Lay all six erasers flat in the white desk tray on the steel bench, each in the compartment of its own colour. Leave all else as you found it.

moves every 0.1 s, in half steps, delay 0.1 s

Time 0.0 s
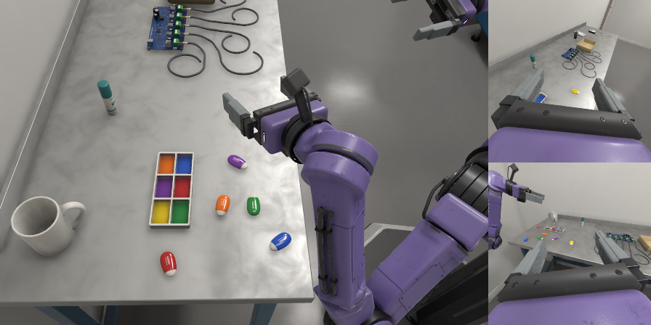C555 R592616431405507468468478592094e722616479 L513610365456529585589503545094e559670290

hold
L500502500
L500512497497500497500
L499530492494498495500e515508489
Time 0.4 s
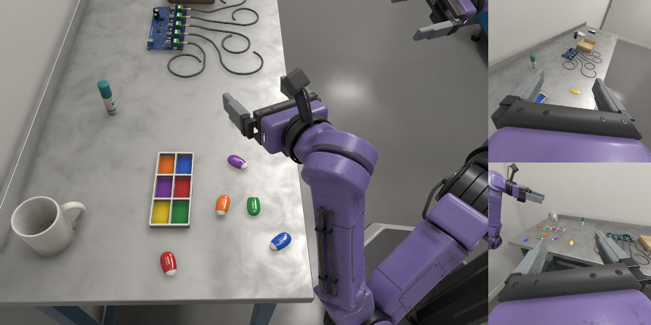C555 R592616431405507468468478592094e722616479 L512610365456529585589503545094e560670290

L499550483491498489500e527512481
L501572474486496485500e541516472
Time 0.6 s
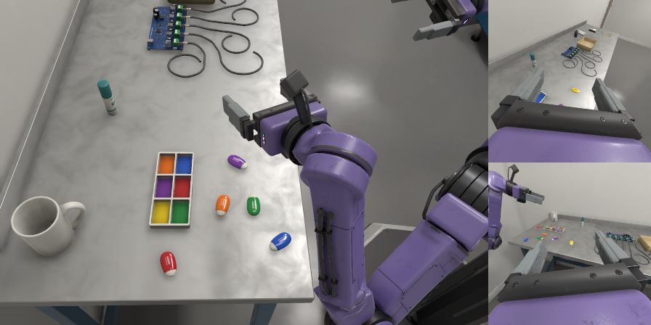C555 R592616431405507468468478592094e722616479 L512613365456532584589502545094e562671288

L505588464482494481500e550514464
L510602455476492479500e562512456
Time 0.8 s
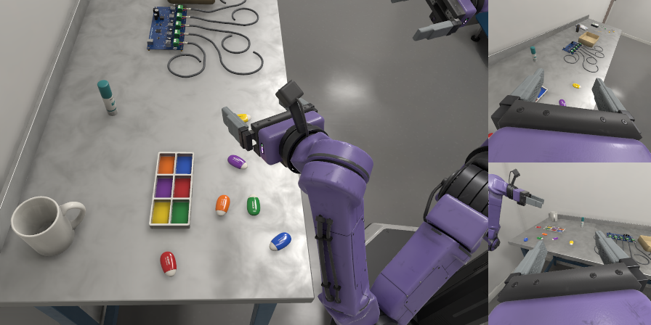C555 R592616431405507468468478592094e722616479 L513622361457539581588500547094e566673285

L516608445470492476500e569502449
L524610436467490474500e577492445
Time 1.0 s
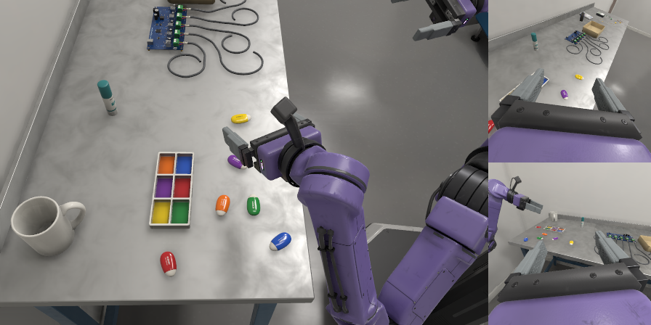C555 R592616431405507468468478592094e722616479 L514631357458548577587498549094e572673281

L529608427464488474500e583482442
L535598424463488475500e583468442
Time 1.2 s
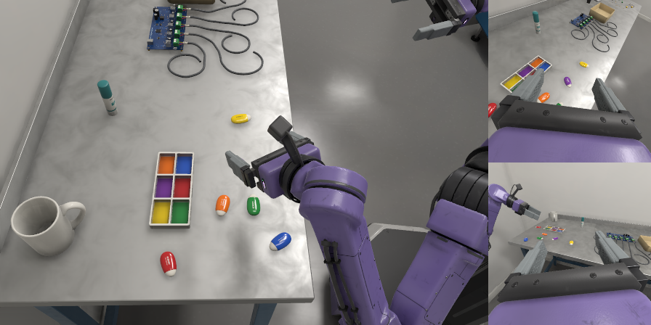C555 R592616431405507468468478592094e722616479 L516641351459559570585496553094e579673276

L539586422462490477500e580462445
L542572425463490478500e575452451
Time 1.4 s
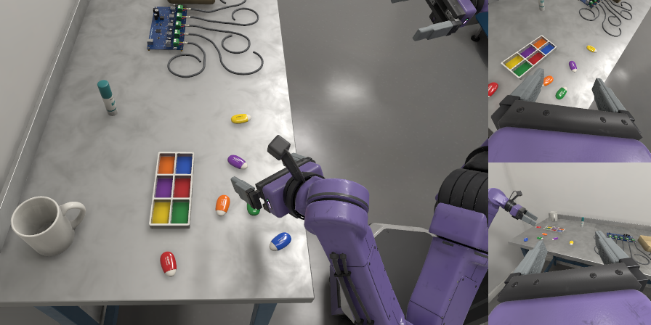C555 R592616431405507468468478592094e722616479 L519649344462569561583496556094e587670271

L539558431466490481500e568450459
L536544441471492485500e555448468
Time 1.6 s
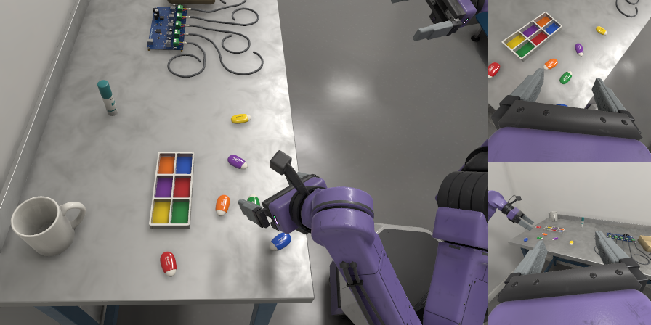C555 R592616431405507468468478592094e722616479 L522654339463575555581497558094e593665268

L531530453477494487500e542458476
L523520467482496490500e527468484
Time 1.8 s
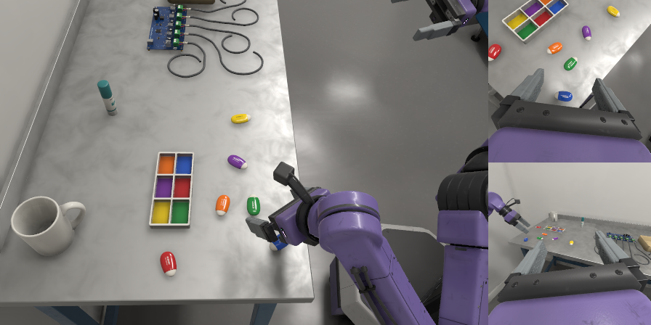C555 R592616431405507468468478592094e722616479 L525657334466581547580499560094e597662265

L513510482e516480490
L504504493e505490497
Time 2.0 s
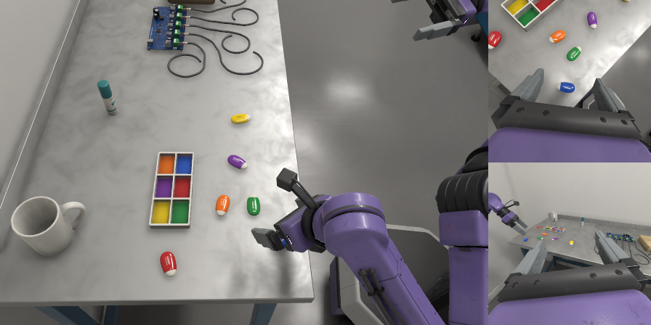C555 R592616431405507468468478592094e722616479 L527659331468585542579500561094e599659264

hold
hold
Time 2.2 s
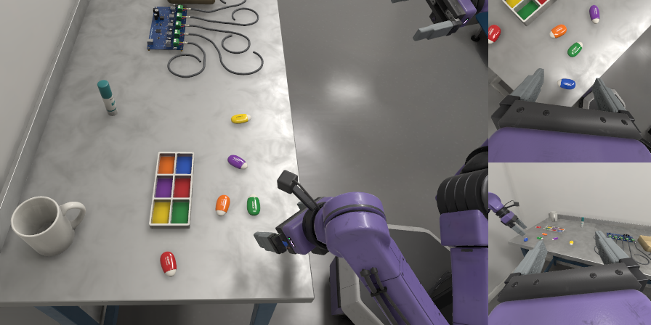C555 R592616431405507468468478592094e722616479 L527659330468585542579500561094e599659264

hold
L500514500500500500476e502516504
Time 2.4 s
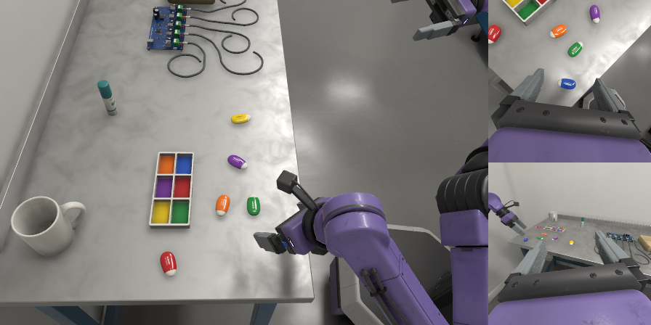C555 R592616431405507468468478592094e722616479 L527659330468585542579500561094e599659264

L500528500e505532510
L500546500e510546516
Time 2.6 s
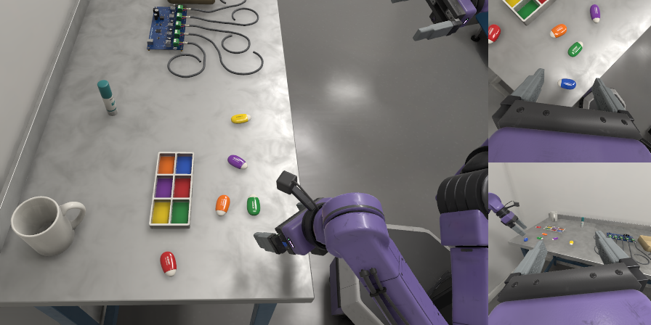C555 R592616431405507468468478592094e722616479 L527662330468585542579500561070e600661265

L500554500e518550519
L503554500499500502500e523550520
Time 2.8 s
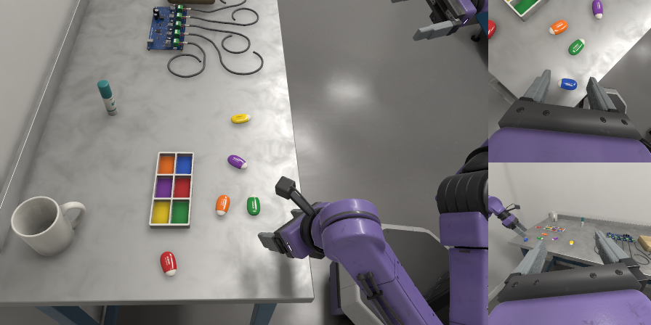C555 R592616431405507468468478592094e722616479 L527666330468585542579500561070e601666266

L503546500e517546520
L503538500e513538519
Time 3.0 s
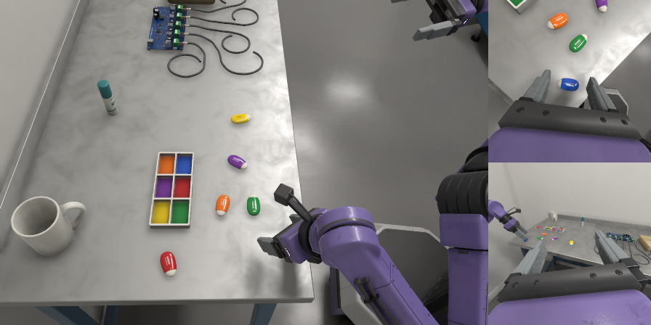C555 R592616431405507468468478592094e722616479 L527670330467585541579500561070e603670268

L500532500e510530516
L500522500e507522514
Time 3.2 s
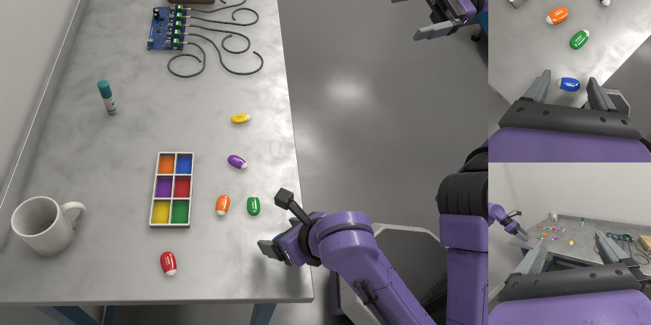C555 R592616431405507468468478592094e722616479 L527673330467585541579500561070e604673270

L500512500e501516511
Le498510506
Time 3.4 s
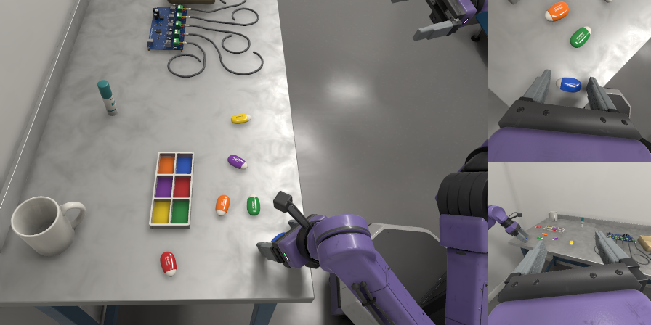C555 R592616431405507468468478592094e722616479 L527675330467585541579501561070e604675271

hold
L500502500
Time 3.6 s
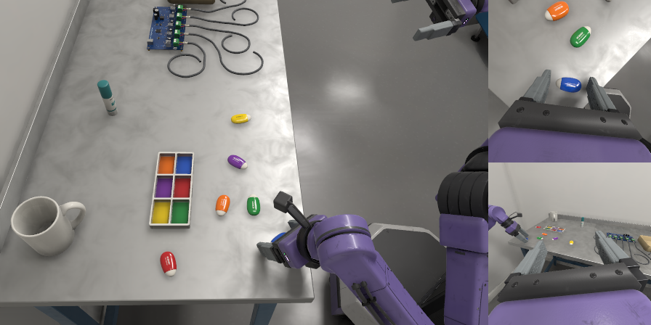C555 R592616431405507468468478592094e722616479 L527675330467585541579500561070e604675271

L500502500500500500476
hold
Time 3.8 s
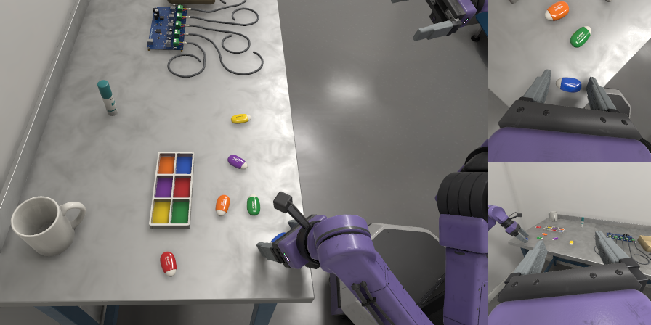C555 R592616431405507468468478592094e722616479 L528675330468585541579500561049e604676271

hold
hold
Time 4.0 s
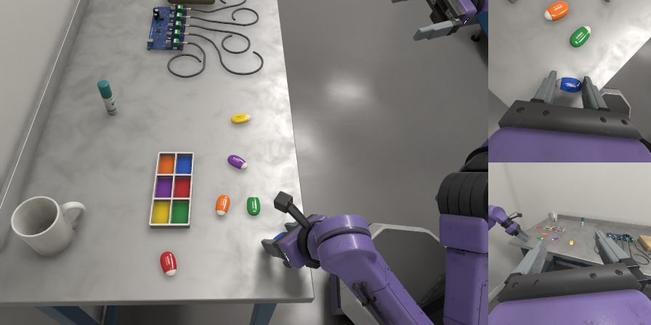C555 R592616431405507468468478592094e722616479 L528675330468585542579500561049e604676271

hold
L498502499498500499496
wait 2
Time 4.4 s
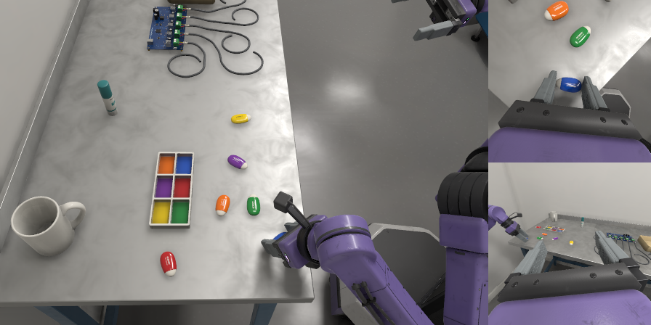C555 R592616431405507468468478592094e722616479 L528675330468585541579500561049e604675271

hold
L493486505502494501500
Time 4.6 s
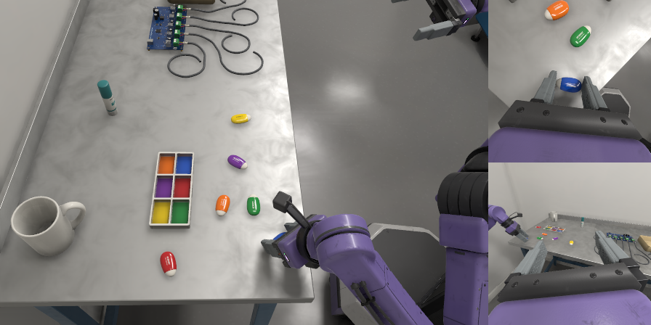C555 R592616431405507468468478592094e722616479 L527675330468585541579500561049e604675271

L484470512500488503500
L464454529500476503500
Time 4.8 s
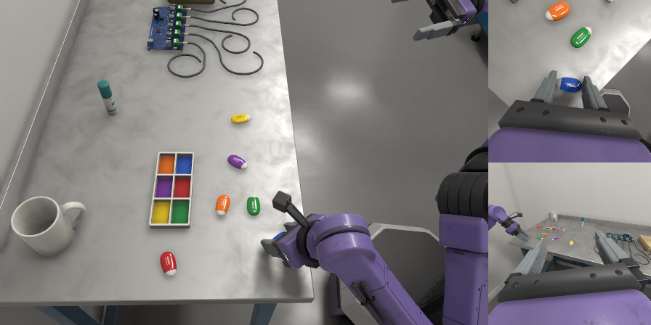C555 R592616431405507468468478592094e722616479 L526672331466585540576500565049e602675271

L442450545500468503500
L422456562502462501500
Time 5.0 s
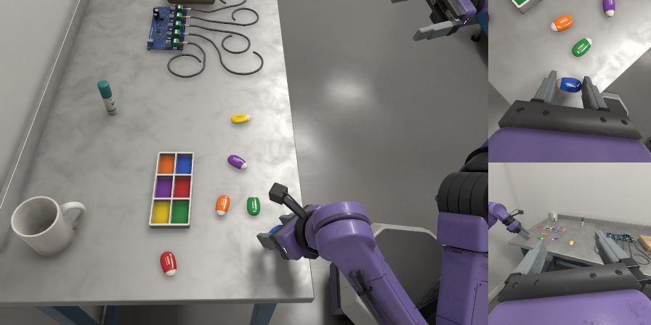C555 R592616431405507468468478592094e722616479 L522668334463585537571501570049e594672271

L408466571502460504500
L404476576502458504500
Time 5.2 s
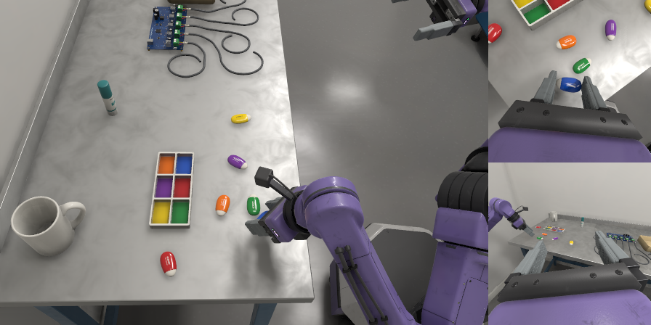C555 R592616431405507469468478592094e722616479 L512665342457585531560501580049e583668272

L403482577503458505500
L403488577502458504500
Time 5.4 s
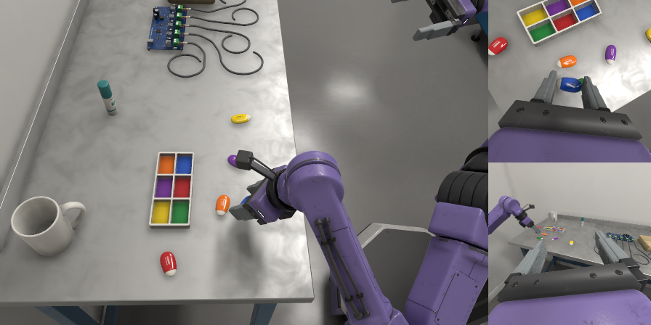C555 R592616431405507469468478592094e722616479 L506664347454584527552501586049e572663275

L403494577502458504500
L403502577500458506500
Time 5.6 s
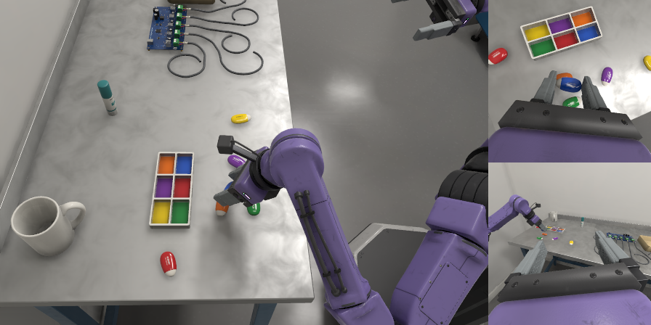C555 R592616431405507469468478592094e722616479 L495663356449584519537501593049e563656279

L406508574502460507500
L412514567502460507500
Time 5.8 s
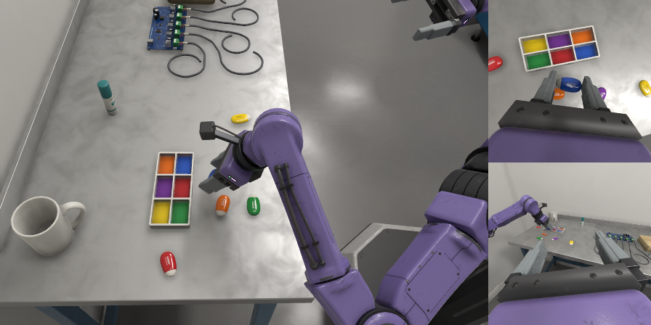C555 R592616431405507469468478592094e722616479 L489664361447583514528502596049e555648284

L423518560503460505500
L438524549503462503500
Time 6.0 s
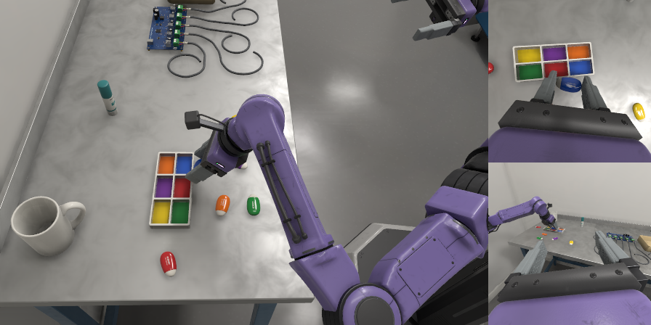C555 R592616431405507469468478592094e722616479 L480666368444582506513501599049e550639289

L453528538503464503500
L470528522503474503500e476462543
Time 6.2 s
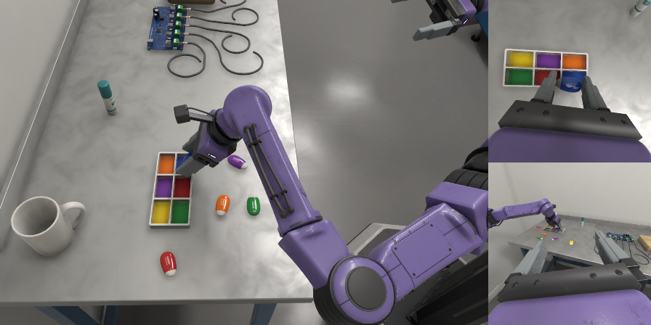C555 R592616431405507469468478592094e722616479 L476668371443582501502501600049e547632295

L485524511502482504500e486488525
L495516503502492501500
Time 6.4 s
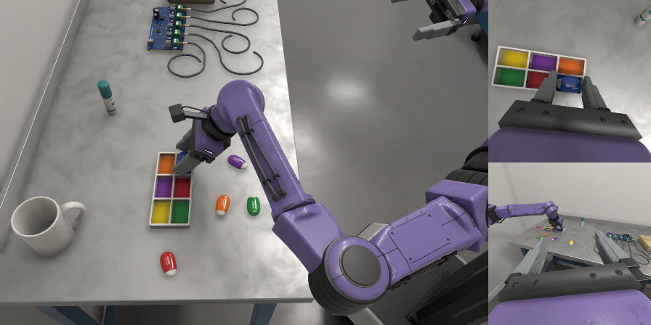C555 R592616431405507468468478592094e722616479 L475670372442582499498500600049e545630298

hold
hold
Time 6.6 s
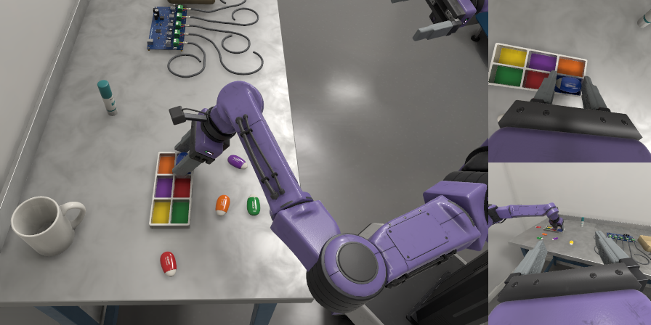C555 R592616431405507468468478592094e722616479 L475671372442581498497500600049e545630298

hold
L500500500500500500510
L500500500500500500509
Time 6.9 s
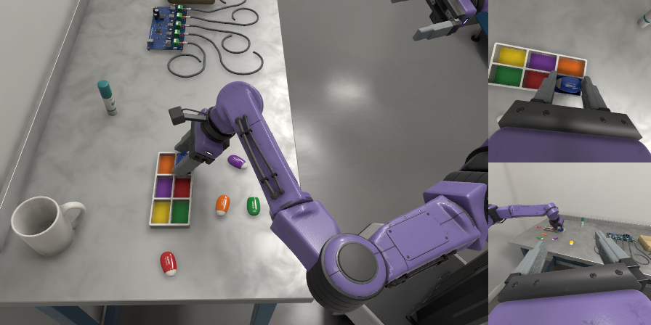C555 R592616431405507468468478592094e722616479 L475671372442581498497500600057e545630298

hold
hold
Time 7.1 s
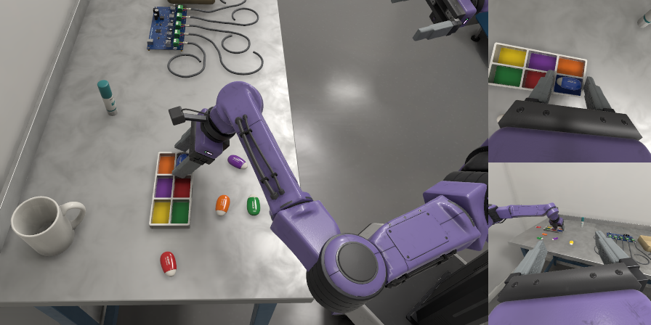C555 R592616431405507468468478592094e722616479 L475671372442581498497500600058e545630298

hold
hold
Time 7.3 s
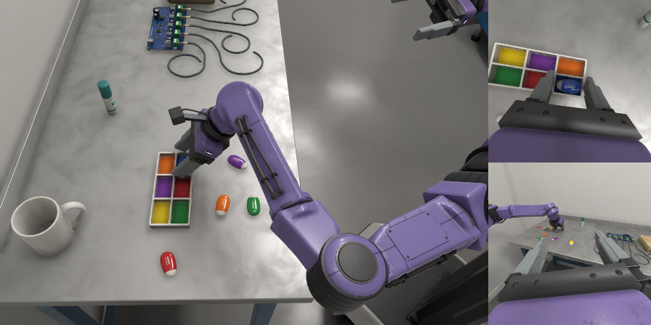C555 R592616431405507468468478592094e722616479 L475671372442581498497500600058e545630298

L508484494
L521466489
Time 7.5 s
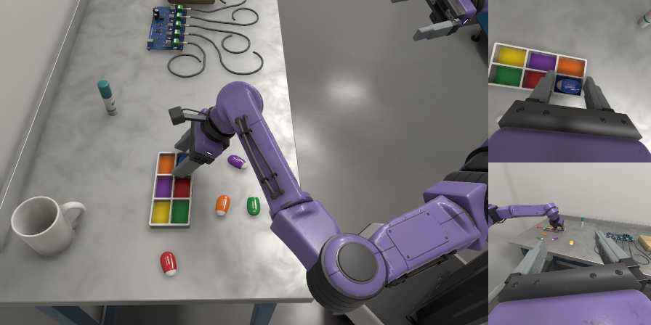C555 R592616431405507468468478592094e722616479 L475670372442581498497500600058e545630298

L549454471500498497500
L576458455500498497512
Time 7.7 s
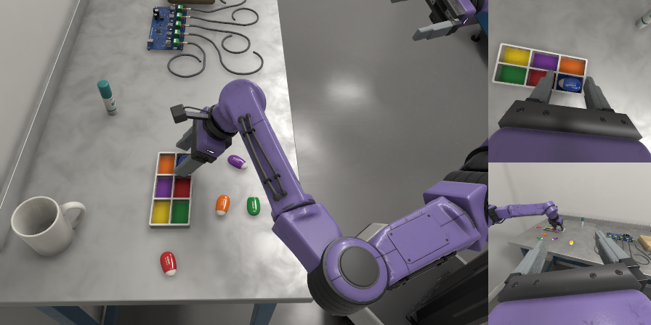C555 R592616431405507468468478592094e722616479 L478666370442582498497500600058e546631296

L600470441500498494500
L608482435
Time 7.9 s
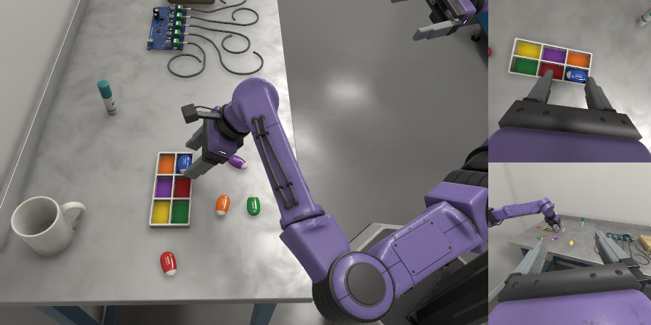C555 R592616431405507468468478592094e722616479 L487663365443582498497500600070e549637290

L611498435500498494500
L606508436
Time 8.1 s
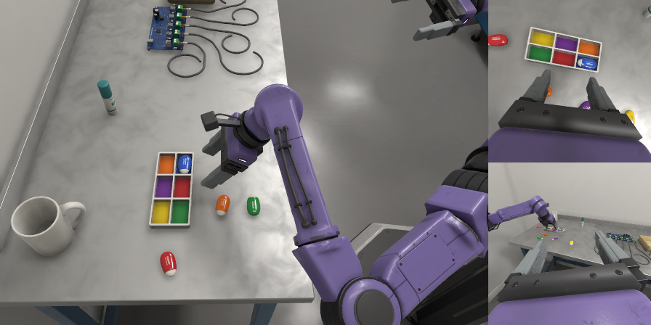C555 R592616431405507468468478592094e722616479 L498662358444583499496499600070e554644285

L596518443498496496500
L580524451498496496500
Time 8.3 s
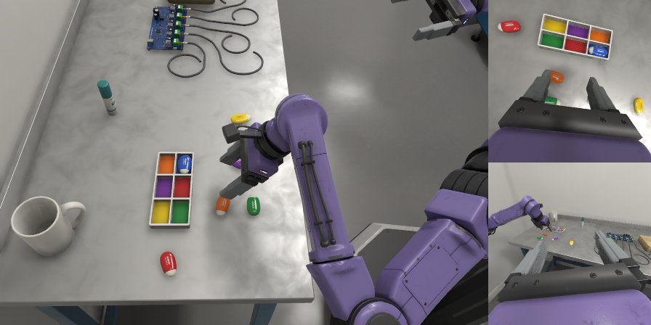C555 R592616431405507468468478592094e722616479 L507664353445583498496499600070e559651281

L557528465
L537528479
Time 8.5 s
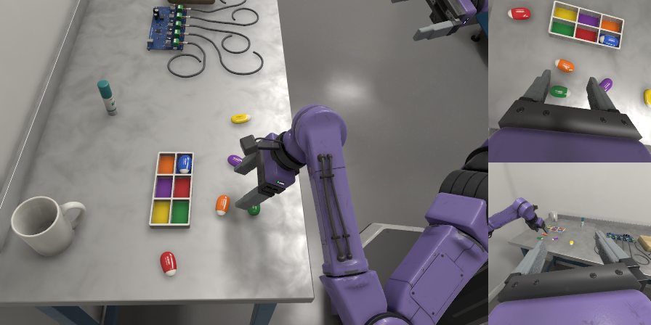C555 R592616431405507468468478592094e722616479 L512666350445584498495499600070e563655279

L518522489
hold
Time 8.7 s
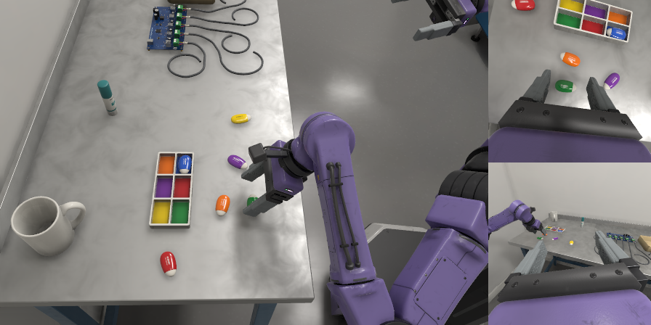C555 R592616431405507468468478592094e722616479 L513668349446584497495500600070e565657278

hold
hold
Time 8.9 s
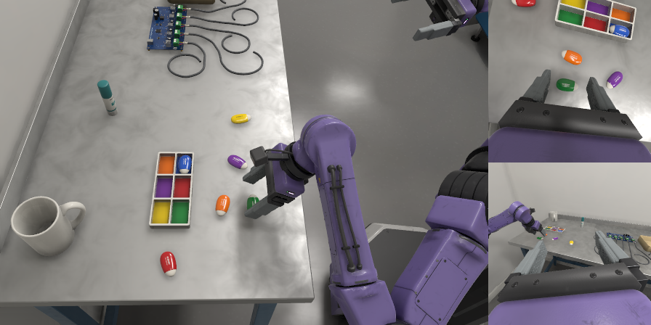C555 R592616431405507468468478592094e722616479 L513668349446584497495500600070e565657277

hold
L502514501
L503528500498502499500
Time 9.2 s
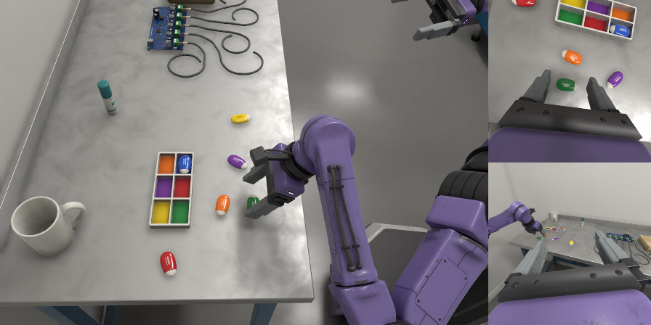C555 R592616431405507468468478592094e722616479 L513669349446584497494500600070e565657277

L503534500
L501528498
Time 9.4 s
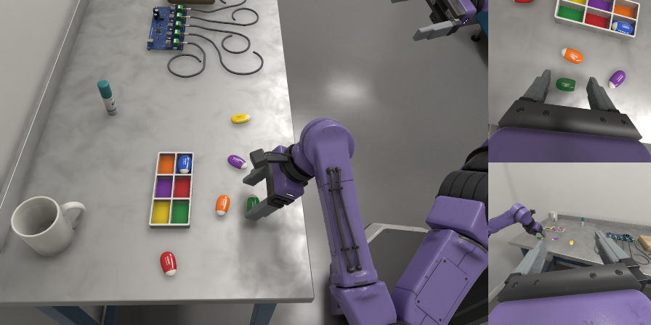C555 R592616431405507468468478592094e722616479 L513672349446584497495501600070e567658277

L500516500
L500508500
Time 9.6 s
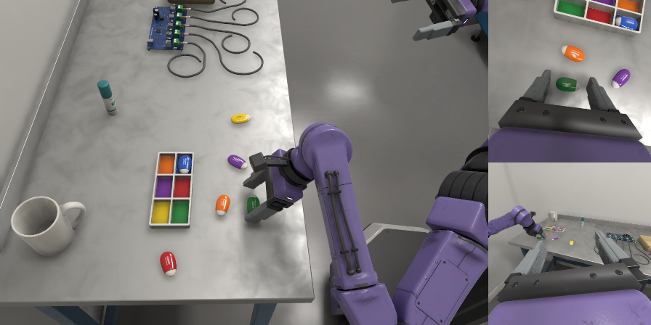C555 R592616431405507468468478592094e722616479 L513674349446584497495501600070e567659277

hold
hold
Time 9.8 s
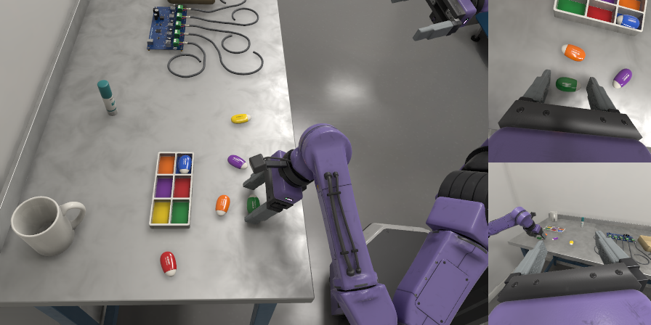C555 R592616431405507468468478592094e722616479 L513674349446584497495501600070e568659277

L500500500502500501475
hold
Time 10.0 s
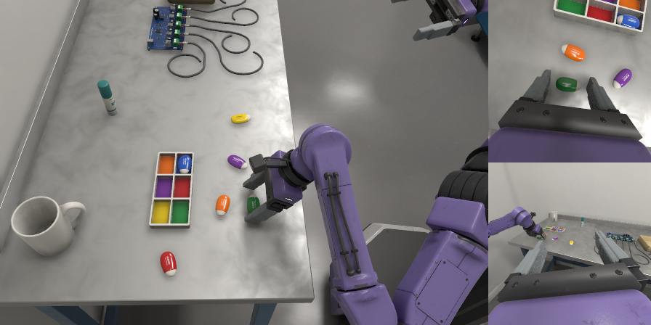C555 R592616431405507468468478592094e722616479 L513674349446584497495500600049e568659277

hold
hold
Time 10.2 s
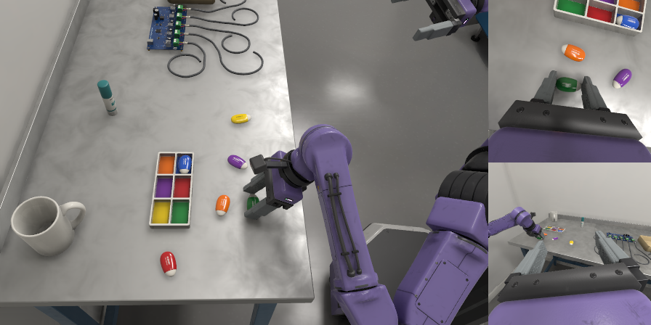C555 R592616431405507468468478592094e722616479 L513674349446584497495500600049e568660277

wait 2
L493480499
L481462497
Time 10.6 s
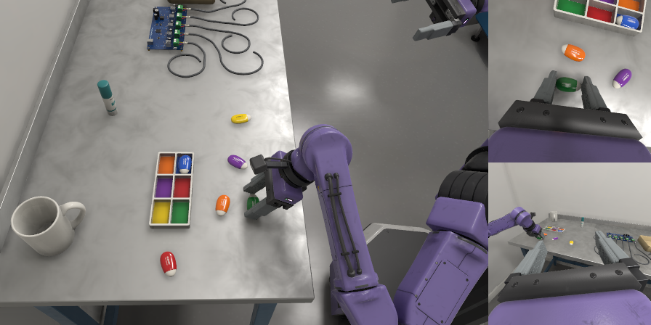C555 R592616431405507468468478592094e722616479 L513672349446584497495500600049e568659277

L454444492
L424442486499500502500
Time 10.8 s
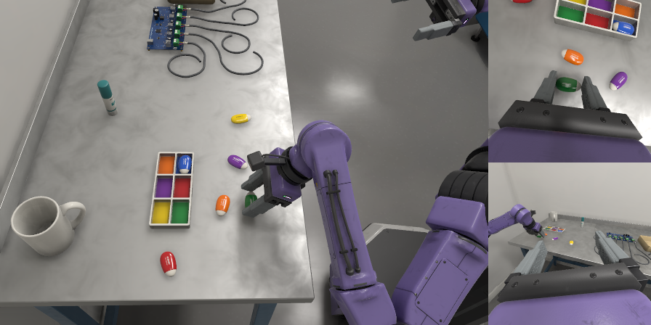C555 R592616431405507468468478592094e722616479 L509668348446584497495500600049e565657278

L394452481500500503500
L378470478
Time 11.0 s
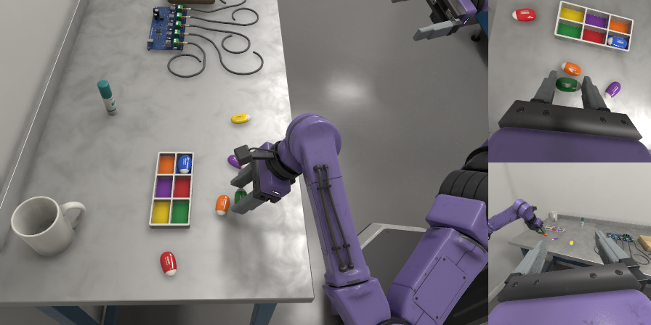C555 R592616431405507468468478592094e722616479 L499663346446584497495500600049e562654279

L377492477500500506500
L387510478
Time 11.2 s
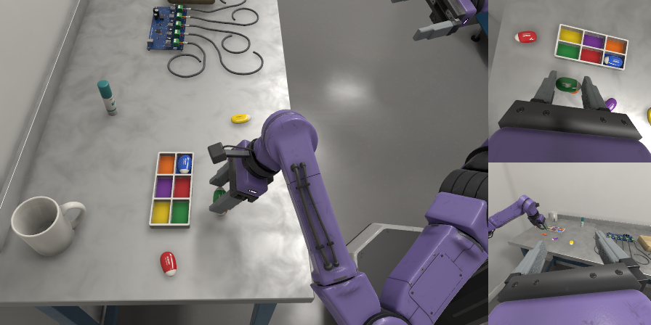C555 R592616431405507468468478592094e722616479 L488663344445584497495500600049e559653281

L408526483
L431534487500500506500e496494502
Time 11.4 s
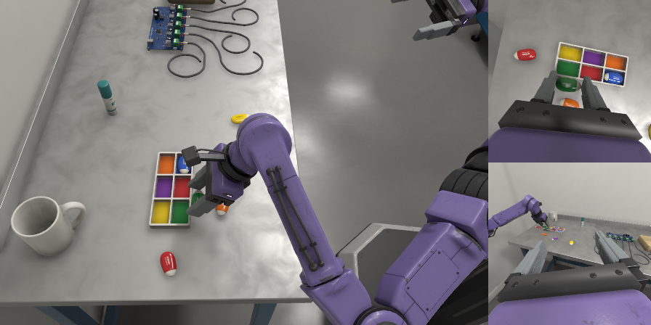C555 R592616431405507468468478592094e722616479 L482665343445583497495500600049e558652283

L458534493e501500498
L480530496
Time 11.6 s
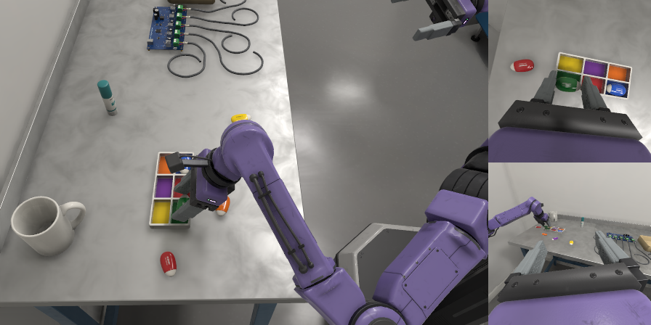C555 R592616431405507468468478592094e722616479 L476668342443582497495500600049e558651283

L494520500
L500510500
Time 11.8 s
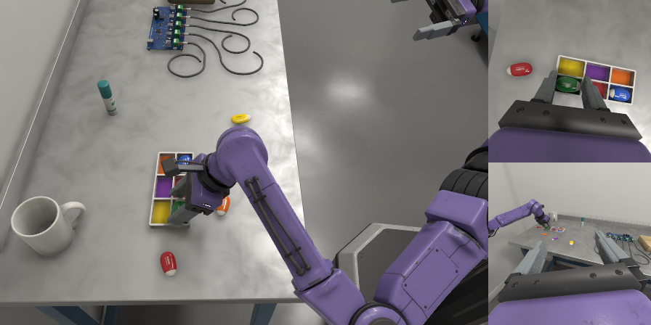C555 R592616431405507468468478592094e722616479 L476670342443582497495500600049e558652282

hold
hold
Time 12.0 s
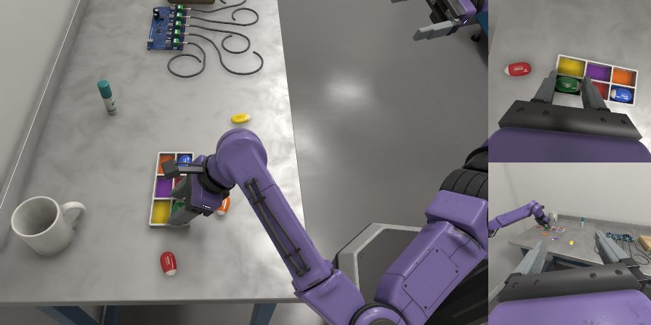C555 R592616431405507468468478592094e722616479 L476670342443582497495500600049e558652282

hold
L500500500500502500510
L500500500500502500509
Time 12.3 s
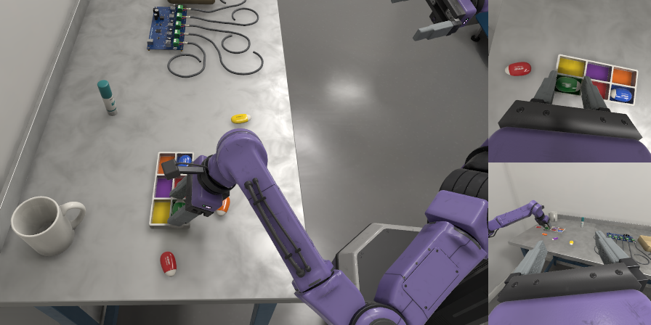C555 R592616431405507468468478592094e722616479 L476670342443582498496500600059e558652282

hold
hold
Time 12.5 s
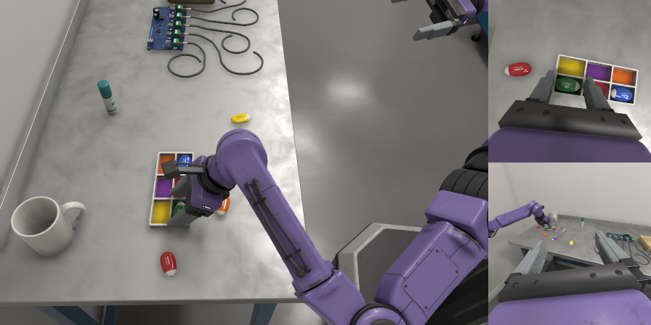C555 R592616431405507468468478592094e722616479 L476670342443582498496500600058e558652282

hold
hold
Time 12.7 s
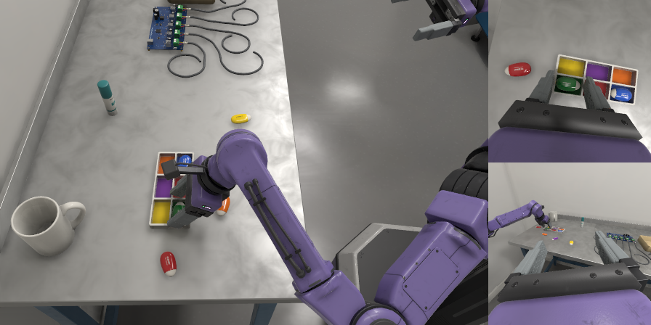C555 R592616431405507468468478592094e722616479 L476670342443582498496500600058e558652282

L500484494500496500500
L499470483500490500500
L496458456500482500500
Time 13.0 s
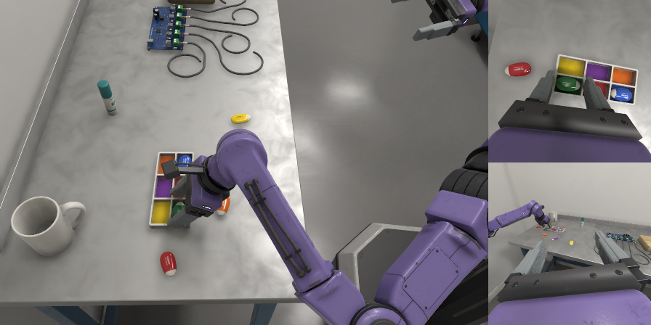C555 R592616431405507468468478592094e722616479 L476669342443582497495500600058e558651282

L492460427500476500512
L491474404500474500500
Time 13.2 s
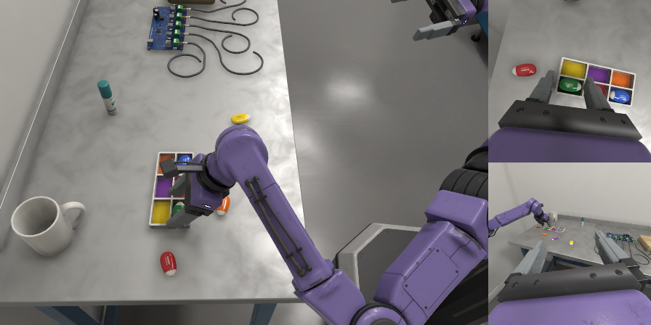C555 R592616431405507468468478592094e722616479 L475664336443582493488500599069e558651282

L491492399500472500500
L491510407499472502500
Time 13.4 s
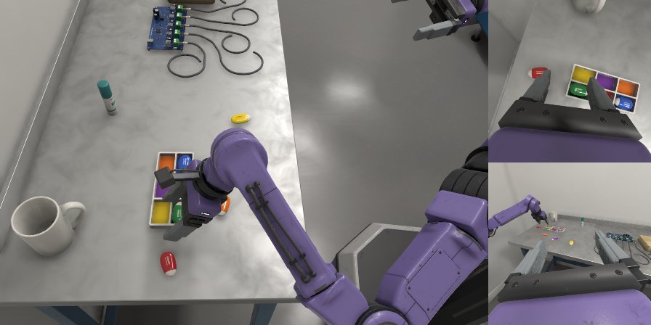C555 R592616431405507468468478592094e722616479 L475663329444582490482500598070e560653281

L492520421497474500500
L495526445497480500500
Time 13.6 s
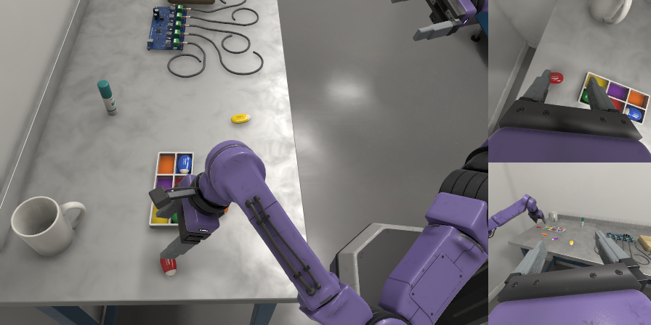C555 R592616431405507468468478592094e722616479 L474664321444582485474500596070e562655279

L498526466500488500500
L499518483500494500500
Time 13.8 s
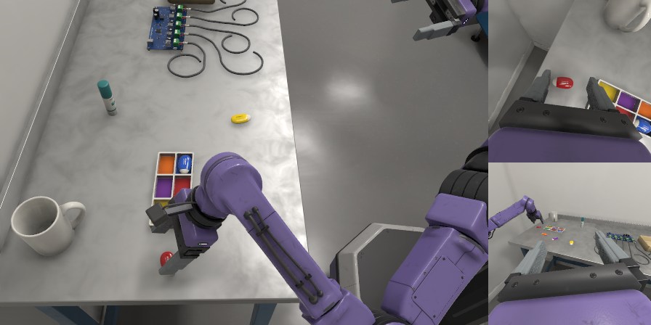C555 R592616431405507468468478592094e722616479 L473666316446582481468500595070e563656279

hold
hold
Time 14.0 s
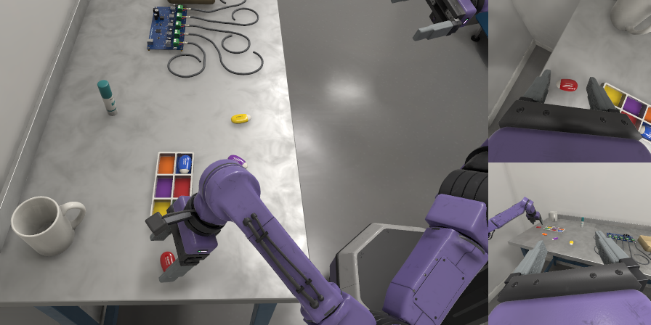C555 R592616431405507468468478592094e722616479 L473668315446582481466500594070e564657279

hold
L500516503
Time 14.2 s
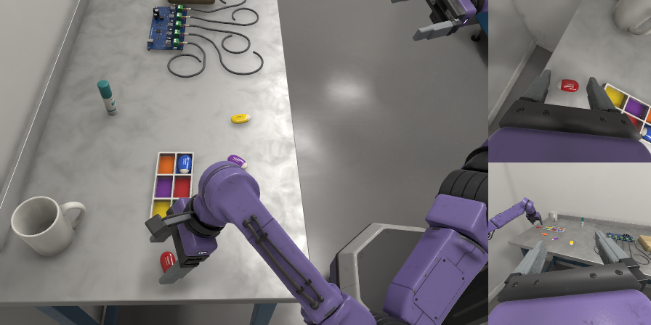C555 R592616431405507468468478592094e722616479 L473668315446582481466500594070e564657279

L500530503500498500500
L500536503
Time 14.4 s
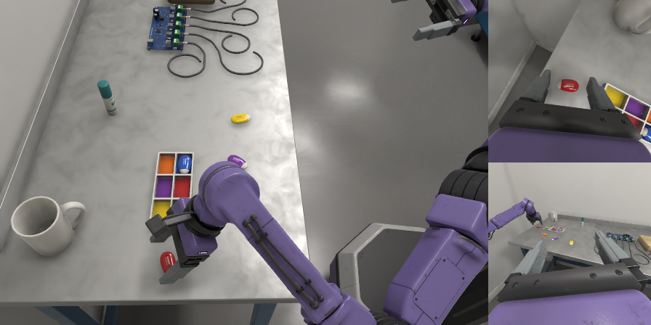C555 R592616431405507468468478592094e722616479 L473671315446582480466500594070e564658279

L500526500
L500516500
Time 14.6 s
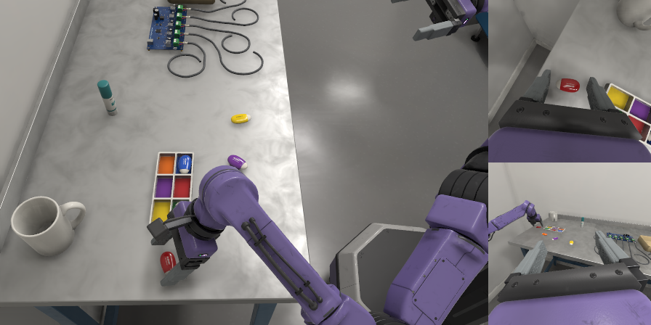C555 R592616431405507468468478592094e722616479 L473673315446582480465500594070e565659279

hold
hold
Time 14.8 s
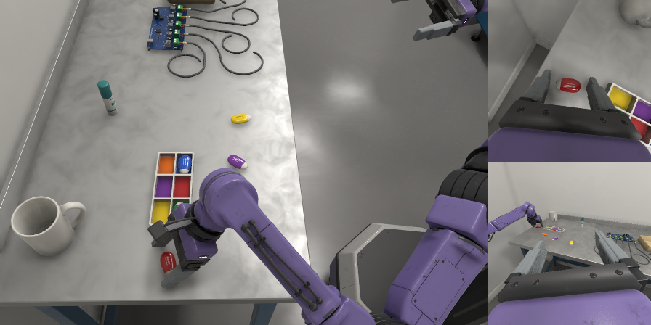C555 R592616431405507468468478592094e722616479 L473674315446582480465500594070e565659279

hold
L500500500500500500475
hold
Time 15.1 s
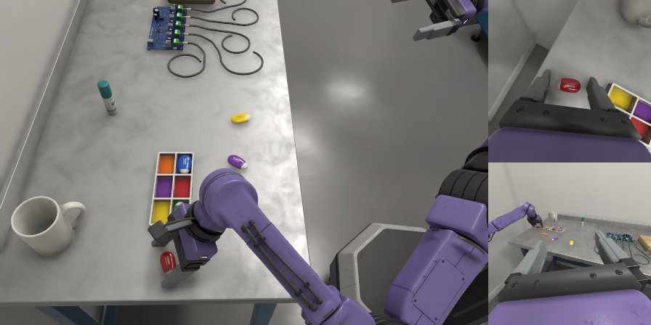C555 R592616431405507468468478592094e722616479 L473674315446582480466500594069e565659279

hold
hold
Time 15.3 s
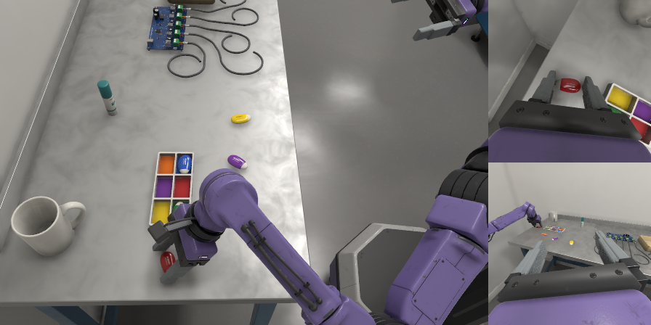C555 R592616431405507468468478592094e722616479 L473674315446582480466500594049e565659279

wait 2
L502480507500502500500
L503460521500506500500
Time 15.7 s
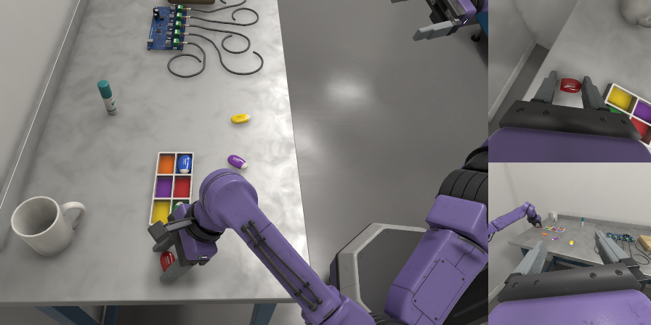C555 R592616431405507468468478592094e722616479 L473674315446582480466500594049e565659279

L502444555500514500500
L504442589500520500500
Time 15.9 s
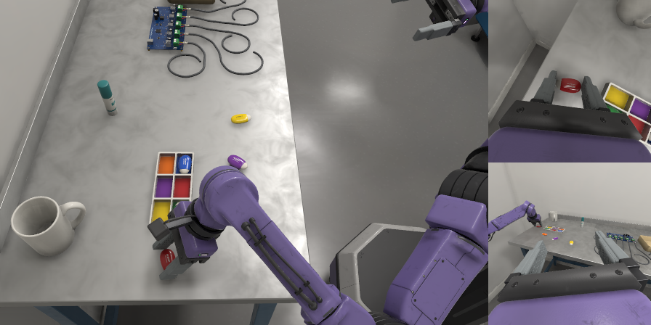C555 R592616431405507468468478592094e722616479 L473670317446582481467500595049e563656279

L505454619500522500500
L507472634500524500500
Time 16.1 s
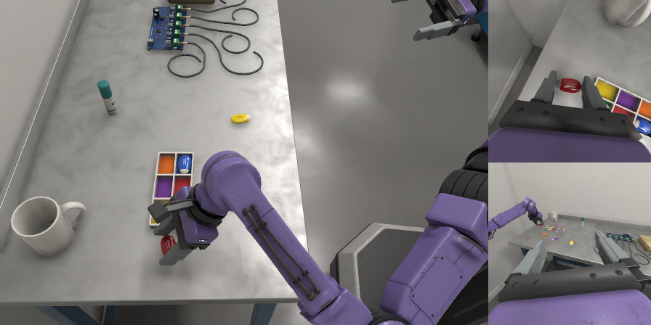C555 R592616431405507468468478592094e722616479 L474665326445582485474500596049e559652282

L507494634500524500500
L507512626500524500500
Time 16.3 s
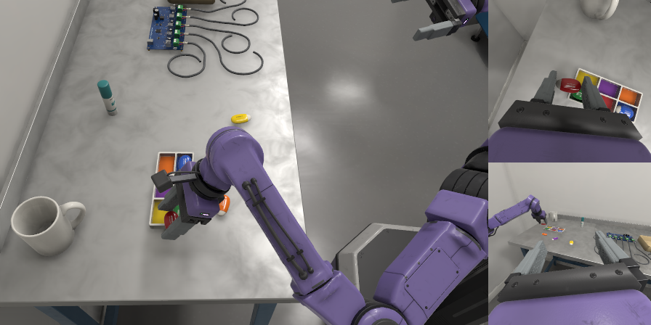C555 R592616431405507469468478592094e722616479 L475663341444582489482501598049e554647285

L505526603503524500500e473452522
L505536579503522500500
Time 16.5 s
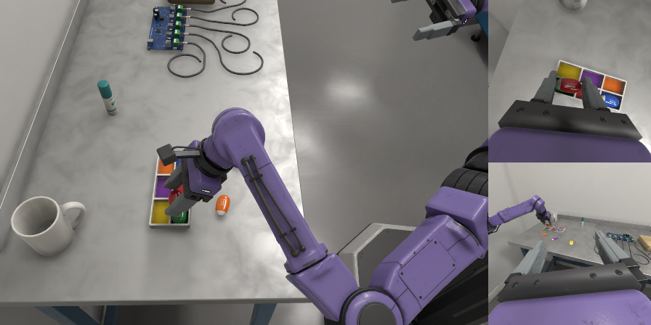C555 R592616431405507469468478592094e722616479 L475664351443582492489501599049e552642288

L505538549503516500500
L502532525503510500500
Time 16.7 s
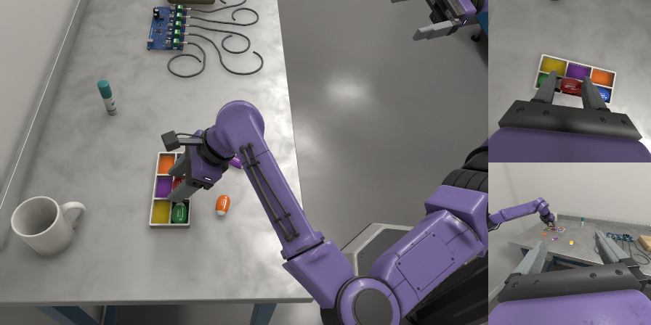C555 R592616431405507468468478592094e722616479 L476668356443582496494501600049e551640288

L499520510
L500510503500504500500
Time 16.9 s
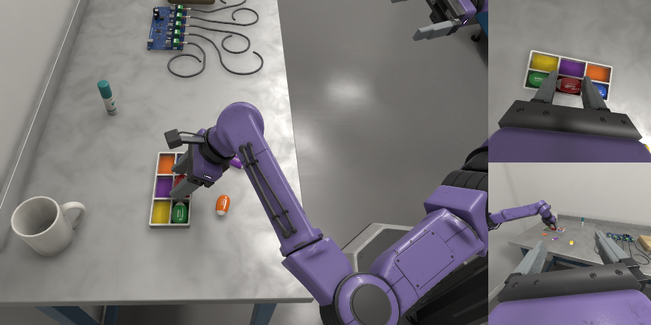C555 R592616431405507468468478592094e722616479 L476670357443582497496500600049e551640288

hold
hold
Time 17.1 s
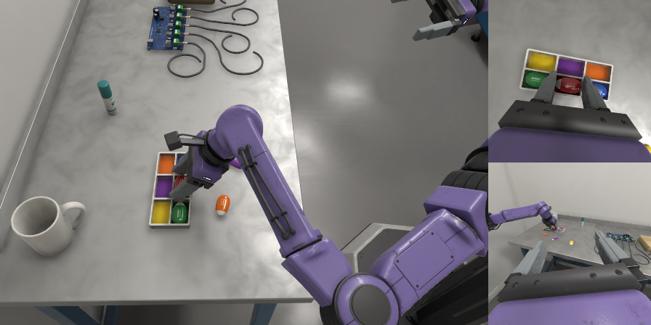C555 R592616431405507468468478592094e722616479 L476671357443582498497500600049e551640288

hold
L500500500500500500510
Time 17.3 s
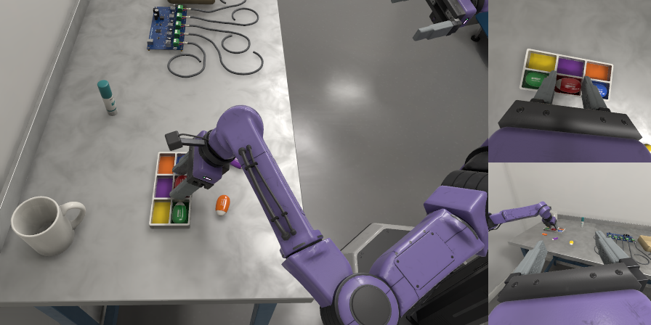C555 R592616431405507468468478592094e722616479 L476670357443582498497500600049e551640288

L500500500500500500509
hold
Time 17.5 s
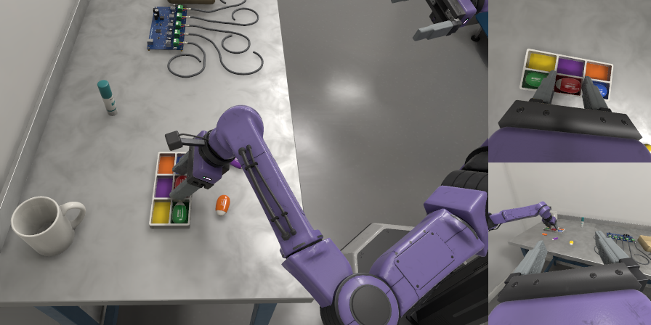C555 R592616431405507468468478592094e722616479 L476670357443582498497500600059e551640288

hold
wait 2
L508480497500502500500
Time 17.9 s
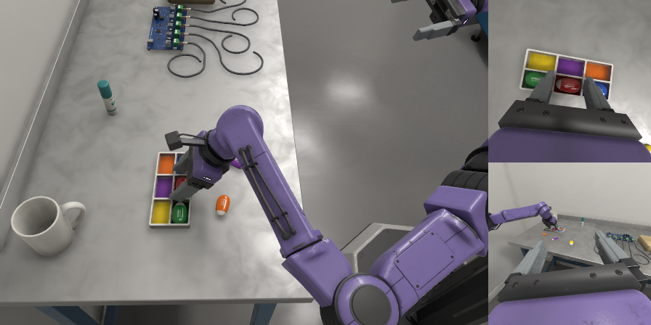C555 R592616431405507468468478592094e722616479 L476670357443582498497501600058e551640288

L524464491501506498500
L554456478501514498500
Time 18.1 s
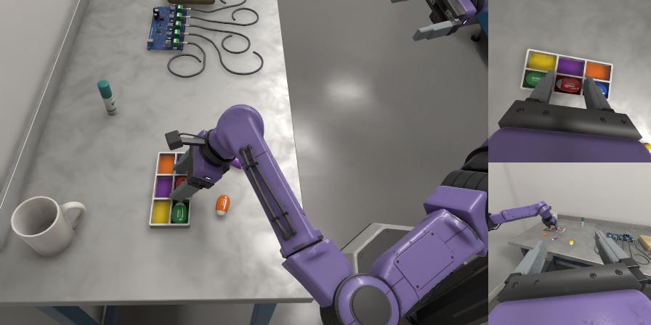C555 R592616431405507468468478592094e722616479 L478667356443582500499500600058e551641288

L583466466500520497512
L595486461500522497500
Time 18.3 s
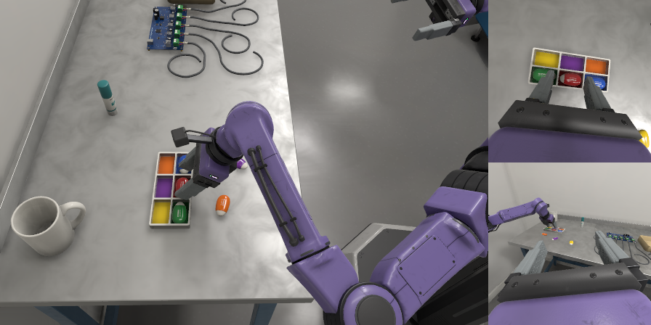C555 R592616431405507468468478592094e722616479 L483664354443582503504500600062e555646284

L590506464498522496500
L568524474498518496500
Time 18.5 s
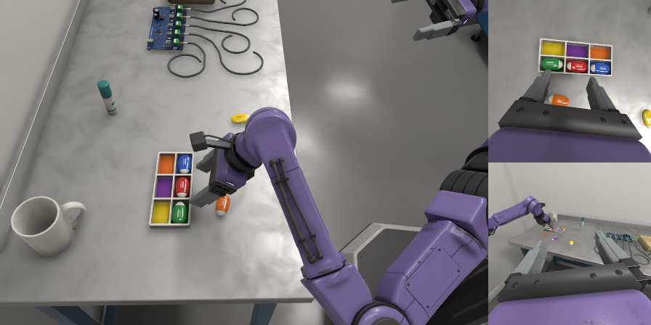C555 R592616431405507468468478592094e722616479 L492664351444582506511500599070e560652280

L544530483
L524524491500506497500
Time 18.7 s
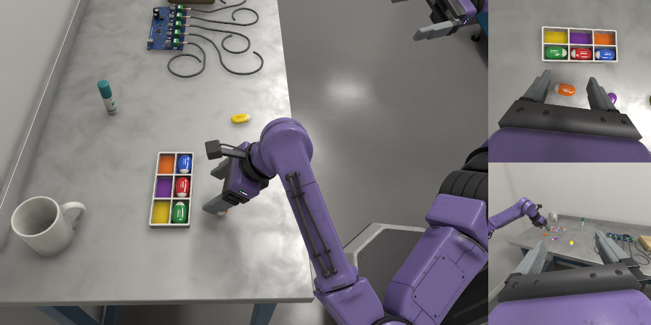C555 R592616431405507468468478592094e722616479 L496666349445583509516500599070e564656278

hold
hold
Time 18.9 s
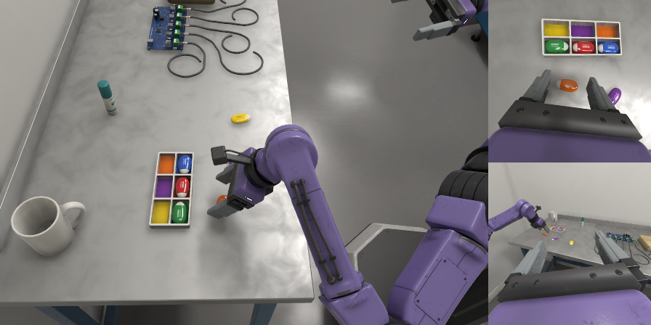C555 R592616431405507468468478592094e722616479 L497668349445583509517500599070e566657278

hold
L500516500
L500530500
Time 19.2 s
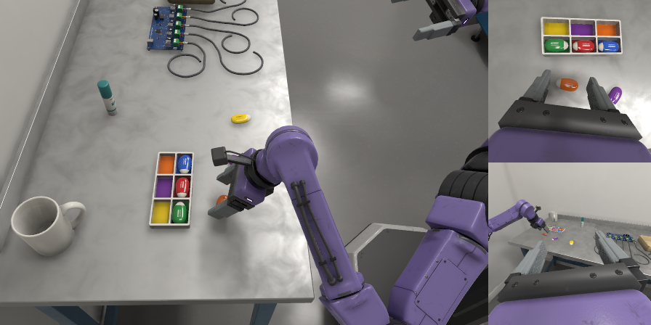C555 R592616431405507468468478592094e722616479 L497668349446583509517500599070e566658278

L500534500
L500526500
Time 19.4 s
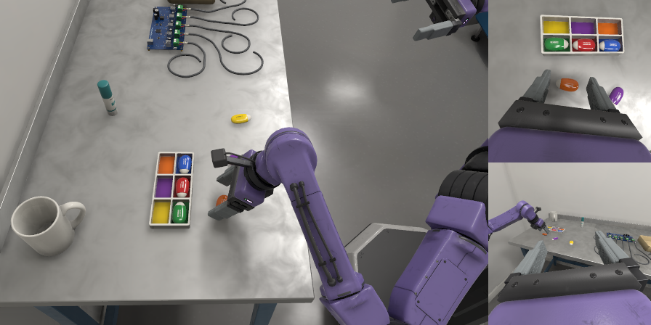C555 R592616431405507468468478592094e722616479 L497672349446584509517500599070e567659277

L500516500
hold
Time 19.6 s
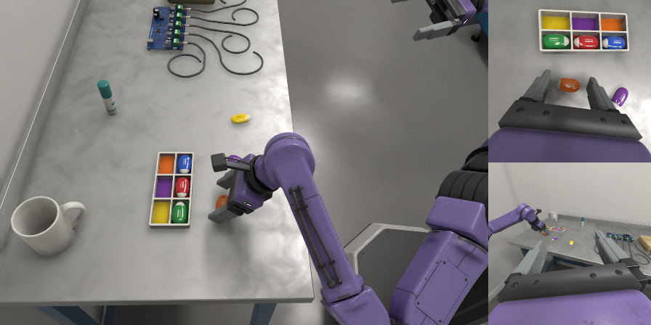C555 R592616431405507468468478592094e722616479 L497674349446583509517500599070e567660277

hold
hold
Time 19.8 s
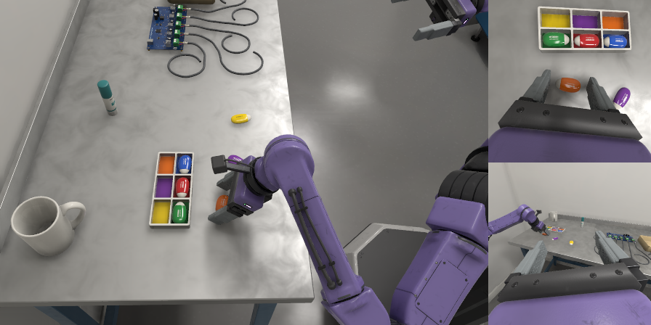C555 R592616431405507468468478592094e722616479 L497674349446583509517500599070e567660277

L500500500500500500475
hold
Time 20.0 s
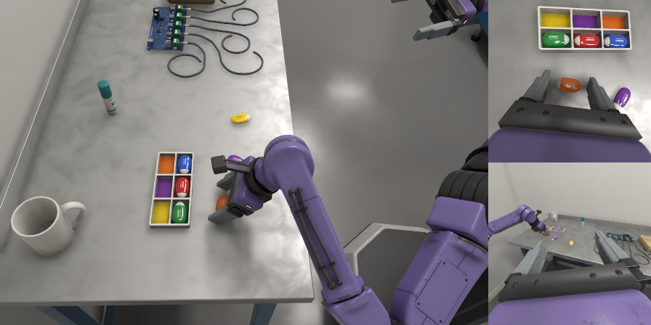C555 R592616431405507468468478592094e722616479 L497674349446583509517500599053e567660277

hold
hold
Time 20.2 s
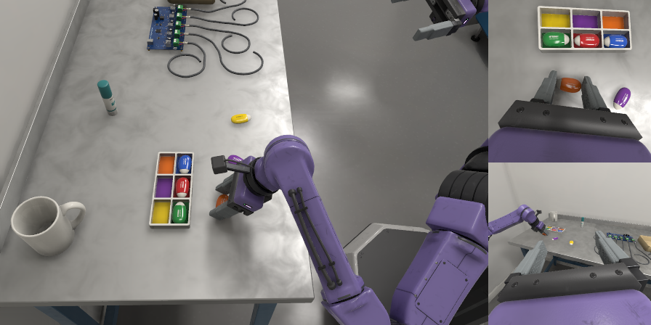C555 R592616431405507468468478592094e722616479 L497674349446583509517500599049e567660277

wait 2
L495480503499498502500
L485460511499496502500
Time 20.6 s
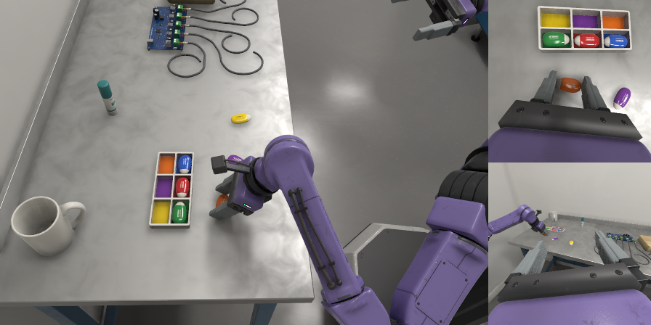C555 R592616431405507468468478592094e722616479 L497674349446583509516500599049e567659277

L459442528500492503500
L434442548500488503500
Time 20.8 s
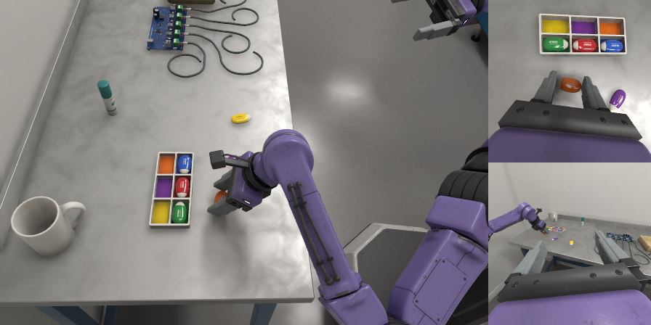C555 R592616431405507468468478592094e722616479 L495669350445583508514500599049e563656279

L409454567500486503500
L397470575500486503500
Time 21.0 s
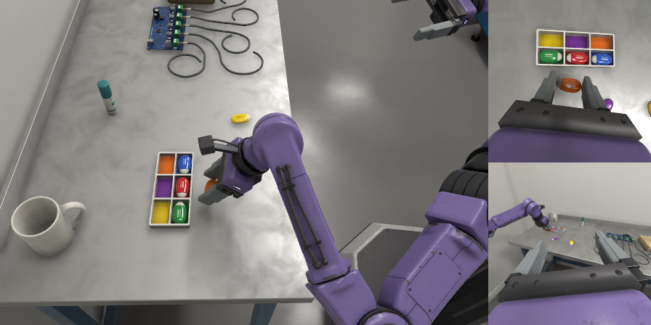C555 R592616431405507469468478592094e722616479 L487664356444583505510501599049e556648284

L397492575502486504500
L405508568502486507500
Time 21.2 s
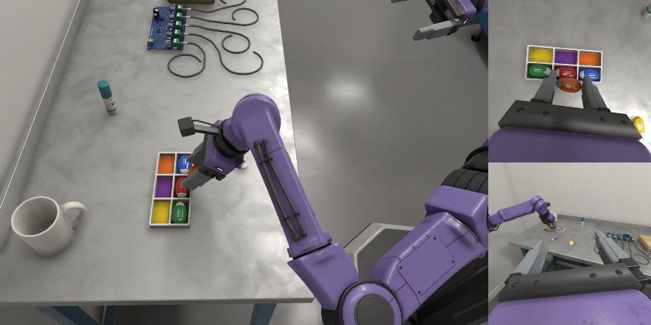C555 R592616431405507469468478592094e722616479 L478663363444583502506501600049e549637290

L423526557502486507500e461434569
L440534544502488504500e472462556
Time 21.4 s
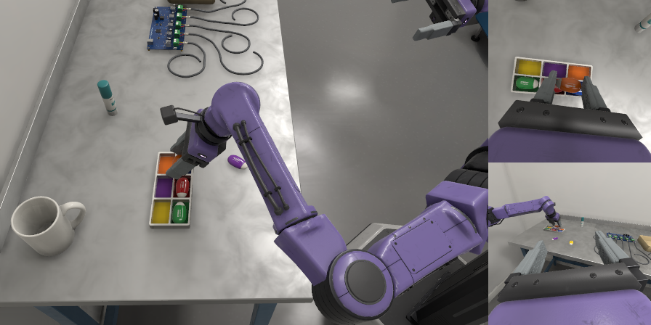C555 R592616431405507469468478592094e722616479 L469665369442581499500501600049e546630297

L463538526503492503500
L481532513502494501500
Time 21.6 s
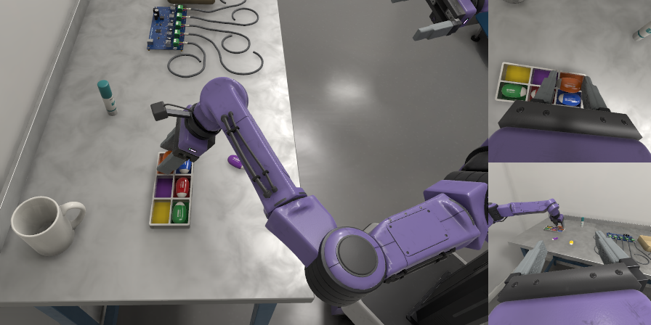C555 R592616431405507468468478592094e722616479 L466669371442581498497500600049e543628301

hold
L500508500
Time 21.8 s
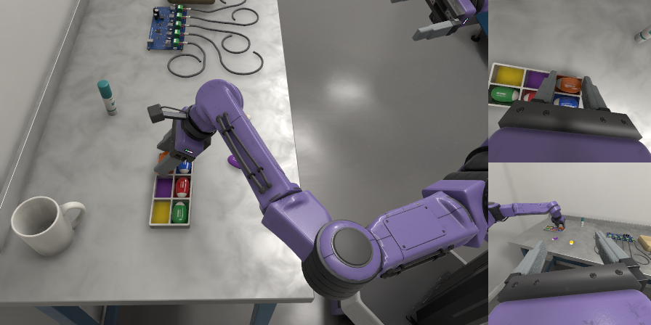C555 R592616431405507468468478592094e722616479 L466670371441581497496500600049e543628302

hold
hold
L500500500500500500510
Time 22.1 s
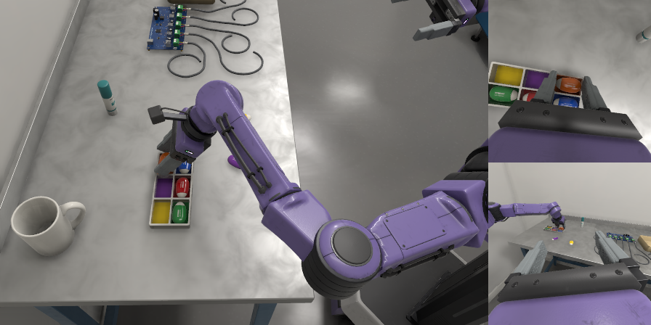C555 R592616431405507468468478592094e722616479 L466670372441581497496500600049e543628302

L500500500500500500509
hold
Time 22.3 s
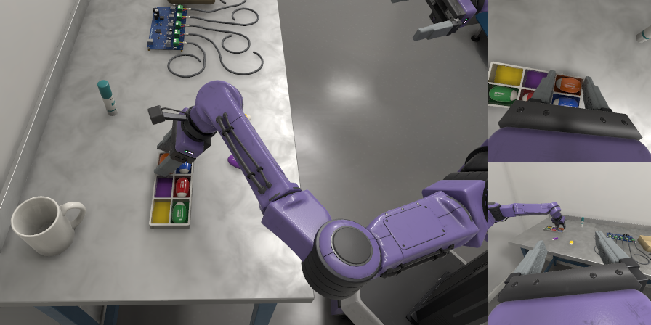C555 R592616431405507468468478592094e722616479 L466670372441581497496500600059e543628302

hold
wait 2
L507484501500508500500
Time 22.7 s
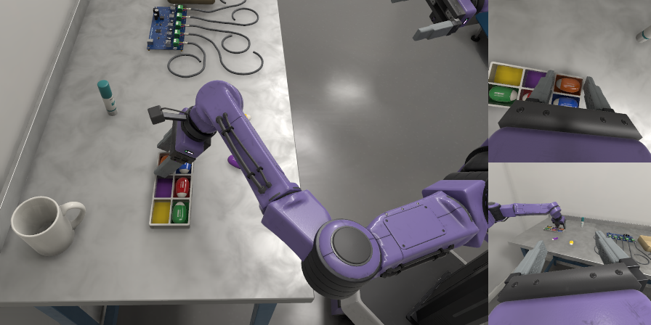C555 R592616431405507468468478592094e722616479 L466670372441581498496500600058e543628302

L517468505500516500500
L546456508501528498500
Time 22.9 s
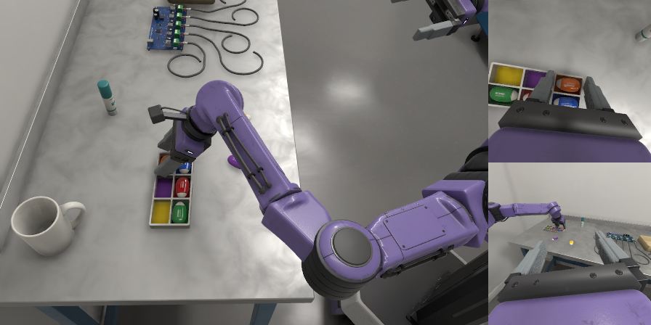C555 R592616431405507468468478592094e722616479 L467667372441581501502500600058e544628301

L576458514500536497490
L603470516498544496500
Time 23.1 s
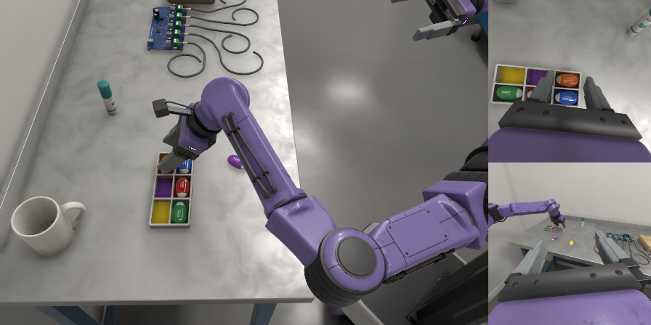C555 R592616431405507468468478592094e722616479 L472664373442581506510500599048e545630297

L615482518498546496500
L617498518498548496500
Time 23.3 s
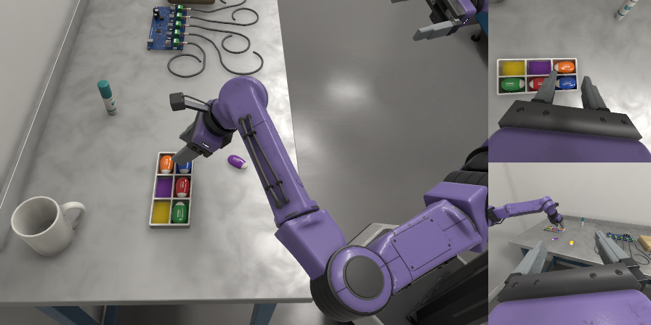C555 R592616431405507468468478592094e722616479 L482662374444582513524501597048e548634293

L613508517498548496500
L599518515498546496500
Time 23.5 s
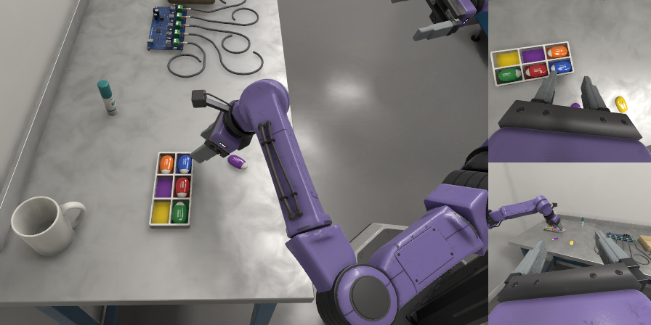C555 R592616431405507468468478592094e722616479 L494663376448582523541501591048e551639289

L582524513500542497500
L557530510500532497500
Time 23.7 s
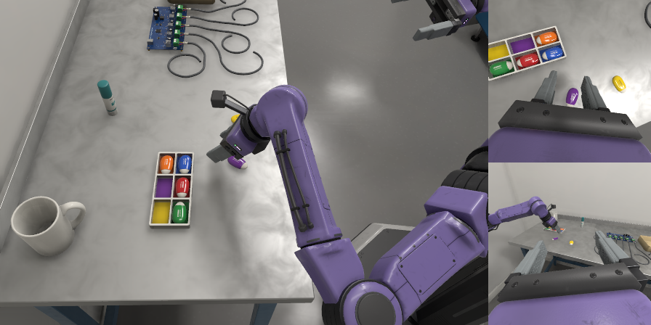C555 R592616431405507468468478592094e722616479 L501665377452583529552501585048e553643286

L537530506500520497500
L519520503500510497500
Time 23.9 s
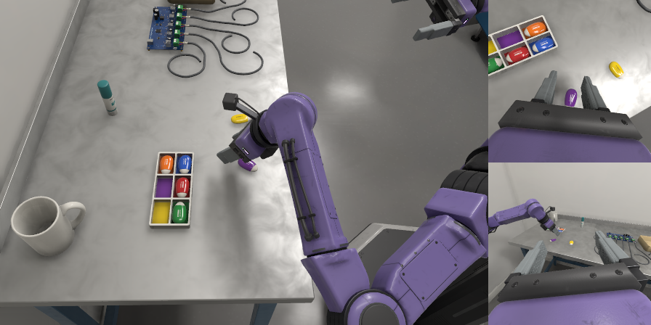C555 R592616431405507468468478592094e722616479 L504667377454583531556501583048e555646284

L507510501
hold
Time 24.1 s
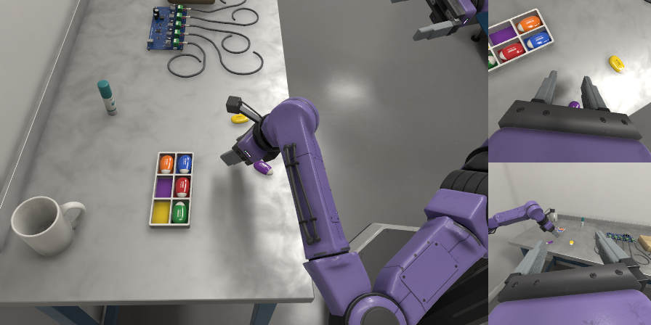C555 R592616431405507468468478592094e722616479 L505668378454583532558500582048e555646284

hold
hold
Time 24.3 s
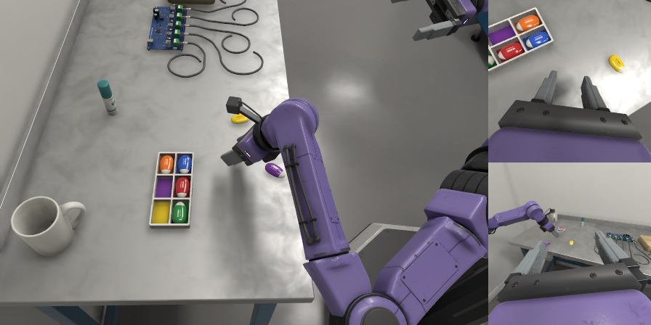C555 R592616431405507468468478592094e722616479 L505668378455583532558500582048e555647284

hold
L513484498497500497500
L529472494497502495500
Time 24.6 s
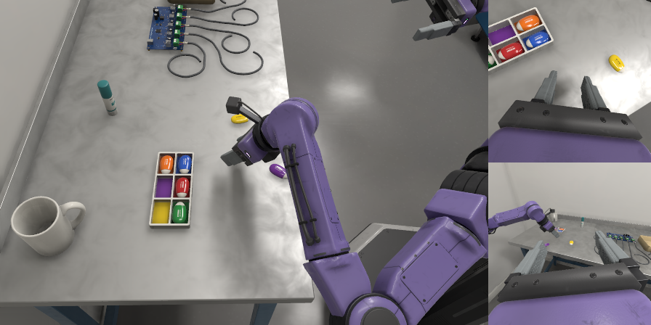C555 R592616431405507468468478592094e722616479 L505668377455584531558500582048e555646284

L563468486492502491500
L591480481491504486500
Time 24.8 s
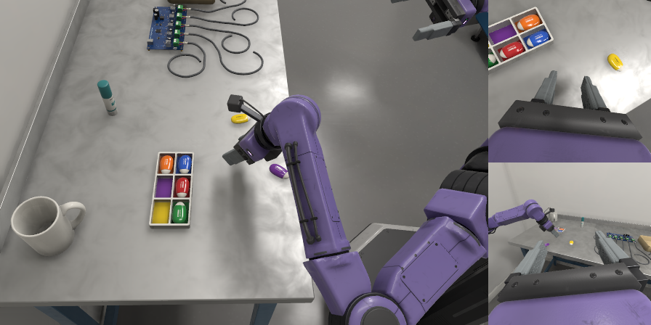C555 R592616431405507468468478592094e722616479 L508665377456585531558500581048e555646284

L602498478488504484500
L594514478488504484500
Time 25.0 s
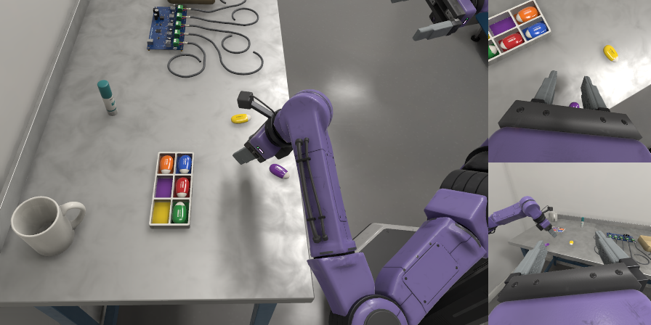C555 R592616431405507468468478592094e722616479 L516664375460587529559500581048e556647283

L568528483491504486500
L545532489492502491500
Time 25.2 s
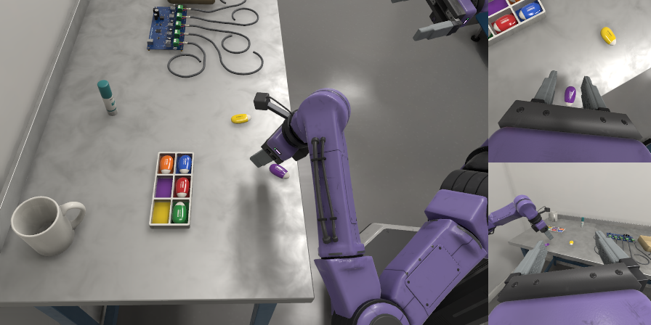C555 R592616431405507468468478592094e722616479 L524665373464590526560500580048e557648282

L522524496
hold
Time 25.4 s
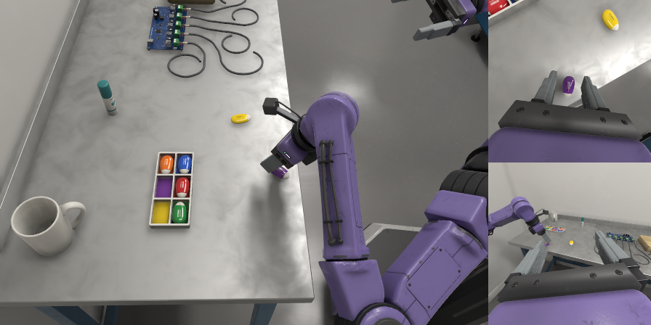C555 R592616431405507468468478592094e722616479 L527668372467591525560500580048e558649282

L503504500
hold
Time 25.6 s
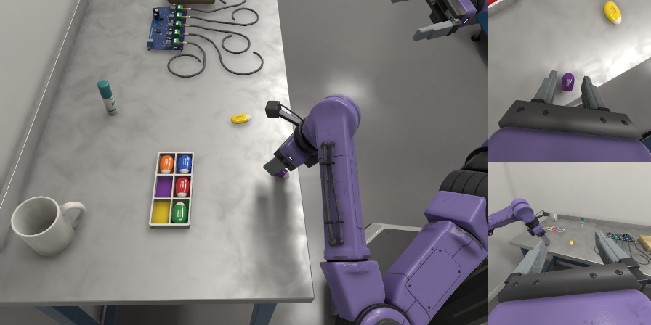C555 R592616431405507468468478592094e722616479 L528669372467591524560501580048e558649282

hold
L498514499500498500500
L497528500500496500500
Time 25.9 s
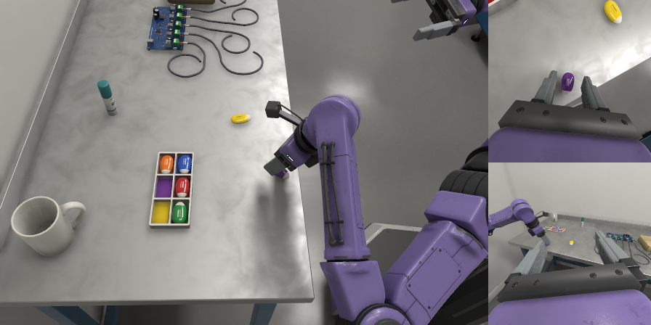C555 R592616431405507468468478592094e722616479 L528669372467591524560501580048e558649282

L497534500
L500528500
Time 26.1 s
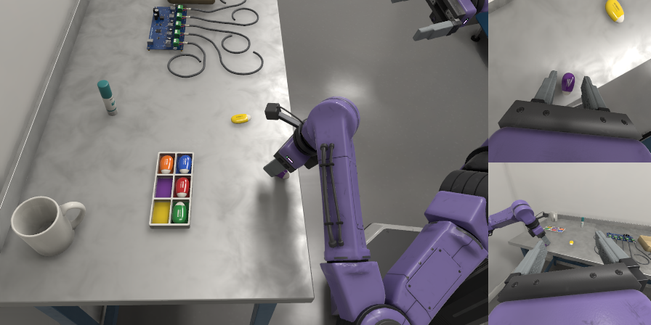C555 R592616431405507468468478592094e722616479 L528672372467591524559501581048e559650281

L500516500500498500500
hold
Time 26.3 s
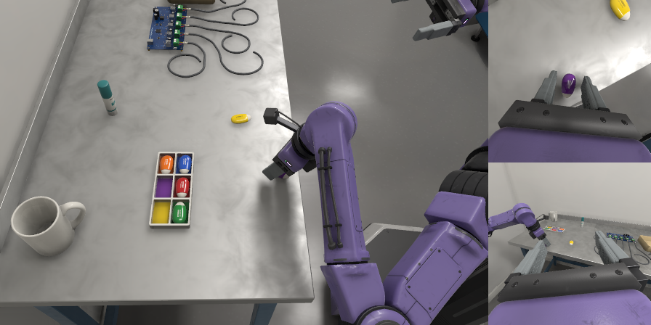C555 R592616431405507468468478592094e722616479 L528674372467591523559501581048e559651281

hold
hold
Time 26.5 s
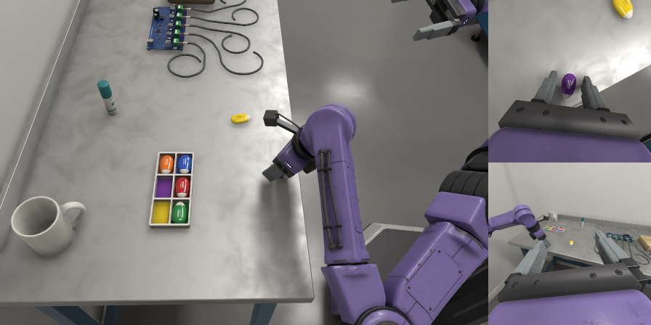C555 R592616431405507468468478592094e722616479 L528674372467591523558501581048e559651281

L500500500500500500475
hold
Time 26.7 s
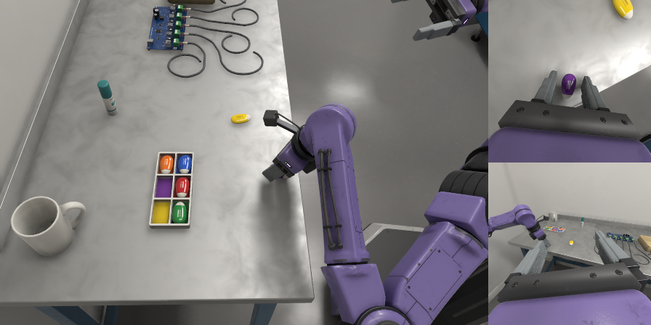C555 R592616431405507468468478592094e722616479 L528675372467591523558501581031e559651281

hold
hold
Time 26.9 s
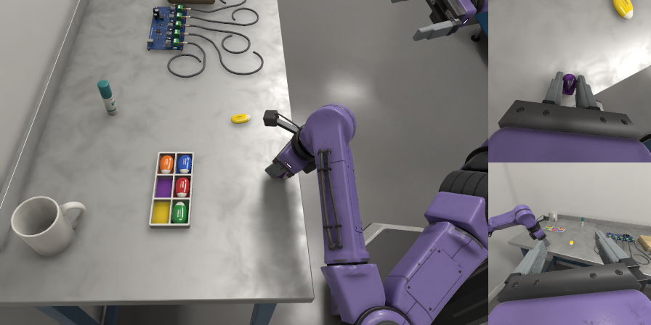C555 R592616431405507468468478592094e722616479 L528675372467591523558501581027e559651281

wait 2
L493482499500506500500
L481464497503514500500
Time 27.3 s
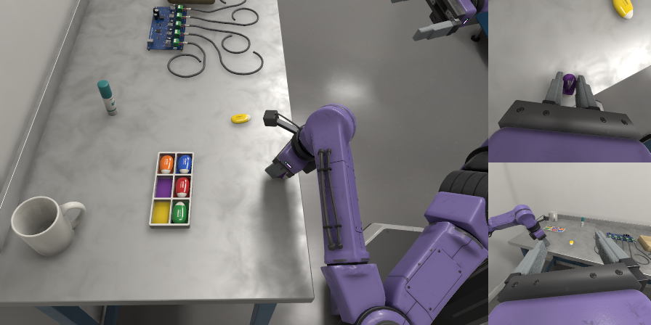C555 R592616431405507468468478592094e722616479 L527673372467591524560501580027e559651281

L450450490503528500500
L420450485503536500500
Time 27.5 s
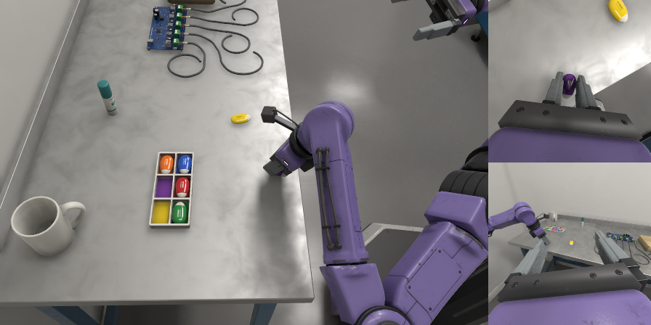C555 R592616431405507468468478592094e722616479 L523669371470591527567500575027e559651281

L394458479502544501500
L379468477503544503500
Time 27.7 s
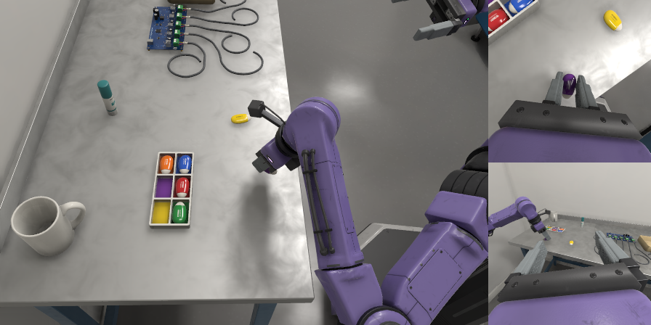C555 R592616431405507468468478592094e722616479 L516666370473591531574499568027e558650282

L374478474505546504500
L372488473505544504500
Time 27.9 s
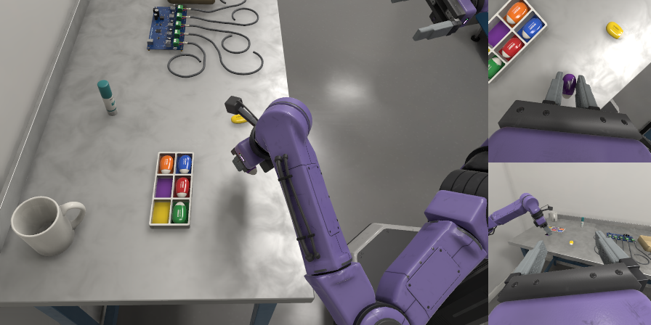C555 R592616431405507468468478592094e722616479 L505663368477591535583499556027e557648283

L372496473503546503500
L373504471503544503500
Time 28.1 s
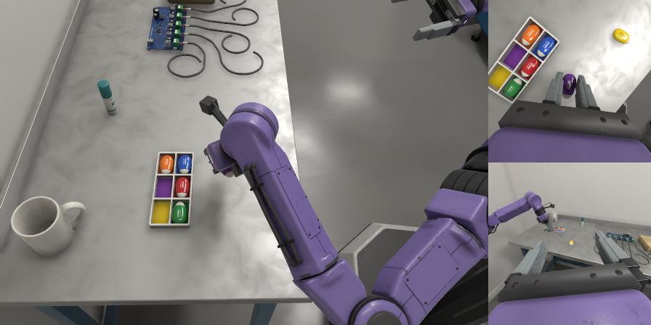C555 R592616431405507468468478592094e722616479 L494663366482590539590499544027e554644285

L379512474503546503500
L392520474505544504500
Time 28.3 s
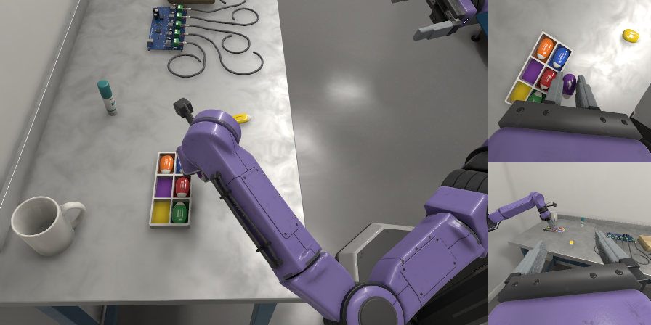C555 R592616431405507469468478592094e722616479 L480664363489590543596498528027e551639288

L414526480502542504500
L434530484502538504500
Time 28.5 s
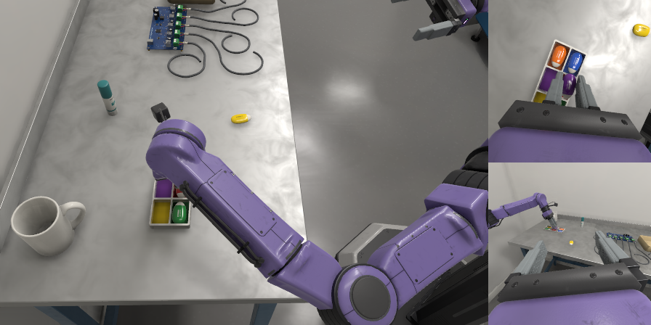C555 R592616431405507469468478592094e722616479 L474666361493589545598499518027e548634293

L458530490502530504500
L476528494502520501500
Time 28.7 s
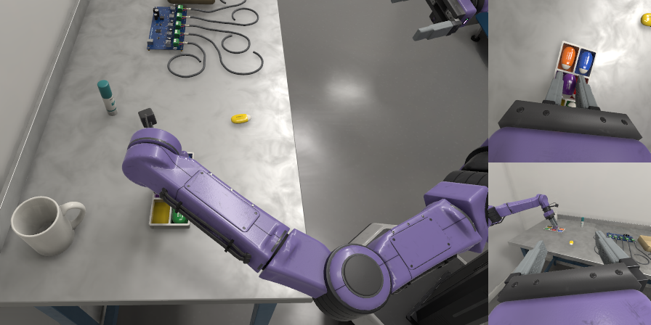C555 R592616431405507469468478592094e722616479 L470668360497589546600500508027e545630297

hold
hold
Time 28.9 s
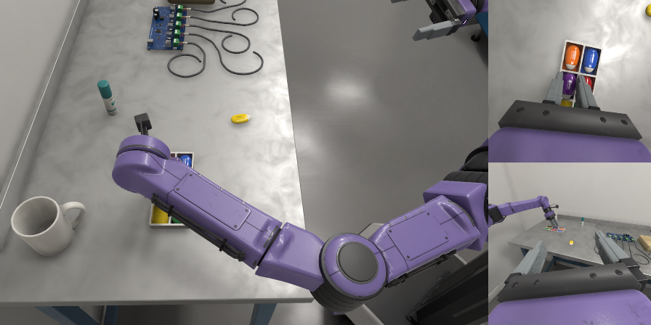C555 R592616431405507468468478592094e722616479 L468670360499589546600500503027e545630299

L500502500
hold
hold
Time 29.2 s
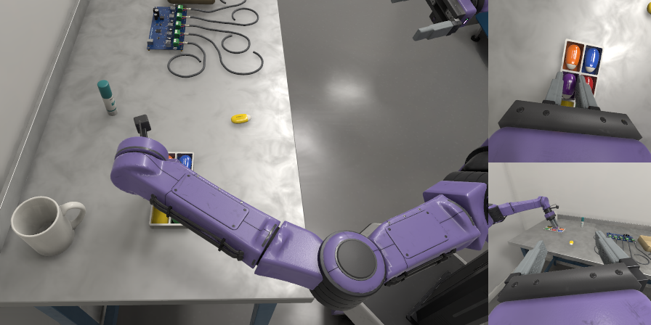C555 R592616431405507468468478592094e722616479 L468671360499589546600500504027e545630299

L500500500500500500510
L501500498500500500509
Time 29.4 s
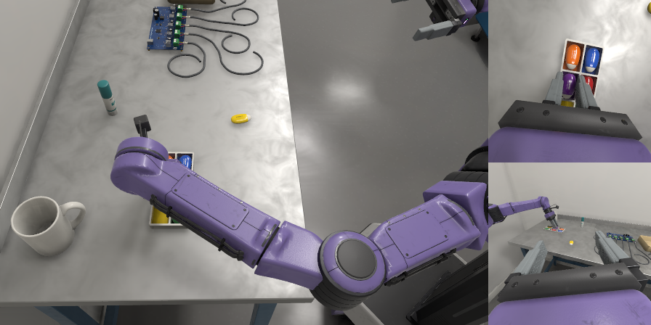C555 R592616431405507468468478592094e722616479 L468671360499589546600500504037e545630299

hold
hold
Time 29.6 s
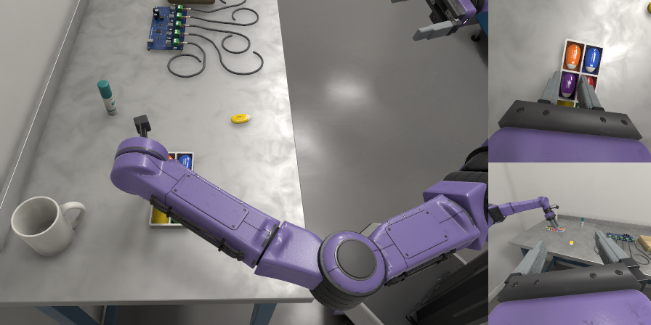C555 R592616431405507468468478592094e722616479 L468671360499589546600500504036e545630299

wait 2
L506486508
L514470520502498501500
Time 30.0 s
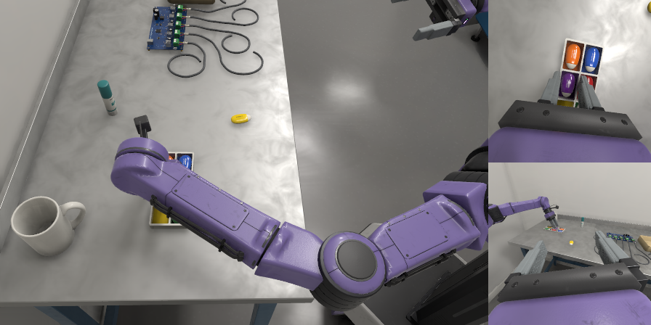C555 R592616431405507468468478592094e722616479 L468671360499589546600500504036e545630299

L533460545504494501500
L553462567504492501534
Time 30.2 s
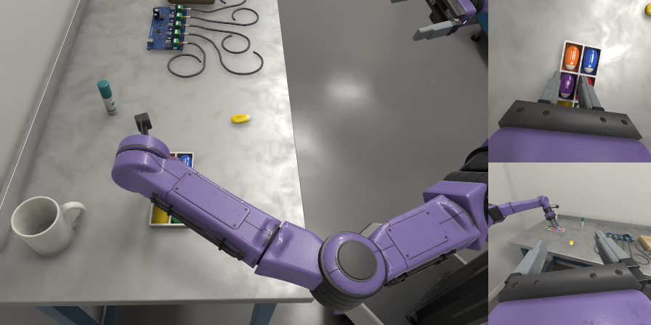C555 R592616431405507468468478592094e722616479 L471667363498588547600500505036e545630298

L568470586506490500500
L574478594507490501500
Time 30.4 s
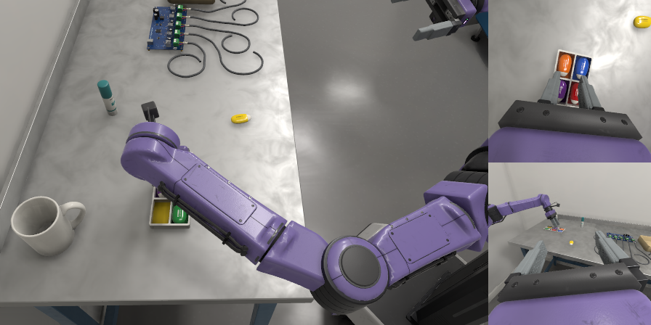C555 R592616431405507468468478592094e722616479 L476664370496588548600501508070e546631296

L579488598507490501500
L580492600507490501500
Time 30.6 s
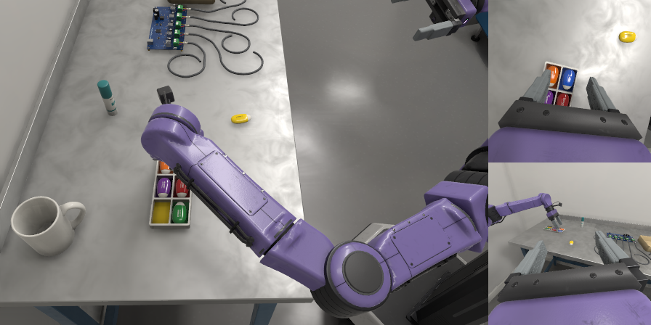C555 R592616431405507468468478592094e722616479 L481663377494587549599500510070e546631295

L579498601507490501500
L579502601507490501500
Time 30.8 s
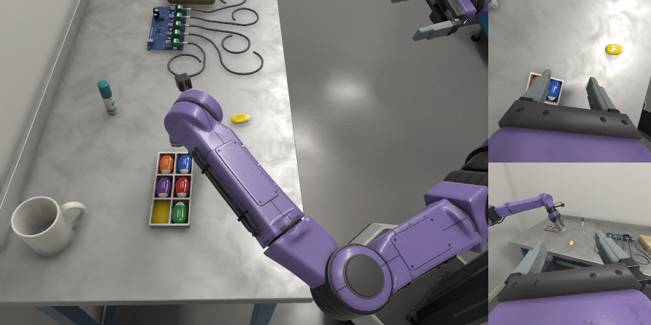C555 R592616431405507468468478592094e722616479 L490662388492586551599501514070e546631296

L574508597507492501500
L571514592507492501500
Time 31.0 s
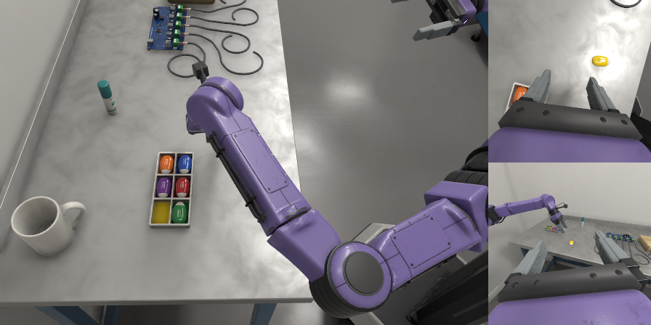C555 R592616431405507468468478592094e722616479 L495662394490585552599501517070e545630297

L562518578506492500500
L552520565506492500500
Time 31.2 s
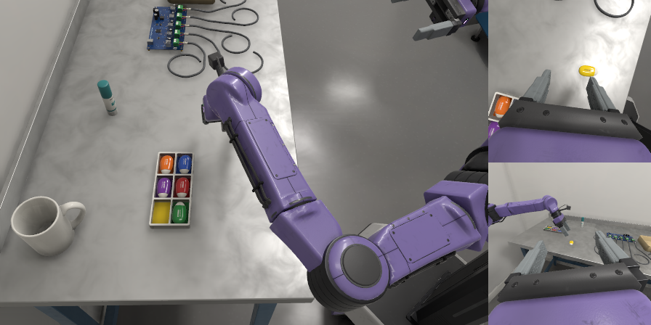C555 R592616431405507468468478592094e722616479 L503664404488584553598501520070e545628299

L538522547506494500500
L525524532506496500500
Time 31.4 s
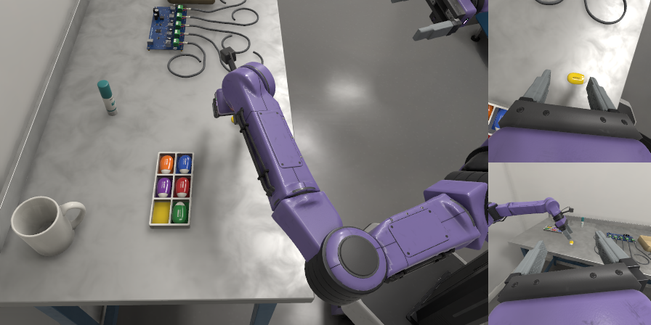C555 R592616431405507468468478592094e722616479 L506665408487583554598501522070e544627301

L512518516
L505510507
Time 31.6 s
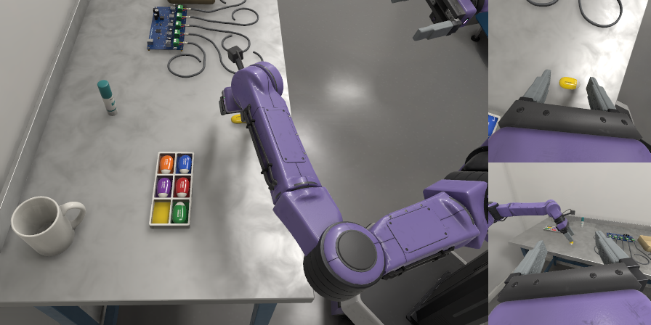C555 R592616431405507468468478592094e722616479 L508668410487583555597500523070e544627301

L502502501500500500500
hold
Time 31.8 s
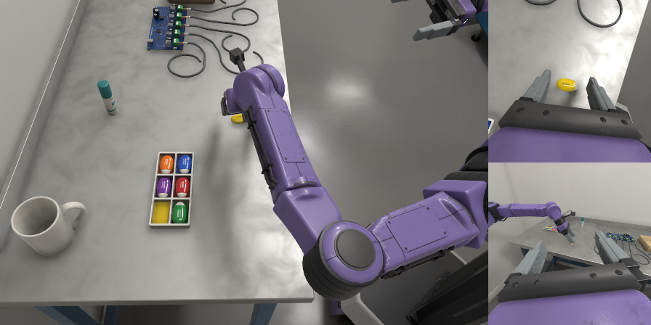C555 R592616431405507468468478592094e722616479 L508668411487582555597500523070e543627301

hold
L500514500
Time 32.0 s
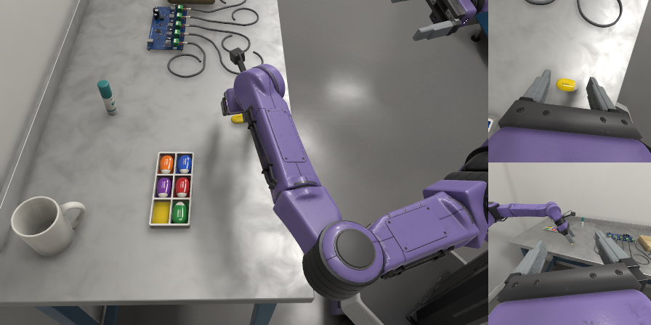C555 R592616431405507468468478592094e722616479 L508668411487583555597500523070e543627301

L500526500500502500500
L500534500
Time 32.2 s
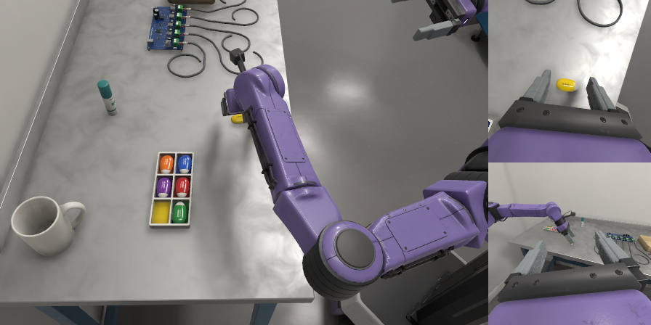C555 R592616431405507468468478592094e722616479 L508671411487582555597500522070e543628301

L500528500
L500516500
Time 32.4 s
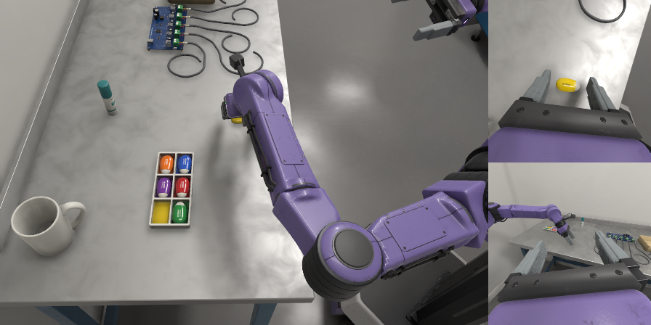C555 R592616431405507468468478592094e722616479 L508673411487583555598500522070e543628302

hold
L500502500
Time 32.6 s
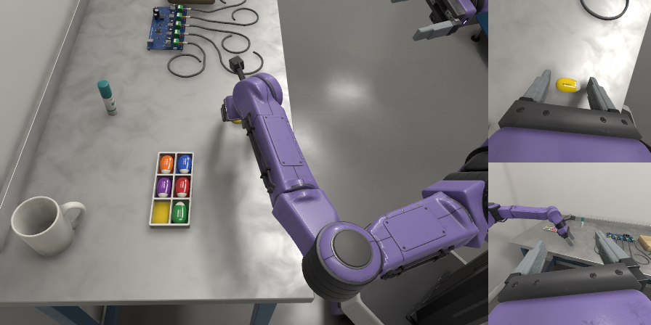C555 R592616431405507468468478592094e722616479 L508674411487583555598500522070e543628301

L500502500500500500476
hold
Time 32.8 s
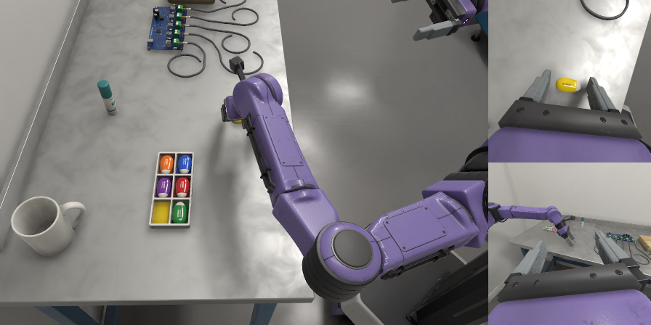C555 R592616431405507468468478592094e722616479 L508674411487583555598500522051e543628301

hold
hold
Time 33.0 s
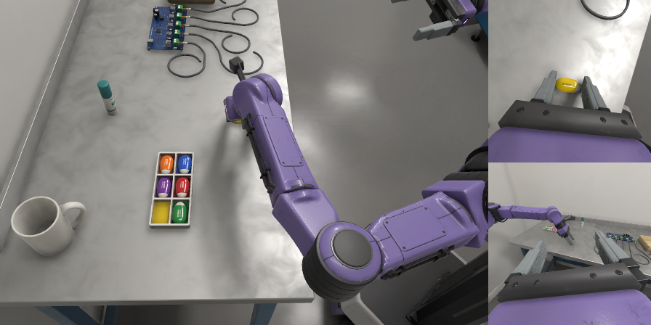C555 R592616431405507468468478592094e722616479 L508674411487583555598500522049e543628302

hold
L500498500500500500496
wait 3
L497486495500494500500
L492474485500486500500
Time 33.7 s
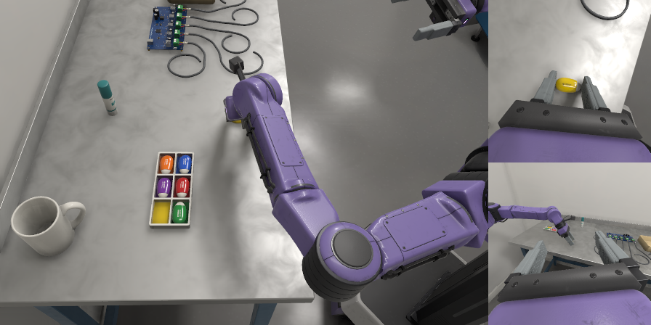C555 R592616431405507468468478592094e722616479 L508674411487583555597500523049e543628301

L479460466500472500500
L467458447500462500500
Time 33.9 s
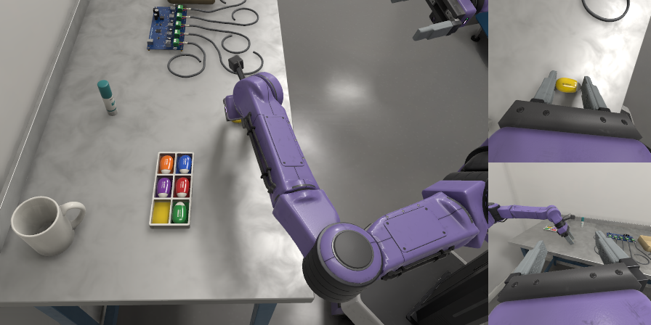C555 R592616431405507468468478592094e722616479 L507671409485582555596500527049e544629300

L453460427500454500500
L445468414499454502500
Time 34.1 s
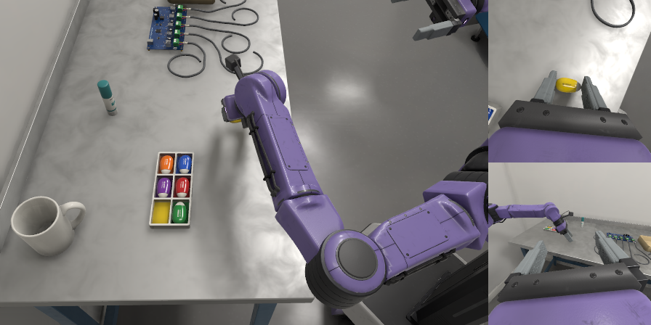C555 R592616431405507468468478592094e722616479 L504667404478582552592500538049e546631296

L441476406499452502500
L440482402499452502500
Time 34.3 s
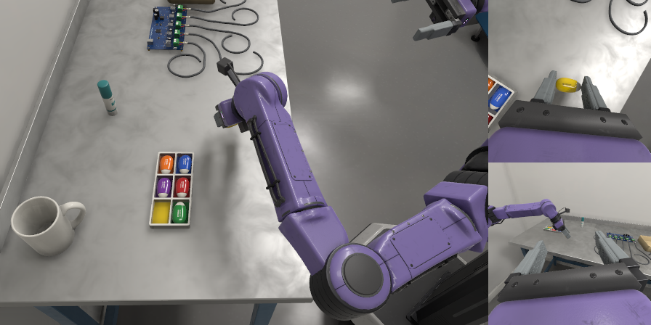C555 R592616431405507468468478592094e722616479 L498664395469582548584500554049e548634293

L440486402500452500500
L438490401500452500500
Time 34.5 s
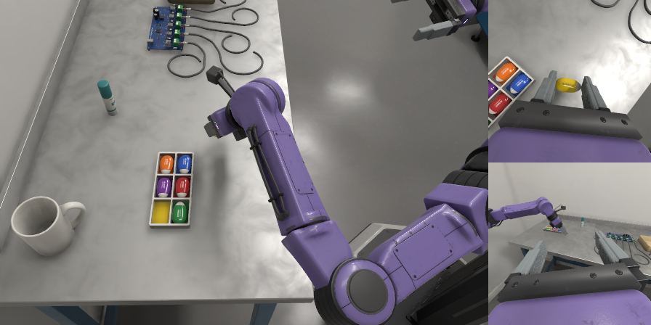C555 R592616431405507468468478592094e722616479 L492663386462582543575500566049e550638290

L438494401499452502500
L440498399499452502500
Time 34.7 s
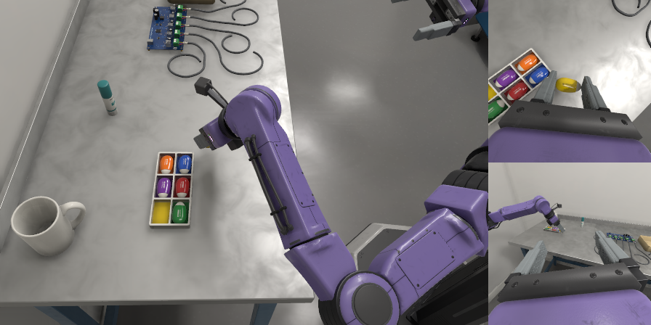C555 R592616431405507468468478592094e722616479 L488662380458582539568500573049e552641287

L440502399499452502500
L440506399499452502500
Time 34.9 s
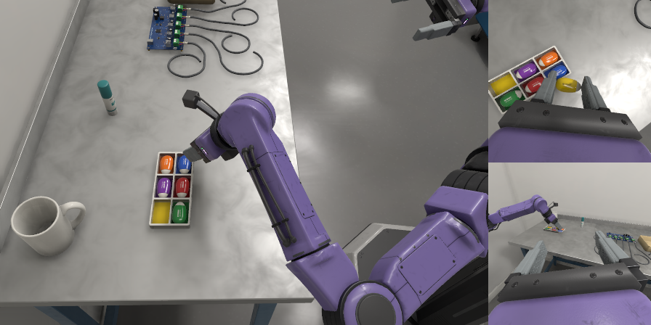C555 R592616431405507468468478592094e722616479 L483662371453582533557500582049e553643286

L441510400499452502500e513508485
L444514403499452502500
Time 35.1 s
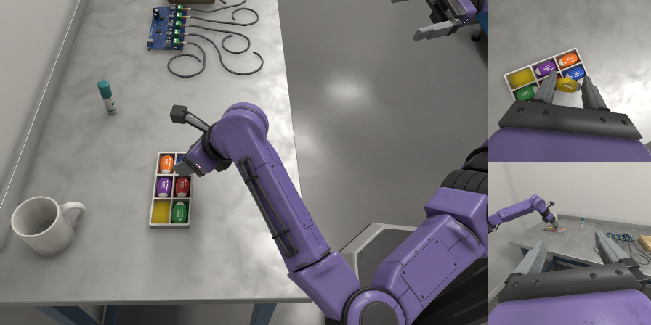C555 R592616431405507468468478592094e722616479 L478662362448582526544500590049e554645284

L451518414500452500500
L457518425500452500500
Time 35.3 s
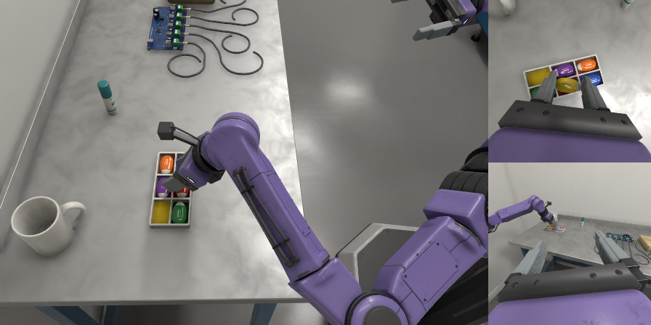C555 R592616431405507468468478592094e722616479 L472664352444582516528500596049e555645283

L466522441499454502500
L474526453499458502500
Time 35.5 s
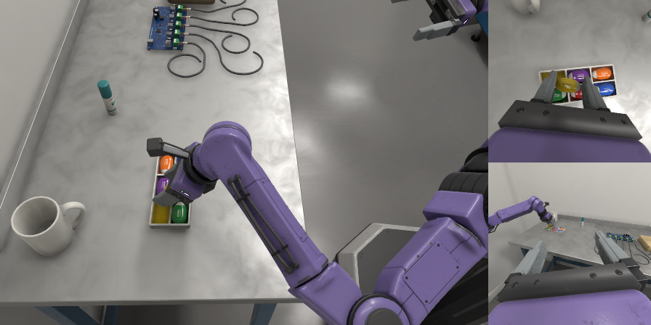C555 R592616431405507468468478592094e722616479 L469665347443582510517500599049e555645283

L485524471499468502500
L492520482500480500500
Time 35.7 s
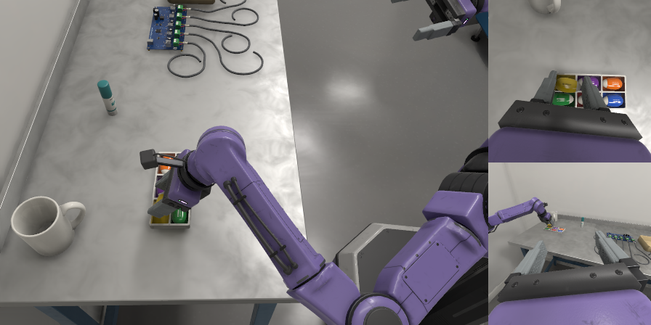C555 R592616431405507468468478592094e722616479 L467668343442581502504500600049e555645284

hold
L500506497500496500500
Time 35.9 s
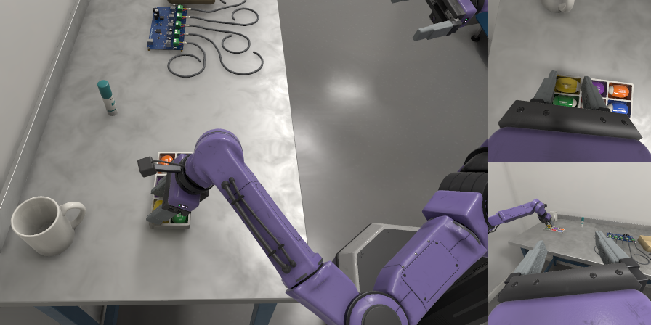C555 R592616431405507468468478592094e722616479 L466670342442581499499500600049e555645284

hold
hold
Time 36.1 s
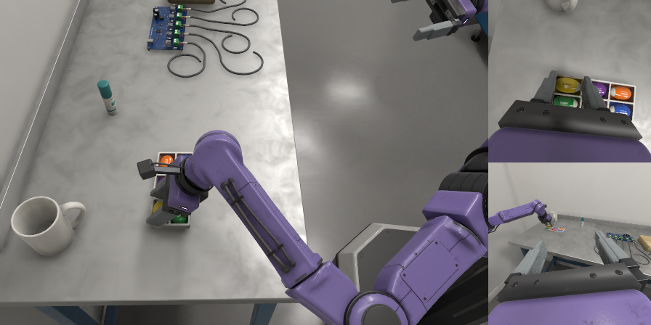C555 R592616431405507468468478592094e722616479 L466670342442581499498500600049e555645284

hold
L500500500500500500510
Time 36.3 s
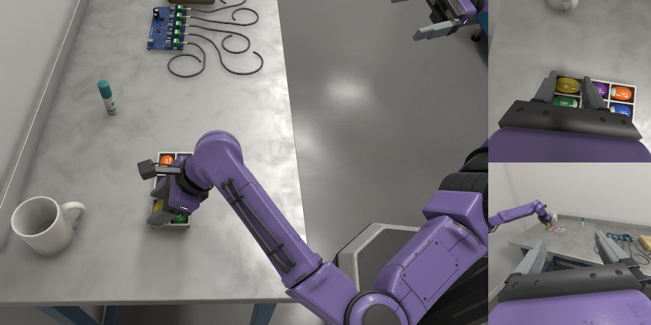C555 R592616431405507468468478592094e722616479 L466670342442581499498500600049e555645284

L500500500500500500509
hold
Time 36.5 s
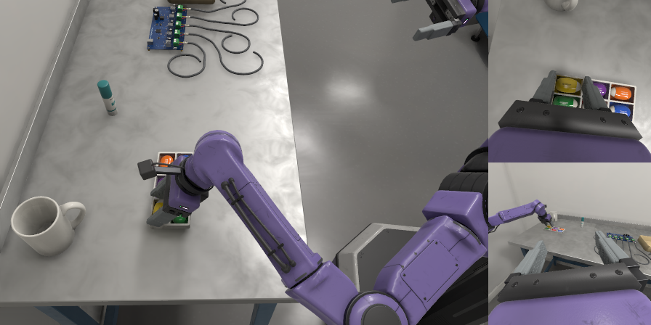C555 R592616431405507468468478592094e722616479 L466670342442581499498500600058e555645284

hold
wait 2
L503480500
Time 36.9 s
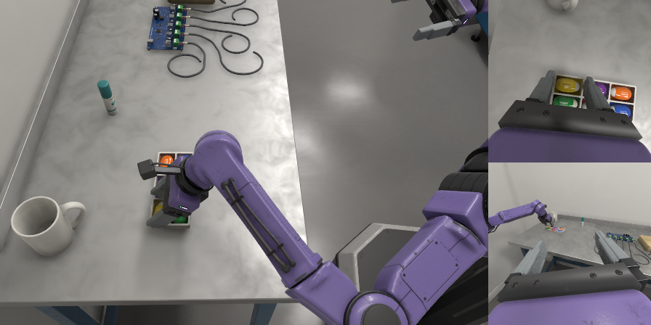C555 R592616431405507468468478592094e722616479 L466670342442581499498500600058e555645284

L508460499500500500536
L524430500
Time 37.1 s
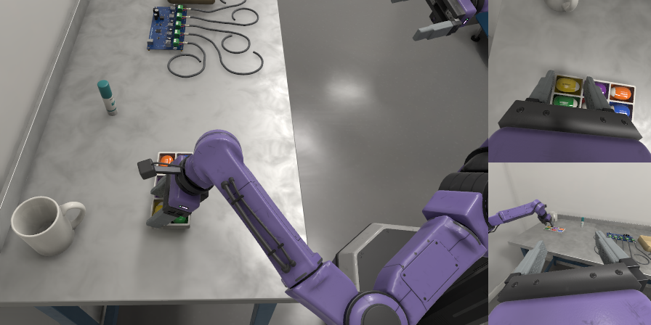C555 R592616431405507468468478592094e722616479 L467667342442581499498500600078e555644284

L544414499
L564408497
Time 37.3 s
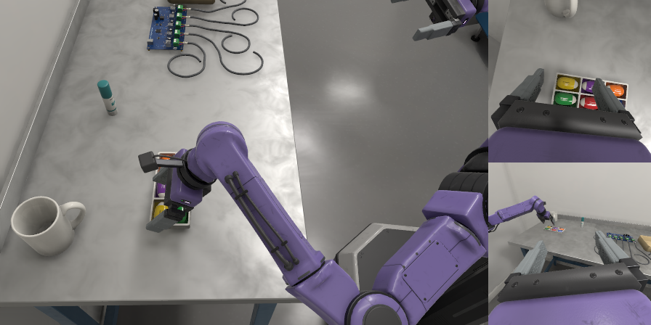C555 R592616431405507468468478592094e722616479 L470660342442581499498500600094e555644284

L576414495
L578428496
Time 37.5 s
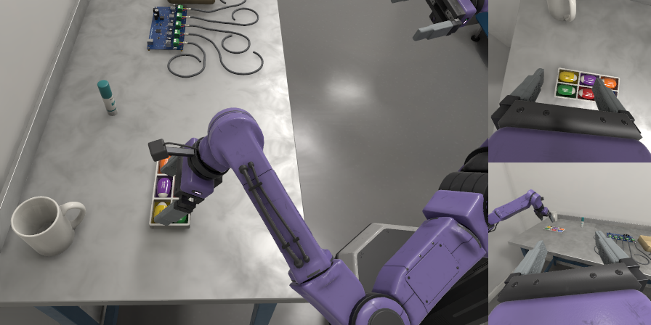C555 R592616431405507468468478592094e722616479 L478651341442581499498500600094e556644283

L572442497
L558456498
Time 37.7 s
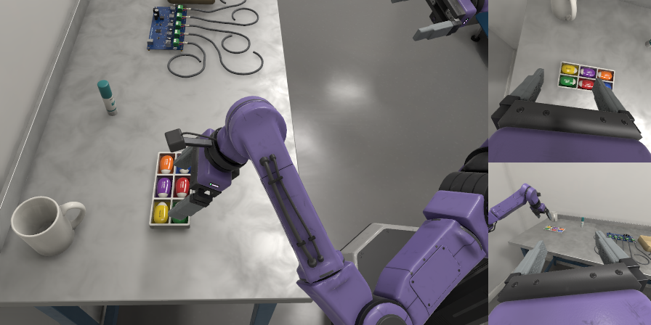C555 R592616431405507468468478592094e722616479 L484646341441581499498500600094e556645282

L545468497
L527482497
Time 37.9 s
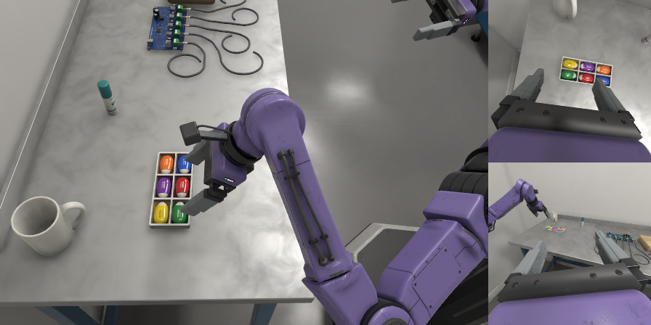C555 R592616431405507468468478592094e722616479 L487643341441581499498500600094e557645282

hold
hold
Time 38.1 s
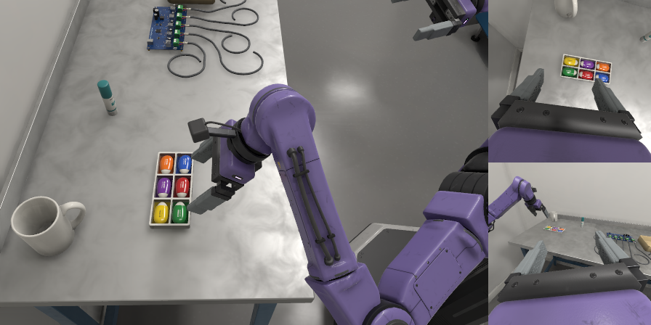C555 R592616431405507468468478592094e722616479 L489642341442581499498500600094e557645282

hold
hold
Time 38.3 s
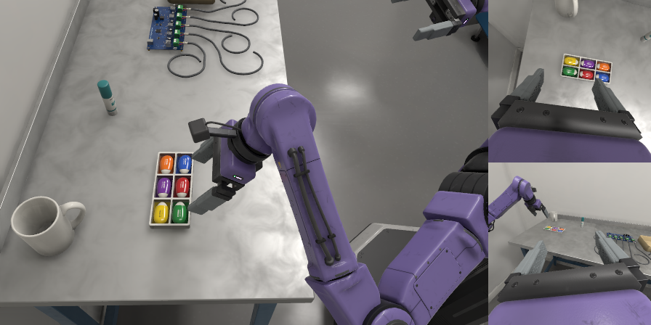C555 R592616431405507468468478592094e722616479 L489643341442581499498500600094e557645282

hold
hold
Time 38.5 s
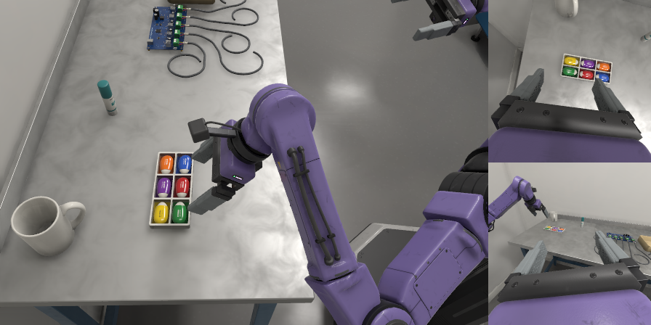C555 R592616431405507468468478592094e722616479 L489642341442581499498500600094e557645282

hold
hold
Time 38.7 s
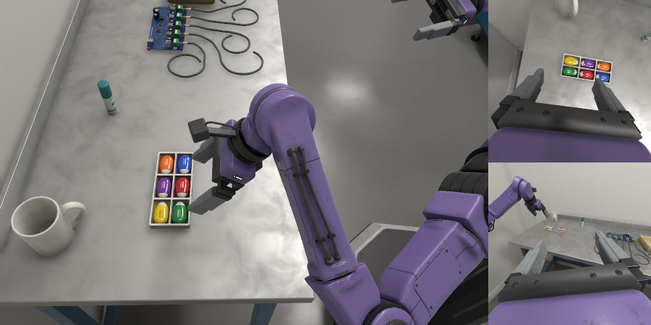C555 R592616431405507468468478592094e722616479 L489643341442581499498500600094e557645282

hold
hold
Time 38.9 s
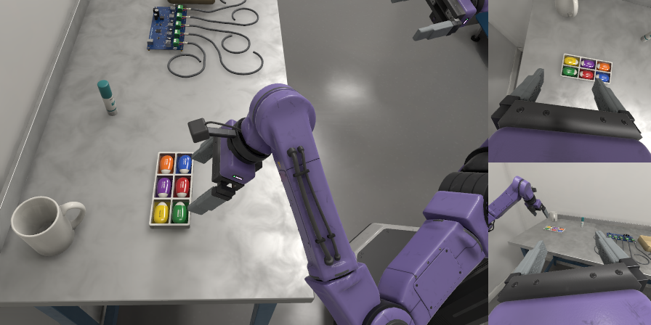C555 R592616431405507468468478592094e722616479 L489643341442581499498500600094e557645282

done
